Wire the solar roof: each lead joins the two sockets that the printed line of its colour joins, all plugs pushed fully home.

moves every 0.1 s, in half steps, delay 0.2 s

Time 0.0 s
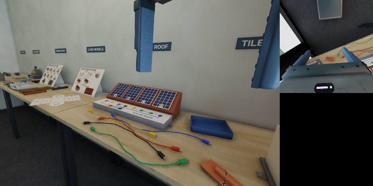C514 R513505279500600500441500580110e437415246

hold
B504500503
B514500511
B528501522
B541501533
B551502540
B557502545
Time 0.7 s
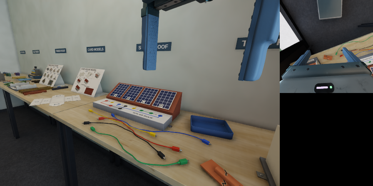C514 R515505286500600501438500579110e441415251

R499500503 B561503548
B561503547
B557503544
B550502538
B541501530
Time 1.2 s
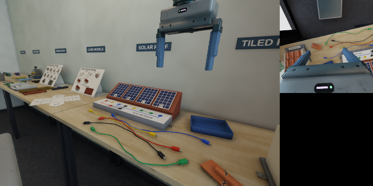C514 R528505329500600500425500566110e460415277

B530501521
B516501512
R500498496
hold
hold
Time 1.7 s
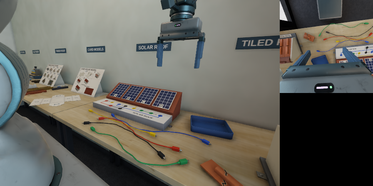C514 R532505351500600500419500559110e469415296

hold
hold
hold
R487498514498504501460 B500500500
R470498533497512502460
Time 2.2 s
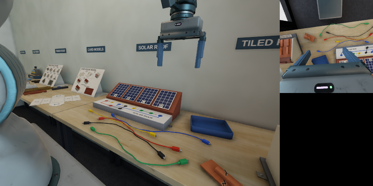C514 R532505349500600500419500559110e469415295

R452498554492522507460
R439496568490532510460
R434494575487544514470
R433494576486552517500
R435496573487554521500
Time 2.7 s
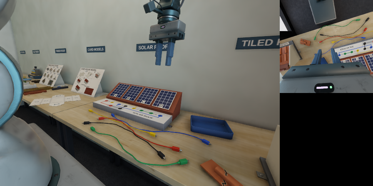C514 R521504362494600495433500574029e471416300

R438498569490556524500
R441496567493558524500
R442496564493558524500
R444496563496558525500
R445496562500560525500
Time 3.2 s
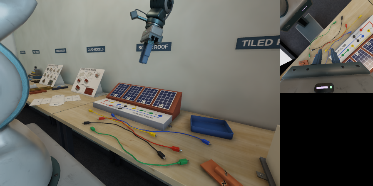C514 R503503382470595494479500598028e476421313

R444496561503560526500
R443496562506558527500
R443496566509558525500
R441494567513558523500
R436494570514558522500
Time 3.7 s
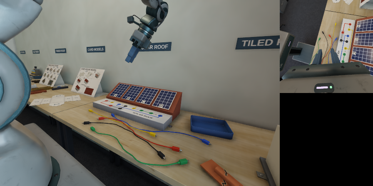C514 R488502399450585517533501594028e477423317

R433496574515556519500
R435496573515550515500
R438494569514542513500
R445494562512532509500
R456496552509522504500
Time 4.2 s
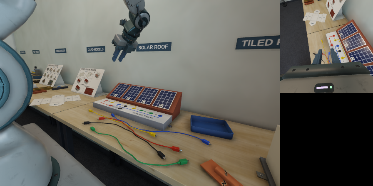C514 R472501417452573549572501570028e470420314

R467498539505512502500
R475498525
R489498513502502499500
hold
hold
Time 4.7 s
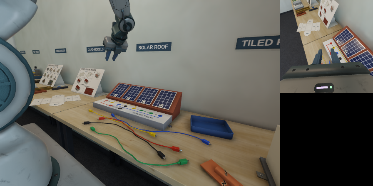C514 R461500430458567561583501556028e467421317

hold
R500500500
hold
R500502500
R500508500e503508501
R500516500e502518499
R500526500e500528500
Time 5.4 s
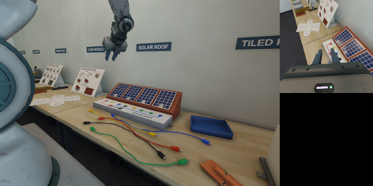C514 R460500430459567562583500555028e467421317

R500532500e500534500
R500540500e501540502
R500548500e502542503
R500550500e502542503
R500546500e501542502
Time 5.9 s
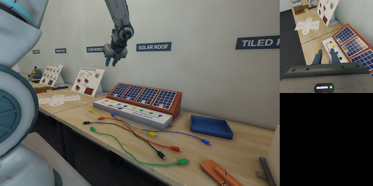C514 R461508430459567562583500555028e467428317

R500540500e500542500
R500538500e500542500
R500540500e500542500
R500542500e500542500
R500544500e500542500
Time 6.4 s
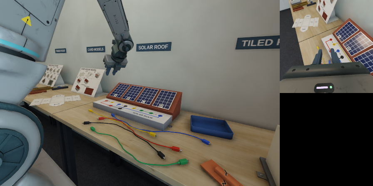C514 R461522430459567562583500555028e467440317

R502540499e500542500
R502542499e500542500
R500540500e500542500
R499542498e500542500
R500540500e500542500
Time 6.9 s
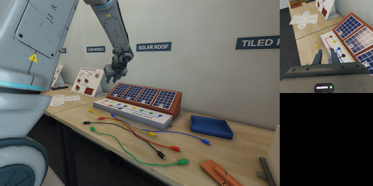C514 R461533430459567562583500555028e468451317

R500542500e500542500
R500544500e501542502
R500540500e500540500
R500536500e499540498
R500540500e500542500
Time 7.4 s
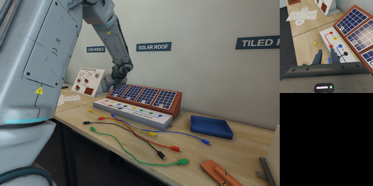C514 R461545430459567562583500555028e468463317

R500542500e500542500
R502540499e500542500
R499540498e500542500
R500542500e500542500
R500542500e501542502
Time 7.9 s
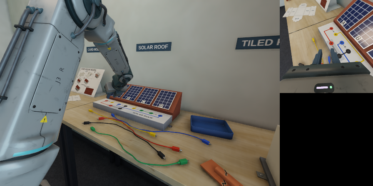C514 R461555430459567562583500555028e468474317

R500542500e500540500
R500540500e500540500
R502534499e499540498
R502526499e495538496
R500516500e496526497
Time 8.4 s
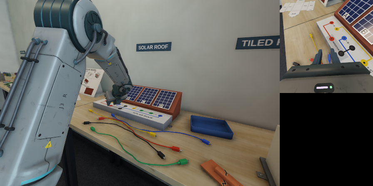C514 R460567430459567562583500555028e468485317

R498508501
hold
hold
hold
hold
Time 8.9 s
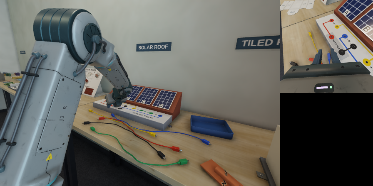C514 R461570430459567562583500555028e467491317

R502510499
R504522500
R507534501
R504542500
R503542501
R502538499
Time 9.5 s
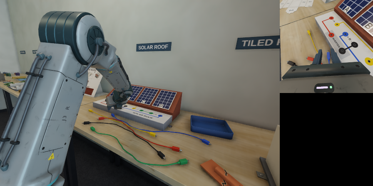C514 R461574430459567562583500555028e468492318

R500528500
R500518500
R500510500
hold
hold
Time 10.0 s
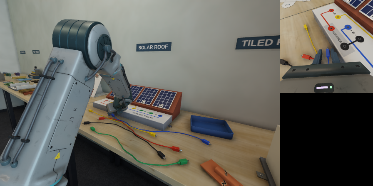C514 R462583430459567562583500555028e471494322

hold
R500500500500500500471
hold
hold
hold
R502488499
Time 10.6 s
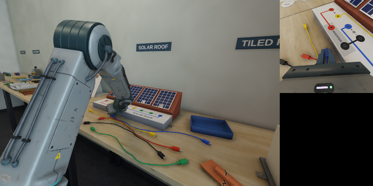C514 R462583430459567562583500555012e471494322

R502468499
R498448501496492497500
R497436502488478491500
R498440501479464482500
R501452502472454474500
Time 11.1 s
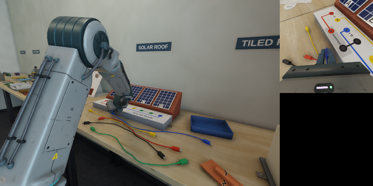C514 R462579430459567561583500556012e470493320

R503464505471450468500
R503470505475448463500
R501472506479448462500
R503474510483448461500
R503478514487448459500
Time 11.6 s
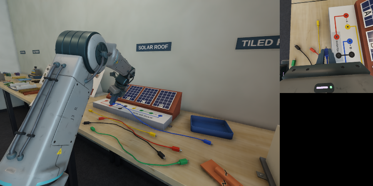C514 R461564431460588524551500586012e467498331

R503480517490446457500
R503484519495446457500
R504488520499448457500
R505492522504448457500
R505496525507448459500
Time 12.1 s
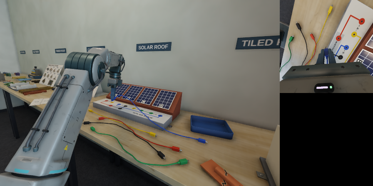C514 R462559435492600501503500600012e460509347

R507500526512446459500
R507502526517446461500
R507504528521448463500
R508506530525448466500
R509510534527448467500
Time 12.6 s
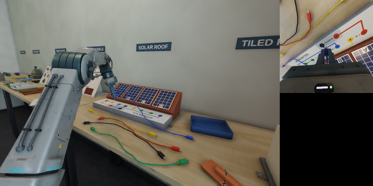C514 R464558441528595514455500589012e451507345

R508512535528452473500
R510518538523462480500
R512524542517474489500
R510530538510486494500
R507530528
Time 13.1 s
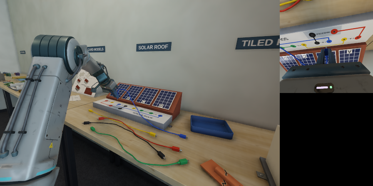C514 R466561451539578550421501561012e449499335

R503520517
R501508506500500500500
hold
hold
R499506498499500503500
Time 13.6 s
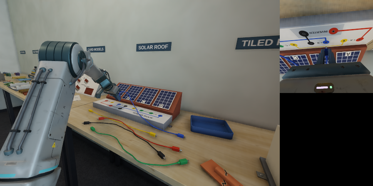C514 R468567457537574556417500556012e449502339

R496514497
R497518499499500503500
R497518499
R501518497
R501516497
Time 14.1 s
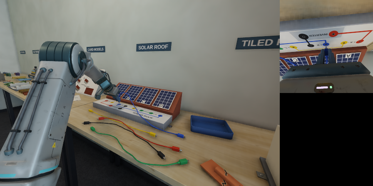C514 R467569457536575555417499555012e449502339

R500516500
R500522500
R499524498
R500526500
R500524500
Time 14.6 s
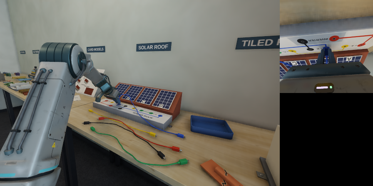C514 R467573457536575556417499555012e448503340

R500522500
R500514500
R500506500
R500504500
hold
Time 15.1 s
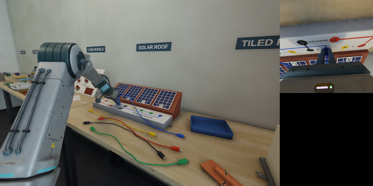C514 R467574457537574557417499555012e448503340

hold
R499504498498500501516
hold
hold
hold
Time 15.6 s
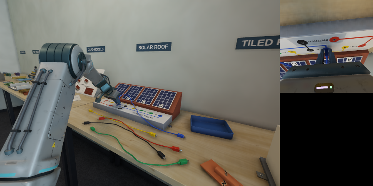C514 R467574457536575555417499556027e448503340

R497492495
R490476483
R477456462498498501500
R464440442495492503500
R457442423490484506500
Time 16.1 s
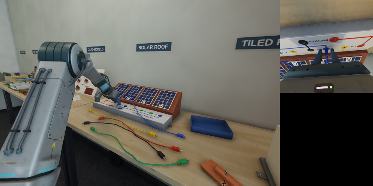C514 R466572455536575555417499556028e448502338

R457460402481476511500
R488482399473470513500
R537494411470464512500
R577502428466460512500
R592502440462458510500
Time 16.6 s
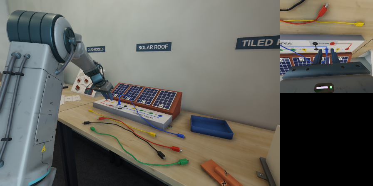C514 R457560434522584550409500541028e452490319

R595502449460458506500
R597502453459456504500
R596500454460456502500
R595500452460456497500
R592500451459454493500
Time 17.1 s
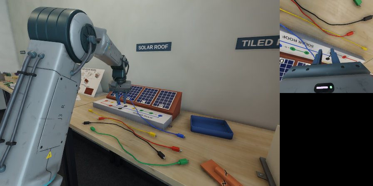C514 R481560417501598522400500503028e466491318

R593502453457454489500
R593502453459454484500
R595502452463454482500
R598500450463456479500
R600500449466456475500
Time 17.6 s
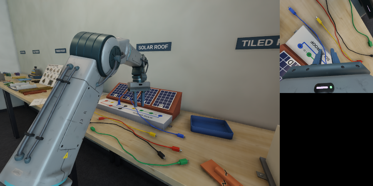C514 R506560404506599485408500461028e476499329

R602500448469456474500
R606500444473458472500
R604510445477462474500
R594522448482468476500
R578536455488476482500
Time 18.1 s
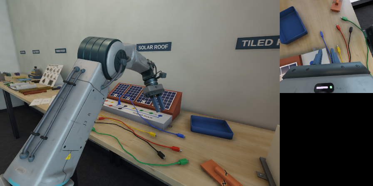C514 R533560390537586465432500427028e479500329

R554544465492482486500
R535544476495490491500
R521536484498496497500
R511524491499498498500
R504510495
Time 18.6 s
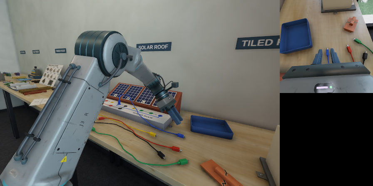C514 R551570379557575465448500415028e481498324

hold
R500500500
hold
R500504500
R499512498
R499522498
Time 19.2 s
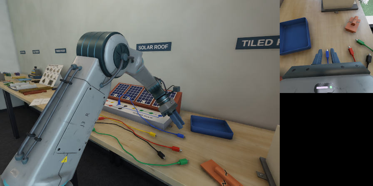C514 R553573378557574465449500414028e481498325

R499532498
R500536500
R500532500
R500526500
R500520500
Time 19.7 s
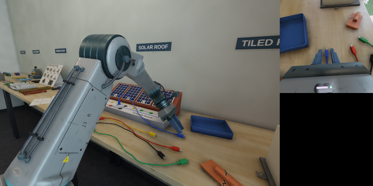C514 R553579377557574465448500414028e482500326

R500512500
hold
hold
hold
R500500500500500500472
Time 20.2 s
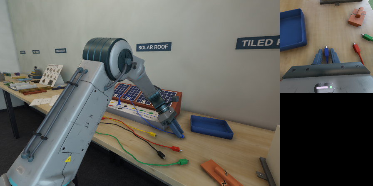C514 R553584377557574465449500414028e483501328

hold
hold
hold
R500488500
R500468500
R499442498505506504500
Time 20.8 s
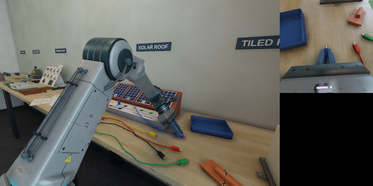C514 R553584377557574465449500414012e483501328

R496420497508516510500
R491412496512528518500
R483416494521538525500
R470434491527546528500
R454456487530550529500
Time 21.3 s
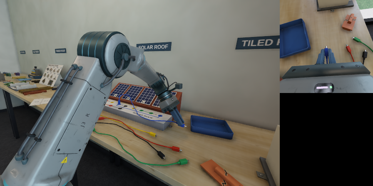C514 R552567377548580464439501421012e482498324

R444478490532550525500
R441490492535550522500
R440500499537550518500
R440502508541550516500
R444502515543550511500
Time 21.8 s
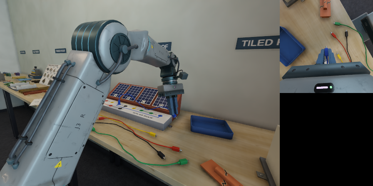C514 R540557375512597477410501456012e482495316

R446502518542550506500
R448502522543550504500
R449500528543550499500
R450500534541550496500
R452502538541548491500
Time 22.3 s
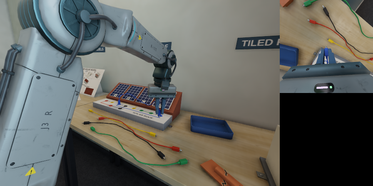C514 R526557378501599510400501498012e470487301

R465504544540548485500
R480504555536548482500
R498506558533546482500
R518506554529540482500
R532504549525534484500
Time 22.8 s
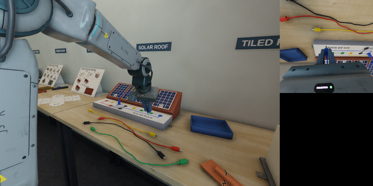C514 R514558390525586544412501548012e457483291

R545508553523530483500
R558514559519526485500
R562522559512518489500
R557530549506510494500
R542530534
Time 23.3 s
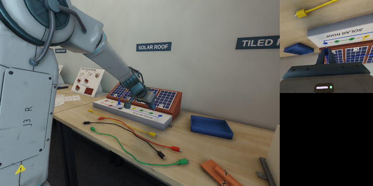C514 R523561405552570549431500572012e462485301

R527528519
R514520508
hold
hold
hold
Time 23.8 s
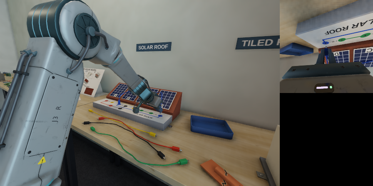C514 R533568413556567549434500575012e468489313

hold
R502504499
R502508499
R502510499
R500510500
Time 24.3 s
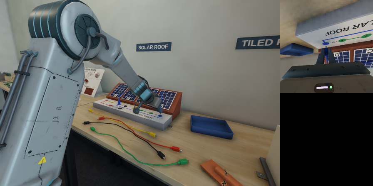C514 R533569413556567549434500575012e468489313

R500512500
R500514500
R500518500
R500522500
R500524500499500503500
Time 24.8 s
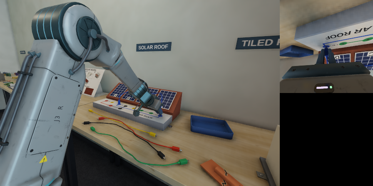C514 R533572413556567549434500575012e468490314

R500524500
R500524500
R500522500
R500514500
R500504500
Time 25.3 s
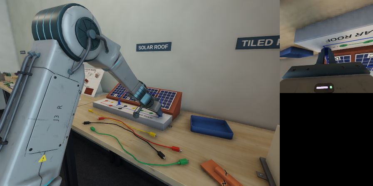C514 R533573413556566550434500575012e467490316

R500502500
hold
hold
R500502500500500500516
hold
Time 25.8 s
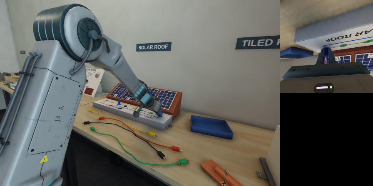C514 R533573413555567549434500575012e468490315

hold
hold
R499498498
R490486490
R480474481497498502500
R477472476490488508500
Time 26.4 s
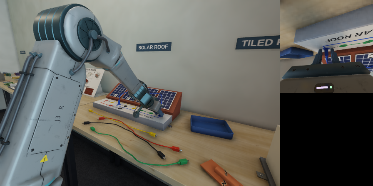C514 R533574413555567549434500575028e468490315

R481476478485476515500
R481476478478470519500
R482478480473464522500
R480480481469458522500
R484482479466454521500
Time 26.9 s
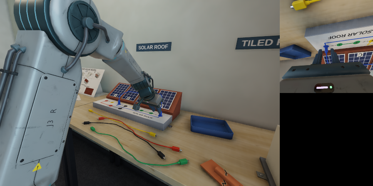C514 R527566407539579547422501562028e470487305

R485482476462452519500
R488486475459450516500
R493490474457450513500
R496492472456452508500
R496494472456454504500
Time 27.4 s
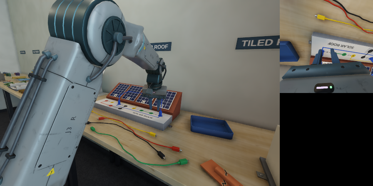C514 R523561401506596527403500523028e481491305

R499496473455452497500
R501500472456452495500
R500502470457454492500e513526541
R500504470458454487500
R501508472458452482500
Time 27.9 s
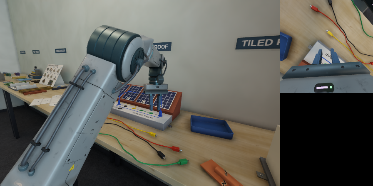C514 R523560393503599487402500478028e490498317

R498512471459452479500
R499516473462454477500
R496518472468454475500
R495522475471456473500
R495524478475460475500
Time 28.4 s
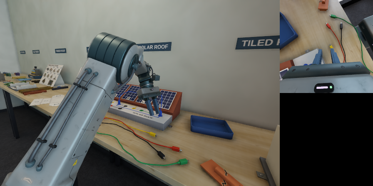C514 R523563386532586460422500438028e487500324

R495526482481468478500
R495526482488476482500
R494526485491486489500
R495524487497494495500
R498514492
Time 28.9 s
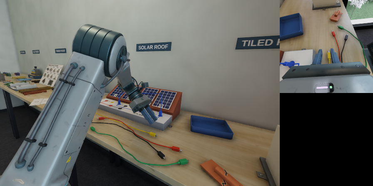C514 R521570380561568460445500417028e480497323

R500504496500500500500
hold
hold
R500508500
R500518500
R498528501500502500500
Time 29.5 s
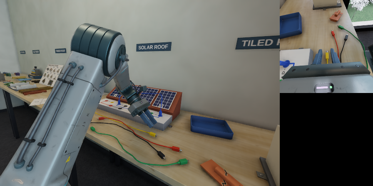C514 R521573379563567460446500416028e479497322

R498534501500504500500
R500536500
R500530500
R498522501
R500516500501500502500e511506503
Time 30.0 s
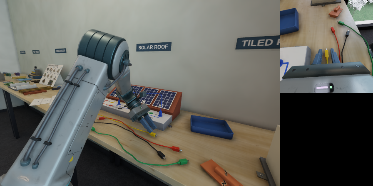C514 R520580379562567458444500417028e481499325

hold
hold
R498500501
hold
R500500500500500500472
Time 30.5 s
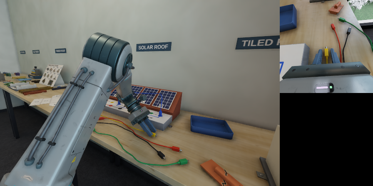C514 R520584379561567459444500417028e483500326

hold
hold
hold
R500496500
R500478500
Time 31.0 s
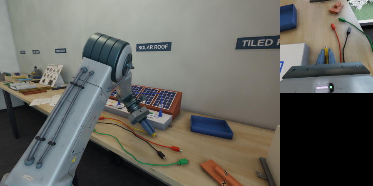C514 R520584379561567459444500417012e483500327

R500454500500502500500
R497428499506510506500
R493410504512518514500
R480410513520530523500
R463424525526540531500
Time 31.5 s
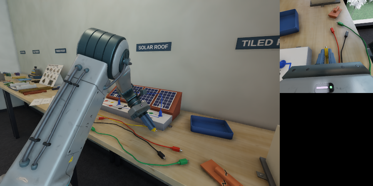C514 R520575379559569458442500419012e481498323

R452450533534544532500
R443472538536546528500
R441490542540546526500
R443498541542548522500
R445500537545548519500
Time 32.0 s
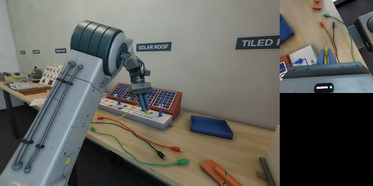C514 R510557386524590465417501445012e481496320

R444502540545546516500
R444504540547546511500
R446504539549546505500
R445502542548546501500
R448502547549546498500
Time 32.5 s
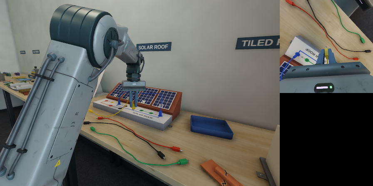C514 R496557396501600496402500482012e476491311

R456504556547546494500
R467506564546546488500
R492508576544544485500
R513508585541542484500
R533514589532532484500
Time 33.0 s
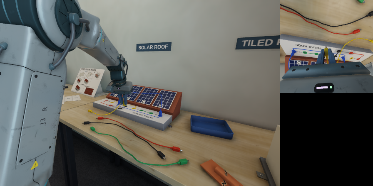C514 R482558411514590541405501531012e463486302

R547520588524522486500
R548526574513514490500e524528569
R539532558
R529534539
R514530522
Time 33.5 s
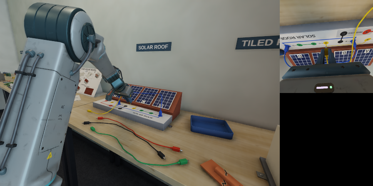C514 R490563433536575556417499555012e465491317

R507516508
hold
R502500499
hold
hold
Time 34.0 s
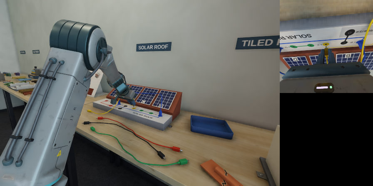C514 R494569439538574556417500556012e468494324

hold
R501502502499500503500
R502506503
R501508502499500503500
R500510500
R500512500
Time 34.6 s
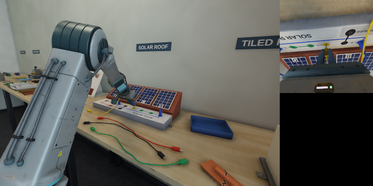C514 R495570439537575555417500556012e469495324

R500514500
R500516500
R500522500
R500526500
R500528500
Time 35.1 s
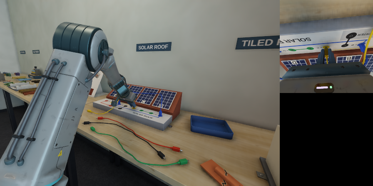C514 R494572439536575556417499556012e469495325

hold
hold
R501512502
R500504500
R500502500
hold
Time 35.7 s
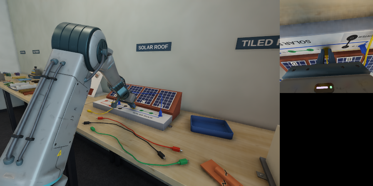C514 R494574439537574556417499556012e468495326

hold
R500502500498500501516
hold
hold
R500498500
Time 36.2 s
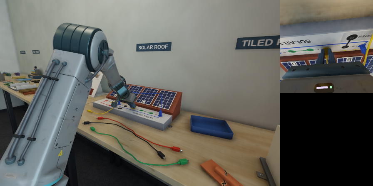C514 R494574439536575556417499556012e469495326

R496490493
R490474483
R477456462497504502500
R464442442491510505500
R452446430483522514500
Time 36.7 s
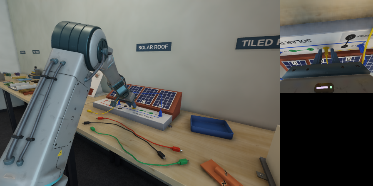C514 R494572438536575555417499555028e468494324

R446464423472534524500
R436484437467542532500
R425496468467544535500
R422502500468544538500
R427502520473546542500
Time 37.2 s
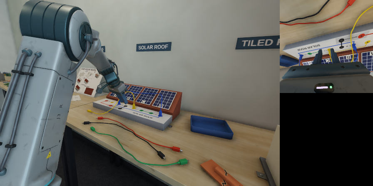C514 R480560420533589532432498574028e463490315

R431502529477548545500
R434502534480546546500e522558581
R437502535485546547500
R439502534489546550500
R435500536493546550500
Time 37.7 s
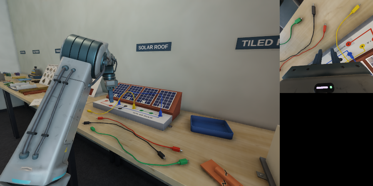C514 R462560424505600503466499594028e466502337

R434500539499546548500
R432502538504546548500
R430504539508546548500
R426512539512542546500
R424522535513538541500
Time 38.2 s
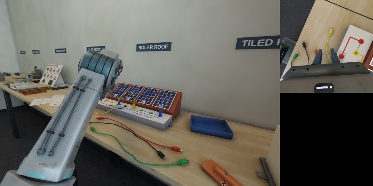C514 R442560435457590506513500599028e471509344

R431532529513534532500
R445542517511526524500
R463544507509516516500
R477538504506508506500
R485524502
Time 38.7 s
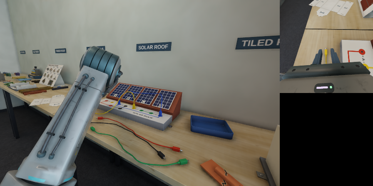C514 R424567444436570532545501589028e474507340

hold
R499502498
hold
hold
R500508500
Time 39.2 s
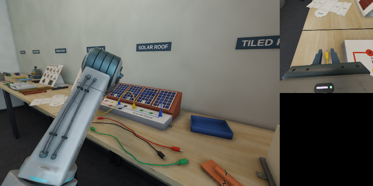C514 R420573444435567536548500588028e475507341

R500518500
R500528500
R500534500501502502500
R500534500e515514510
R500530500e513514511
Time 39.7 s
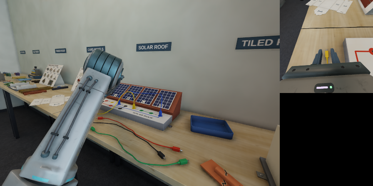C514 R420577444435567536548500588028e476508341

R501522502e507510508
R500516500e503508505
Re502504503
hold
hold
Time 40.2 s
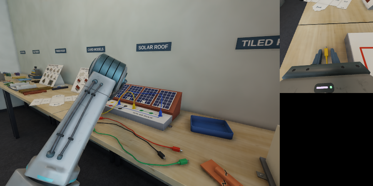C514 R420584444435567536549500587028e478511344

hold
R500500500500500500472
hold
hold
hold
R499488498
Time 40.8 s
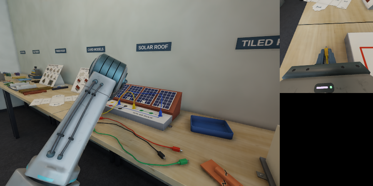C514 R420584444435567536549500587012e478511344

R499468498
R502446495497494495500
R501430490491484484500
R502428487489472472500
R509440488486460462500
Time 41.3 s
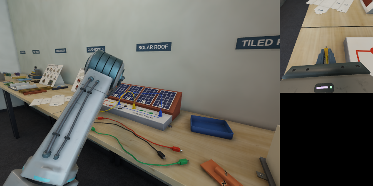C514 R420577444435568535547500588012e476509342

R517454490486456455500
R523464492489456451500
R526470490492454449500
R532480491497454449500
R534488495502454451500
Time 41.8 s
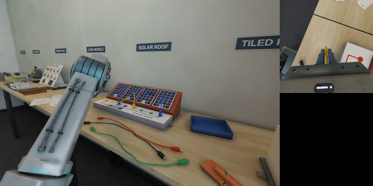C514 R424561440461592505510499599012e462513350

R536494498507452450500
R537500509510452451500
R535502526513454454500
R533504539519454455500
R532506546524454457500
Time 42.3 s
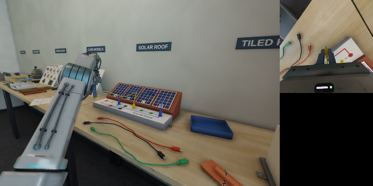C514 R432558440501600501471500596012e449518355

R534506550528454459500
R535508554532454462500
R536510553533456465500
R538512552532458471500e521466468
R539520549525468479500e525482484
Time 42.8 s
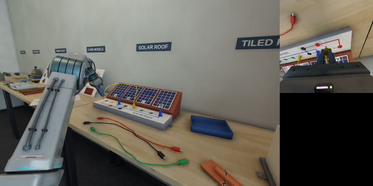C514 R442560453533589530433500575012e445513350

R539528545517480489500e519500501
R531530535509490495500e513510511
R522530522e510514513
R513522511
hold
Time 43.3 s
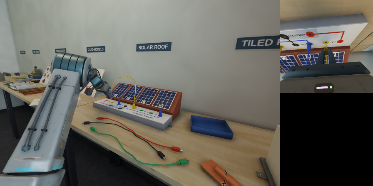C514 R452566466537575555417501556012e449510348

hold
R500500500
hold
hold
hold
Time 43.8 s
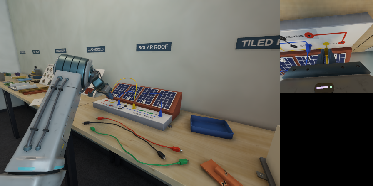C514 R453569467537575555417500556012e450511349

hold
R500502500499500503500
R500506500497500504500
R501510502
R500512500
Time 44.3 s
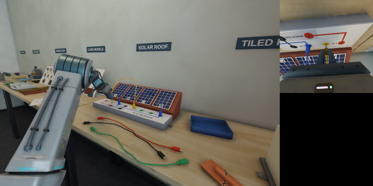C514 R453569467536576555417500556012e450511349

R500512500
R500512500
R500516500
R500520500
R499524498
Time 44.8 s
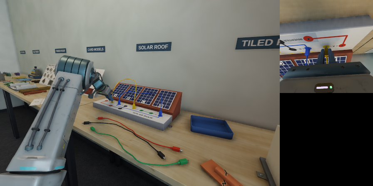C514 R453572467536576554417500556012e450512350

R500526500
R500524500
R500522500
R500512500
R500504500
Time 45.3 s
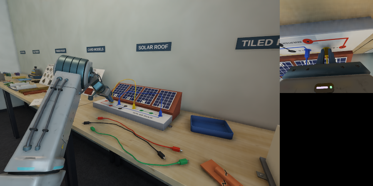C514 R453573467537574556417499556012e449512350

R500502500
hold
hold
R500502500498500501516
hold
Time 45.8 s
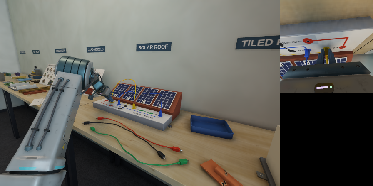C514 R453573467536576554417500556012e450512350

hold
hold
R496490493
R490476483
R483460466492506507500
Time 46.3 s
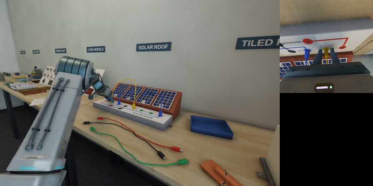C514 R453574467536576554417500556028e450513351

R481454453477516517500
R482456443464524527500
R485468440459530534500
R489478440458532539500
R494488439460532543500
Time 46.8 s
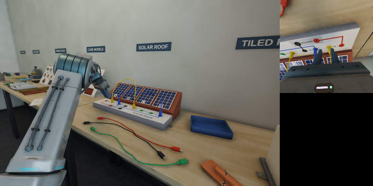C514 R449564457531587538423499564028e450511349

R498494439462532546500
R499496441464534547500
R500500447468534550500
R501504452471532550500
R501508452473532554500
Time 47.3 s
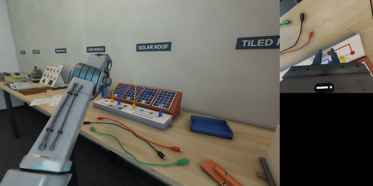C514 R447560440494600497449499586028e457518355

R501512452476534557500e587482463
R501516449482532554500e586474450
R501524452486530549500
R496532456489526543500
R498536464494520535500
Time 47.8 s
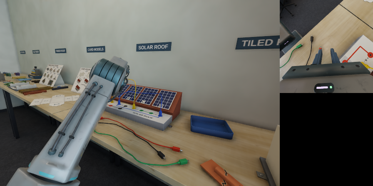C514 R447563427445582487477500597028e477515348

R498536471497512524500
R499532478498506513500
R498522488
R500510496
hold
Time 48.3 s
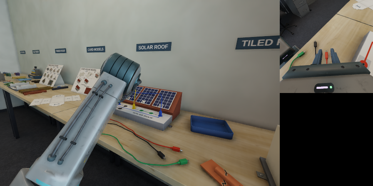C514 R446572418426567492490500599028e488511338

R502500499
hold
R500504500
R500512500
R500522500500502500500
R499532498
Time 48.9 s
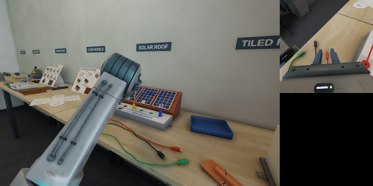C514 R446573418426567492490500599028e489511338

R499536498500502500500
R498534501500502500500
R500526500
R500518500
R500510500
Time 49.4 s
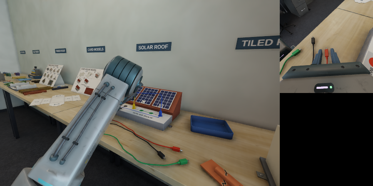C514 R446582418426567494492500600028e490513339

hold
hold
hold
R500500500500500500472
hold
hold
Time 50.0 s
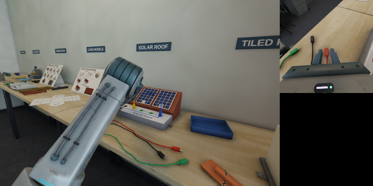C514 R446584418426567494492500600028e490513339

hold
R500490500
R500470500
R500444500502498495500
R498422501501492486500
R490414508503484473500
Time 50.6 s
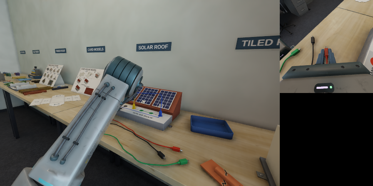C514 R446581418426567494492500600012e490512339

R481420520506478462500
R472438532511474453500
R463456541513470449500
R460474547516470450500
R461490549520470450500
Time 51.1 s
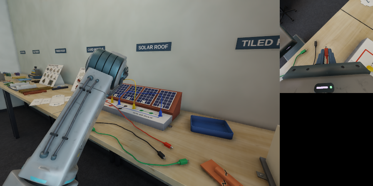C514 R442561422449585488476500597012e476508341

R460498547525468450500
R461502549527468450500
R465504552528468452500
R471506555531468453500
R479506562535468456500
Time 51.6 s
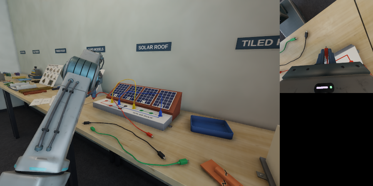C514 R431557435496600498449500586012e453513351

R489506568539468458500
R504508573540468462500e485486485
R523510579541468463500
R541516582536472471500
R547520581526480481500
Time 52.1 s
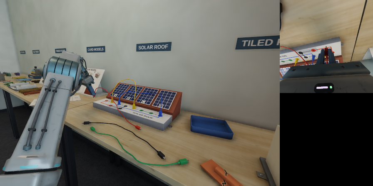C514 R427558452531589533426500567012e440513350

R549528571516490491500
R541536557
R529536541502498499500
R518532524
R510522513
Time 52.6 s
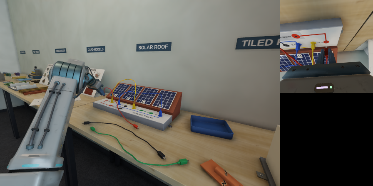C514 R438564471537574555417500556012e442518355

hold
hold
hold
hold
R502504499497500502500
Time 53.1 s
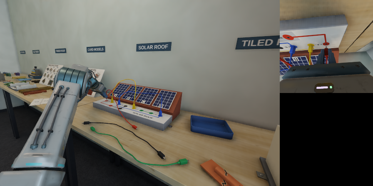C514 R441569475537574556417500556012e443522358

R502506499492500502500
R500510500
R498510501
R500512500
R502514499
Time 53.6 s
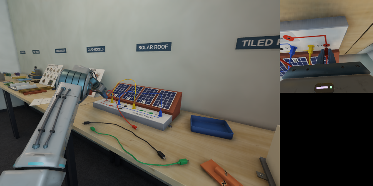C514 R441570475536577553417501556012e443523359

R500516500
R500522500
R499528498
R501528497
R501524497
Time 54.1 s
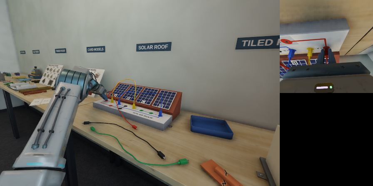C514 R441573475537576554417501555012e443523359

R502522499
R502512499
R501504497
R501502497
hold
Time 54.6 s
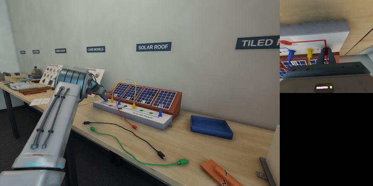C514 R441574475537575554417501555012e443523359

hold
R501502497498500501516
hold
hold
hold
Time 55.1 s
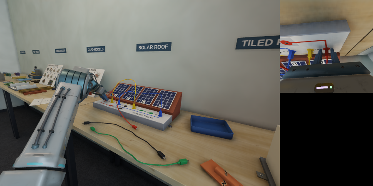C514 R441574475536576554417501555028e443523359

R495492496
R490476485
R477458467498498501500
R465442446493496504500
R457444426486488508500
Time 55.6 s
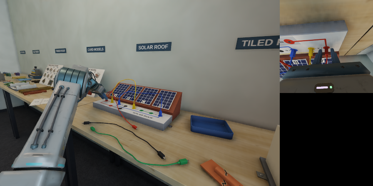C514 R439571473536577553417501555028e443522358

R451462408477478513500
R473480403468472516500e548450451
R516494404461468517500
R554500415459464516500
R570500429457462513500
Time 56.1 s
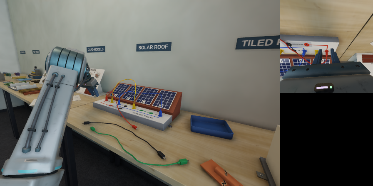C514 R430560451519589542408501539028e448507345

R578502438455462509500
R581502444452462508500
R581500444453462506500
R579502445453460501500
R581502444452460497500
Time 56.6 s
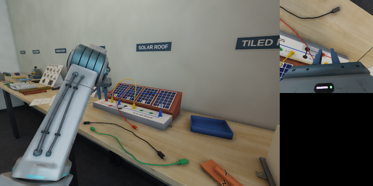C514 R449560432501600506400501505028e464506342

R583502443452460492500
R585502439455460488500
R587502438456460486500e519518510
R590504436458462482500e518506499
R593506437460462481500e507488487
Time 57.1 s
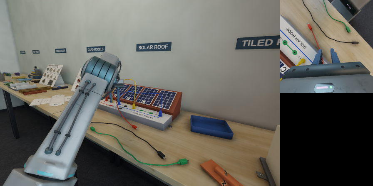C514 R471560417512594467406501467028e470513348

R586512436463466479500e491476480
R578524438467472477500e488476479
R562536447473480481500e497482481
R546542459481486486500
R530544472488490491500
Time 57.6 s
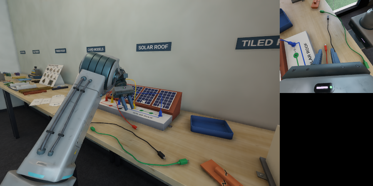C514 R491563401538576448419501442028e471510345

R517536481
R508522489499498498500
R504508495499500498500
hold
hold
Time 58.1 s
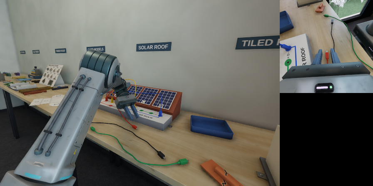C514 R498573394548567444424500435028e472508342

hold
R500508500
R500518500
R500528500
R500534500
R500534500
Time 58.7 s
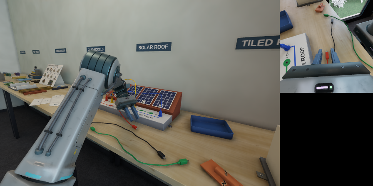C514 R499574394548567443424500435028e473509343

R501532502
R500522500
R500514500
hold
R500504500
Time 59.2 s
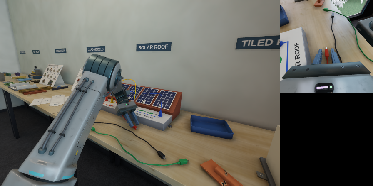C514 R499583394548567443424500436028e473511345

hold
R500500500
R500498500500500500472
hold
R500500500
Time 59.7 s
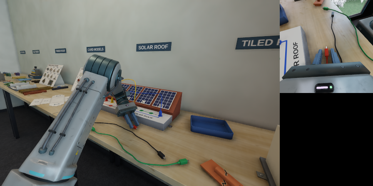C514 R499584394548567443424500435028e474511346

hold
R500498500
R500480500
R500458500501500502500
R498430501506506506500
R495412503513514511500
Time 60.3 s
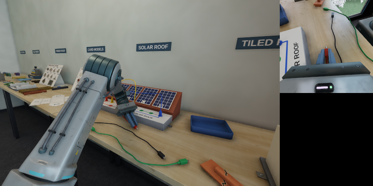C514 R499582394548567443424500435012e473511345

R479410512523524517500
R464422522532534521500
R449446533539538522500
R442468536544540521500
R438486541546540518500
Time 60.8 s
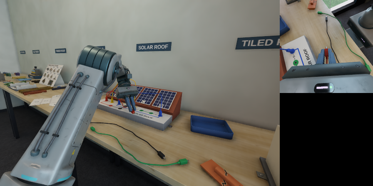C514 R494561397530581449414500449012e473505339

R438496541547540515500
R440502540550540511500
R442502539550540507500
R442502539550540504500
R442504539550538500500
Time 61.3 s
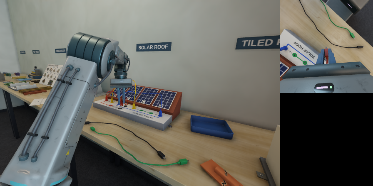C514 R478557408503599483401501485012e471498330

R442502539550538495500
R439502543550540491500
R438502546548540487500
R439504550547538485500
R438504562543536483500
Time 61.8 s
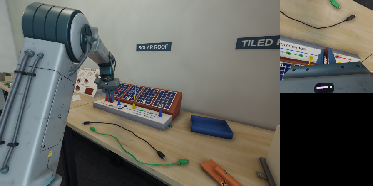C514 R462558419507596528403501523012e461489315

R444506572538532481500
R477514582530524484500
R513522582519516489500
R531532568509508495500e503534560
R529538548e510528547
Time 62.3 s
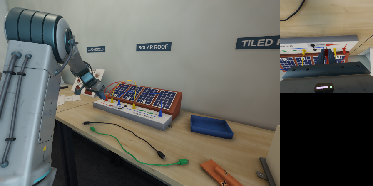C514 R448559434531579552414501551012e450492322

R521536530e508518530
R514528517502500499500
R507514508
hold
hold
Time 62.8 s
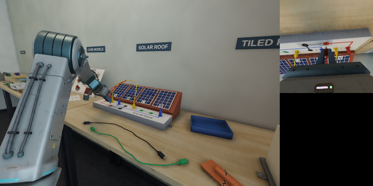C514 R454568448537575555417500555012e450498334

hold
hold
hold
hold
hold
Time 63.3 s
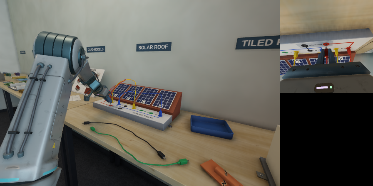C514 R455569449537574556417500555012e450498334

hold
hold
R500504500497500504500
R498508501494500506500
R501510502
R500510500
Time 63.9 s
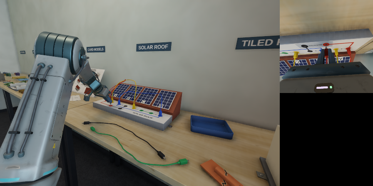C514 R455569449536576555417500555012e451499334

R500512500
R500514500
R500516500
R500522500
R500526500
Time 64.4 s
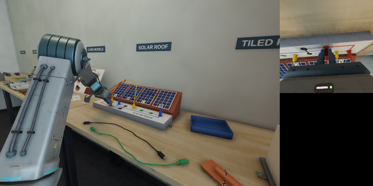C514 R454572449535577554417500555012e451500335

R500528500
R500524500
R500522500
R500514500
R500504500
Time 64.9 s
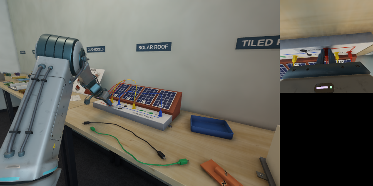C514 R455574449536575555417500555012e450500336

R500502500
hold
hold
R500502500498500501516
hold
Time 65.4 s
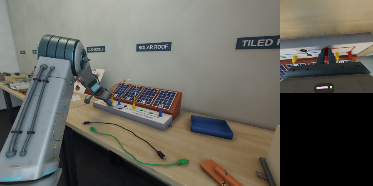C514 R455574449536576554417500555012e451500336

hold
hold
R496492493
R490476483
R481460469492506507500
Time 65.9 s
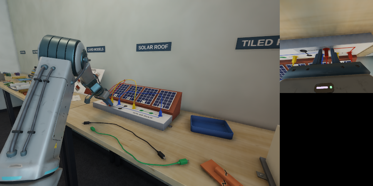C514 R454574449535577553417500555028e451500336

R476452456479516516500
R473456447466524526500
R472464442459526534500
R473476444458528539500
R477486446457530542500
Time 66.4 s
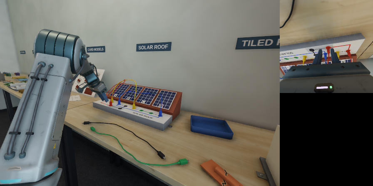C514 R448563438529589535425499566028e452498333

R477492446459530546500
R480496447462530546500
R483500448465530549500
R483506448469532551500
R482512446472532552500
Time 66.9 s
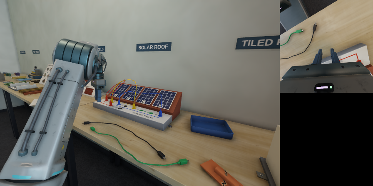C514 R442560425498600499443500582028e458502339

R480516447475530553500e555494476
R482526451479528553500
R484536454483528548500
R483542461487524542500
R488544470491518533500
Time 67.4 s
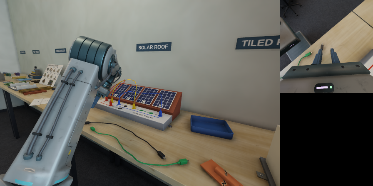C514 R437565410445582484470499596028e471501334

R492542477494512522500
R493536483497504511500
R496524489
hold
hold
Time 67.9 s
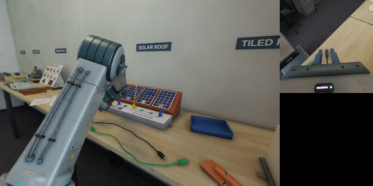C514 R434576403427567486482501598028e478501331

hold
R496510500500502500500
R493518499
R493526499500502500500
R496530500
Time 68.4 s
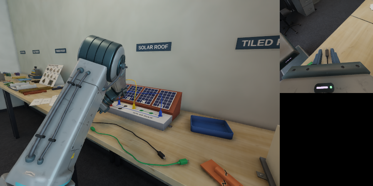C514 R433577403427567487482500598028e478501331

R497526499
R500516500
R500506500
R500502500
hold
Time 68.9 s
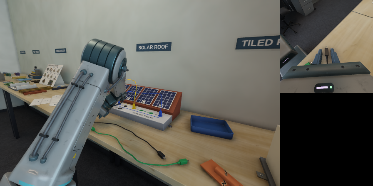C514 R432583403427567487483500599028e479503333

R500500500
R500500500500500500472
hold
hold
hold
R500496500
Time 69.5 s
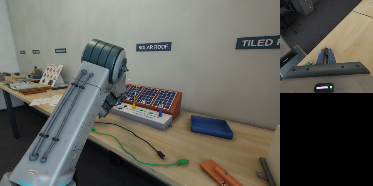C514 R432584403427567487483500599012e479503333

R504480503501500497500
R506462506502498495500
R510440510504490482500
R515424515506484469500
R521420521512478459500
R530428529515474453500
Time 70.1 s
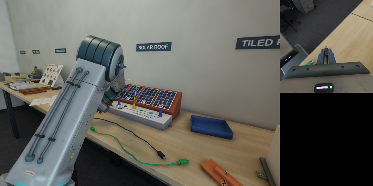C514 R434576404432572486480500598012e476500331

R539446538518472449500
R545462544522472449500
R549480548525472450500
R552492549527472450500
R553502551530470451500
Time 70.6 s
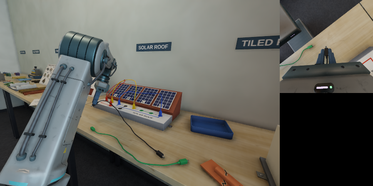C514 R442559413472595487458500591012e465499333

R553504551533470452500
R553508551537470455500
R556510551539470458500
R559508557539470460500
R563510561539472463500
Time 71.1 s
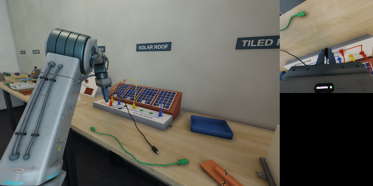C514 R456558426516598514435500576012e459497331

R564516563538474470500
R562520559533478477500
R553528551520486487500e518510515
R542534539510494492500
R531536526
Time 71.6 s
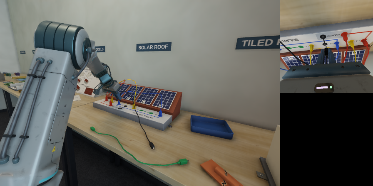C514 R473561442536578551419500558012e458494327

R515528515502498499500
R507516505
hold
hold
hold
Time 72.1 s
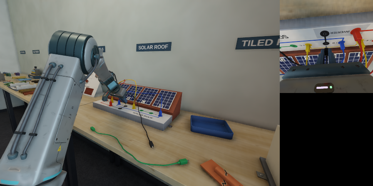C514 R480568449537574556417500555012e461498332

R500504500498500501500
R501508502
R501510502498500501500
R500510500
R500512500
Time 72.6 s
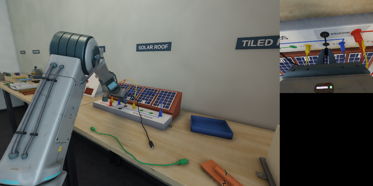C514 R480569449537575555417500555012e461498333

R500516500
R500518500
R500520500
R500524500
R500526500
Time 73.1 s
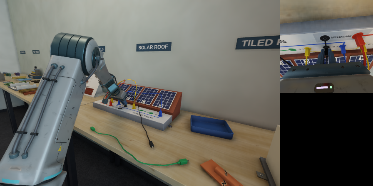C514 R480573449537575555417500555012e461499334

R500524500
R500522500
R500514500
R500504500
R500502500
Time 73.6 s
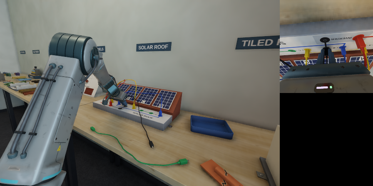C514 R480573449538574556417500555012e460499334

hold
hold
R500502500498500501516
hold
hold
hold
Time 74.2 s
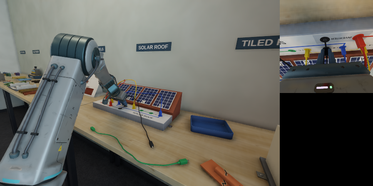C514 R480573449537575555417500555017e461499334

R497492495
R490478483
R478458464498498501500
R463442445493496504500
R454444425484492509500
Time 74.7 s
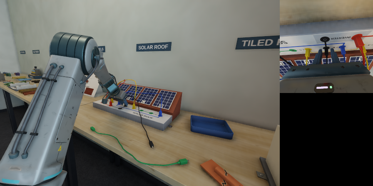C514 R479572447537575555417500555028e460498332

R450464406474486515500
R471484397465480519500
R508494395457476522500
R540500403453474522500
R557502413450474521500
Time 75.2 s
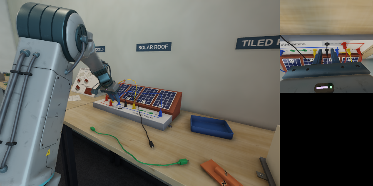C514 R468560426524587544411501546028e460489315

R564502421448474517500
R567502424445472517500
R568500425445472512500
R571500426443472509500e553532542
R572500424444474506500
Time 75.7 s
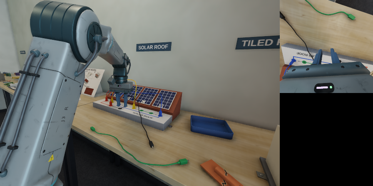C514 R482560403501600503403500523028e470490315

R575502422445474503500
R574504418445474501500
R574510415446474498500
R574522418451476495500
R561536425459480495500
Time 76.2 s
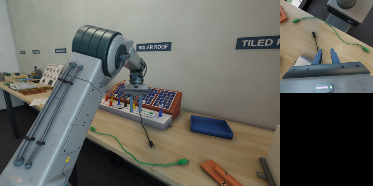C514 R501560382502589455400500497028e480497323

R546548438468484495500
R530556456479490496500
R518550471487494498500
R511538483
R506524490497498499500
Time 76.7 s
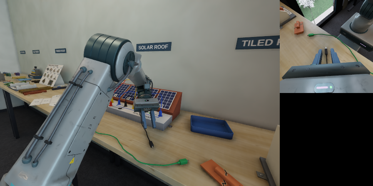C514 R515571364514569429402500480028e485500326

R502510495
hold
hold
R501508497
R501518493
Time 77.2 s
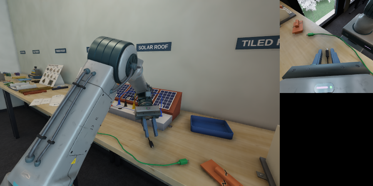C514 R517576361516567427402500479028e486501326

R501526493500502500500
R500530496
R499526498
R499516498
R500508500
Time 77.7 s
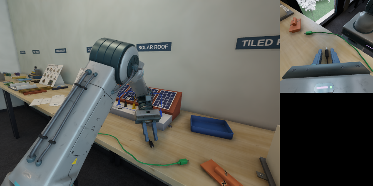C514 R517582360515567427402500480028e487502327

hold
hold
hold
R500500500500500500472
hold
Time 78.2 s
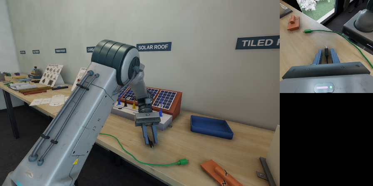C514 R517584360515567427402500480028e487503328

hold
hold
R498490501502500499500
R496470505503502501500
R490444510510506501500
R485418515520510503500
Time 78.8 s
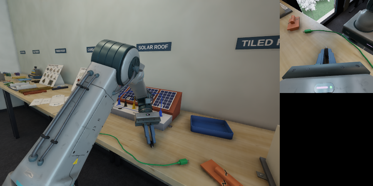C514 R517583360515567427402500480012e487503328

R474408523532516505500
R461412540542522506500
R449432556548524503500
R438458566551526501500
R431482570555526499500
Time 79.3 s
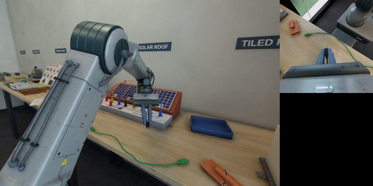C514 R511563366505583444400500492012e480495318

R432496572555528497500
R432500572556528494500
R433504574557528491500
R434504571557528487500
R434504571555528483500
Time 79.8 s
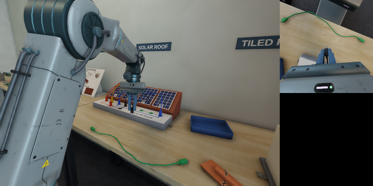C514 R493557385499599490401501517012e469488307

R433504574553526480500
R432504579550526479500
R431504586546524479500
R435506593543522478500
R457512599535518481500
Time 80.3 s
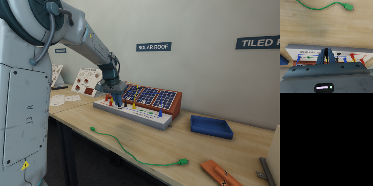C514 R475557405518591536410501543012e457484298

R492518601524512486500
R522528589514506492500e523530579
R531538565
R528540542
R516536525
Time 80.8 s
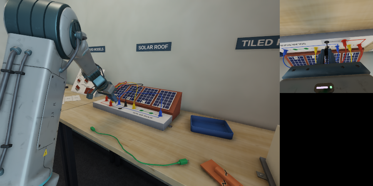C514 R468561431537575555417500556012e459489315

R510524513
R505512504
hold
hold
hold
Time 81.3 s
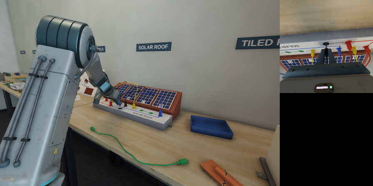C514 R472569437537575555417500556012e461493323

hold
R500502500
R500506500
R500508500
R500510500
R500512500
R500514500
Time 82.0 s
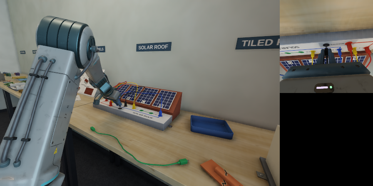C514 R472570437537575555417500556012e461493323

R500518500
R498522501
R500526500
R500528500497500502500
R500524500
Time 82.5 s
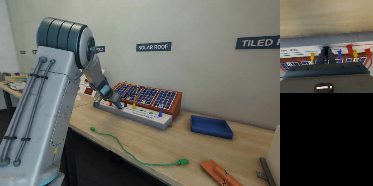C514 R472573437538574556417500556012e461494325

hold
R500512500
R500504500
R500500500
hold
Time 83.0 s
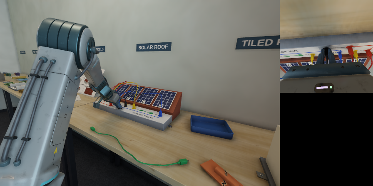C514 R472574437537574556417500556012e461494325

hold
hold
R500500500500500500516
hold
hold
hold
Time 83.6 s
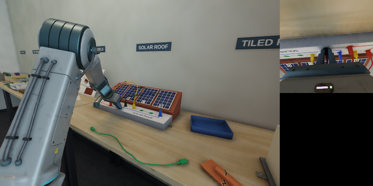C514 R472574437537575555417500556026e461494325

R496492493
R489476481498500501500
R483462469492510507500
R477456458483528514500
R473460451473540522500
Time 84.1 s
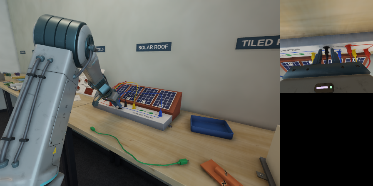C514 R471571435537575555417500555028e461493323

R469468448469546531500
R473478451469550535500
R477486454473552538500
R479492454477552540500
R482494455480552543500
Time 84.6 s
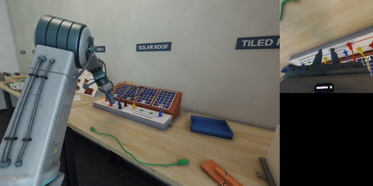C514 R463561422529594520446499584028e460493324

R481498458485552543500
R481498458490550544500
R483500457493550545500
R483502457497550545500
R482506460502550545500
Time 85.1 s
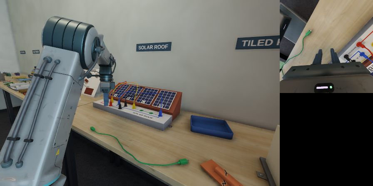C514 R458560410493600500491499600028e465493323

R481508458507550546500
R480512456511550544500
R478516455514550542500
R477524458518548540500
R480532461519544535500
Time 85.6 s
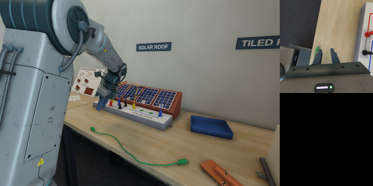C514 R453563398456588518538500593028e465487306

R483538466520538528500
R487542473517530523500
R491540480510520515500
R494534485507510508500
R494522490502504503500
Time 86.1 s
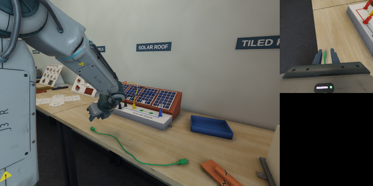C514 R448571390447570548566500575028e456483291

hold
hold
hold
hold
R497508502500502500500
R494518506500504500500
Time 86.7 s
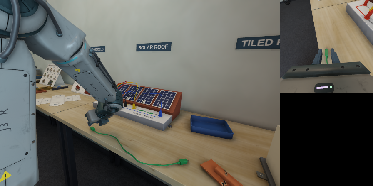C514 R448576387447567552570501571028e455483291

R494526506500504500500
R497530504500504500500
R499524503
R500516500
R500508500
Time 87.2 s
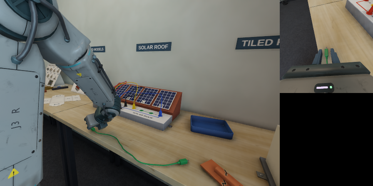C514 R446582388448567553572501569028e458484294

hold
R500500500
hold
R500500500500502500472
hold
hold
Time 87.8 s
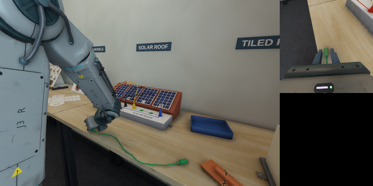C514 R446583389449567554572501569028e459484295

hold
R502496499
R505480502499496498500
R507460505497492495500
R510440510489482488500
R514426513482470480500
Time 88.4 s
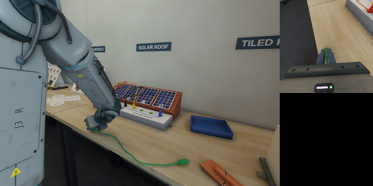C514 R447582389449567553572500569012e458484294

R524426519480460472500
R530434522480456468500
R541450528480454463500
R547462531482452460500
R551476534486452458500e542522568
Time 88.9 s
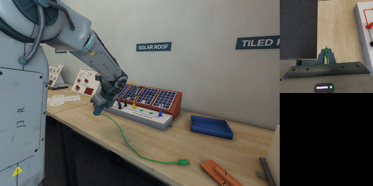C514 R452564393452583527549500587012e459484297

R549488535490452457500
R552496535496450456500
R549500535499450457500
R548502533504452457500
R551504534508450457500
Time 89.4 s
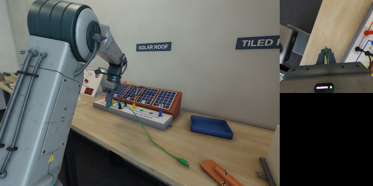C514 R465558402483598501505500600012e468490314

R551504534511450457500
R552504535513452458500
R553504537519452460500
R555504538523450462500
R562506541526450465500
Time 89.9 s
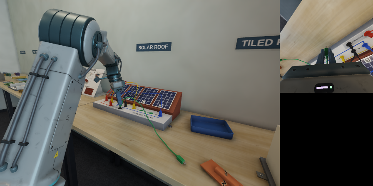C514 R478559411521597509460500592012e467491318

R565508544528452468500
R568510545528458473500
R566514546525464479500
R560524542518476488500
R551530534510486494500
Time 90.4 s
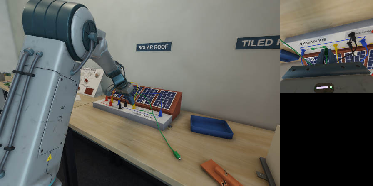C514 R495561423539581544424501565012e467489312

R535532522
R520526512
R507514505
hold
hold
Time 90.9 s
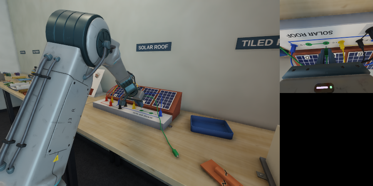C514 R507568431537575555417501555012e472492317

hold
R500504500
R500506500
R500510500
R500510500
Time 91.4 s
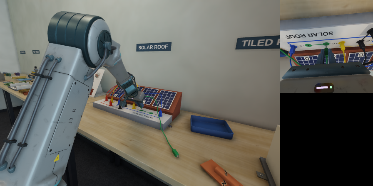C514 R507569431537575555417500556012e472492318

R500512500
R497514499
R497516499
R500520500
R500526500
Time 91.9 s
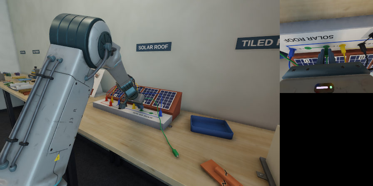C514 R507572431537574556417500556012e472493319

R500528500
R500524500497500502500
R500522500
R500512500
R500504500
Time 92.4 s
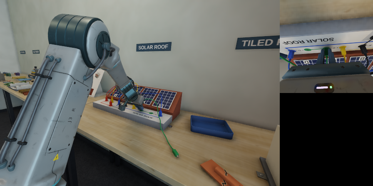C514 R507573431538573557417500556012e471493319

R500502500
hold
hold
R500502500498500501516
hold
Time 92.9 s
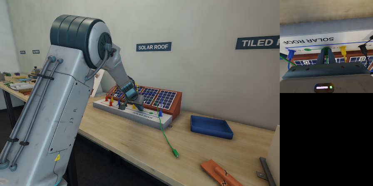C514 R507573431537574555417500555012e472493319

hold
hold
R496490493
R488474482
R476454461497498502500
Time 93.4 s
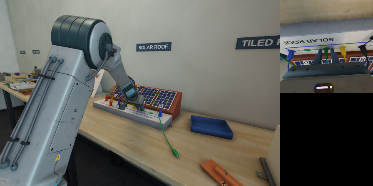C514 R507574431537575555417500555028e472493319

R462442439490494506500
R454446418479490512500
R454466400467482518500
R478488394457476522500
R514498398451474523500
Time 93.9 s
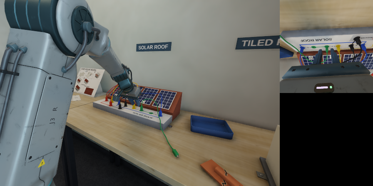C514 R498561415529583548414501551028e467487306

R544500407446472523500e550510504
R561500416444470522500e573522524
R568500421442472519500
R568502425440472515500
R570502424440470511500
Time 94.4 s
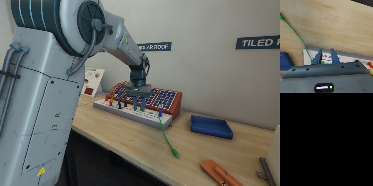C514 R504560392505599514404501529028e473487301

R572502424439470506500
R573502421440472503500
R574506418441472501500
R573518416443474497500
R566534420449478494500
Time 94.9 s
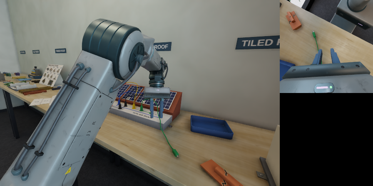C514 R524560369501590456400500499028e489497313

R552548432460482495500
R536556450472486495500e524516505
R520552466484490495500e523512504
R512544480492496498500e514508501
R505526488
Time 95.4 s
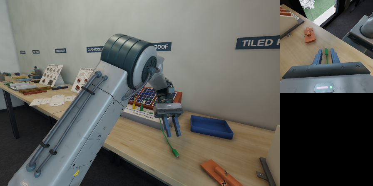C514 R537570353513570429402500482028e496502317

hold
hold
R500500500
hold
R501504497
R501512493
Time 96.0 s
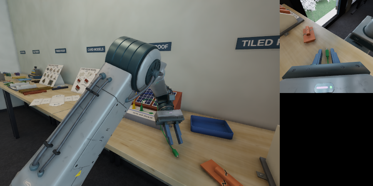C514 R538576350515567427402500481028e498503317

R501522493500498500500
R502530495
R503528496
R501522497
R500512500
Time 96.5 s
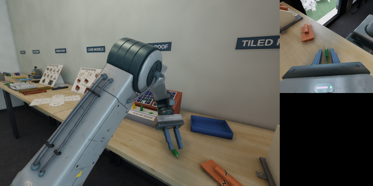C514 R539582348515567427402500480028e499504317

hold
hold
hold
R500500500500500500472
hold
hold
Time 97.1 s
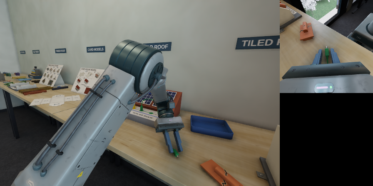C514 R539584348515567427402500480028e500505318

hold
R498490501
R496472505503502501500
R491448509511506503500
R487426514521510504500
R479416521532516505500
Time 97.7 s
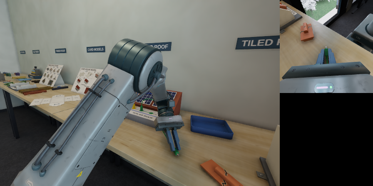C514 R538581349515567428402500480012e499504317

R470418533541522505500
R462432546548526503500
R454452557553526500500
R450472562555526499500
R446488564555526497500
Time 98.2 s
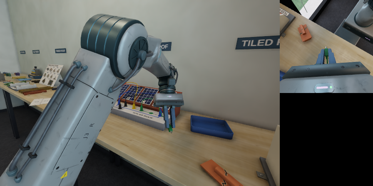C514 R532561356502587452400500497012e490495308

R447500566556528494500
R446502564554528491500
R447504566554528486500
R449504569553526484500
R456504577552526483500
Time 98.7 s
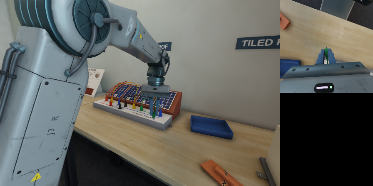C514 R518557374501600501403500523012e474487297

R469508584550526479500
R490510593547526478500
R517510600545524478500
R536514601535518481500
R544520592524510486500
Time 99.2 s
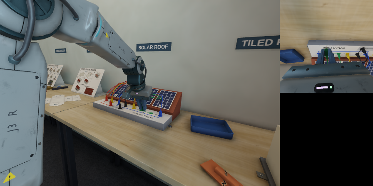C514 R508558393521590540411501545012e461484293

R545526578514504492500
R539534558504502495500e552526553
R529536539
R518532524
R507520512
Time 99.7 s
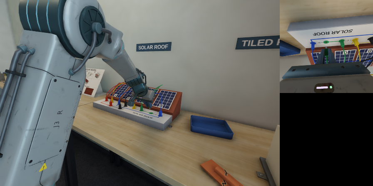C514 R518563416536575556417499556012e474489306

R503510505
hold
hold
hold
hold
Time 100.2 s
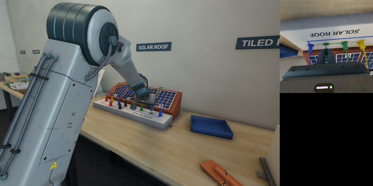C514 R521569421537575555417500556012e477491311

hold
hold
hold
R499502498501500502500
R499504498500500504500
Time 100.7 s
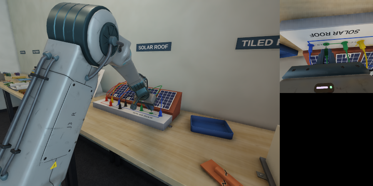C514 R521569421537575555417500556012e477491311

R500508500
R498510501
R498512501
R500514500
R500518500
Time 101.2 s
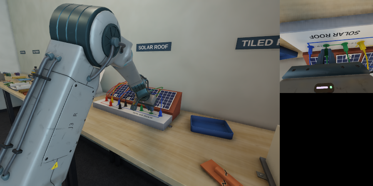C514 R521570421536575555417499556012e478491311

R500520500
R500524500
R500528500
R500524500
R500520500
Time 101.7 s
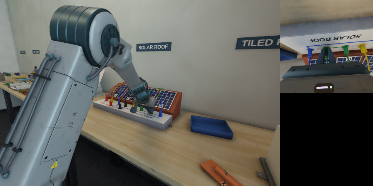C514 R521573421536574556417499556012e477492312

R500512500
R500504500
R500502500
hold
hold
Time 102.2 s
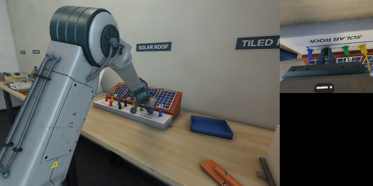C514 R521574421536575556417499556012e477492312

R500502500498500501522
hold
R500500500
hold
R497492495
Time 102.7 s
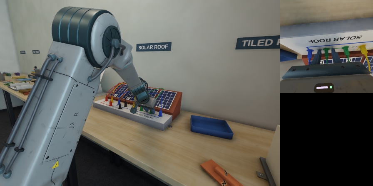C514 R521574421536575555417499556034e478492312

R491480484
R482462471
R472444458497500502500
R465432446493500504500
R461426437490500506500
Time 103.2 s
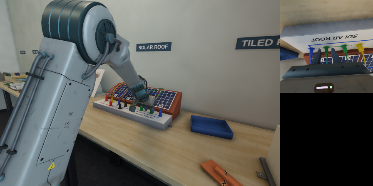C514 R519569418536575555417499556034e475490308

R458428436488500507500
R458434441488500507500
R465444449490500506500
R472454458493500504500
R480464468495500503500
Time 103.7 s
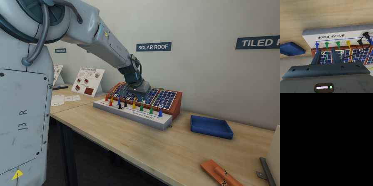C514 R509551402532581548417500556034e460484293

R485474476
R492484486498500501500
hold
hold
R500500500
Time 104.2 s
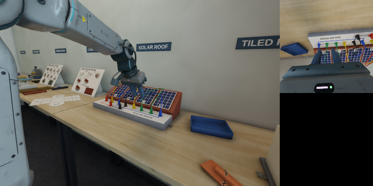C514 R503541394530584545417500556034e450483287

hold
hold
hold
hold
hold
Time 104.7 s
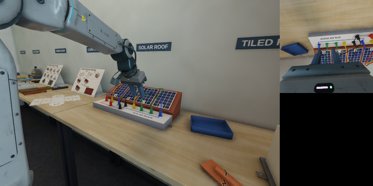C514 R503541394530584545417500556034e450483287

hold
hold
hold
hold
hold
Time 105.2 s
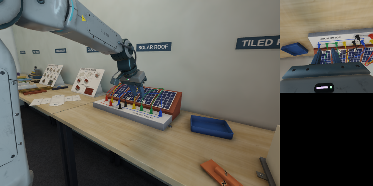C514 R503541394530584545417500556034e450483287

done
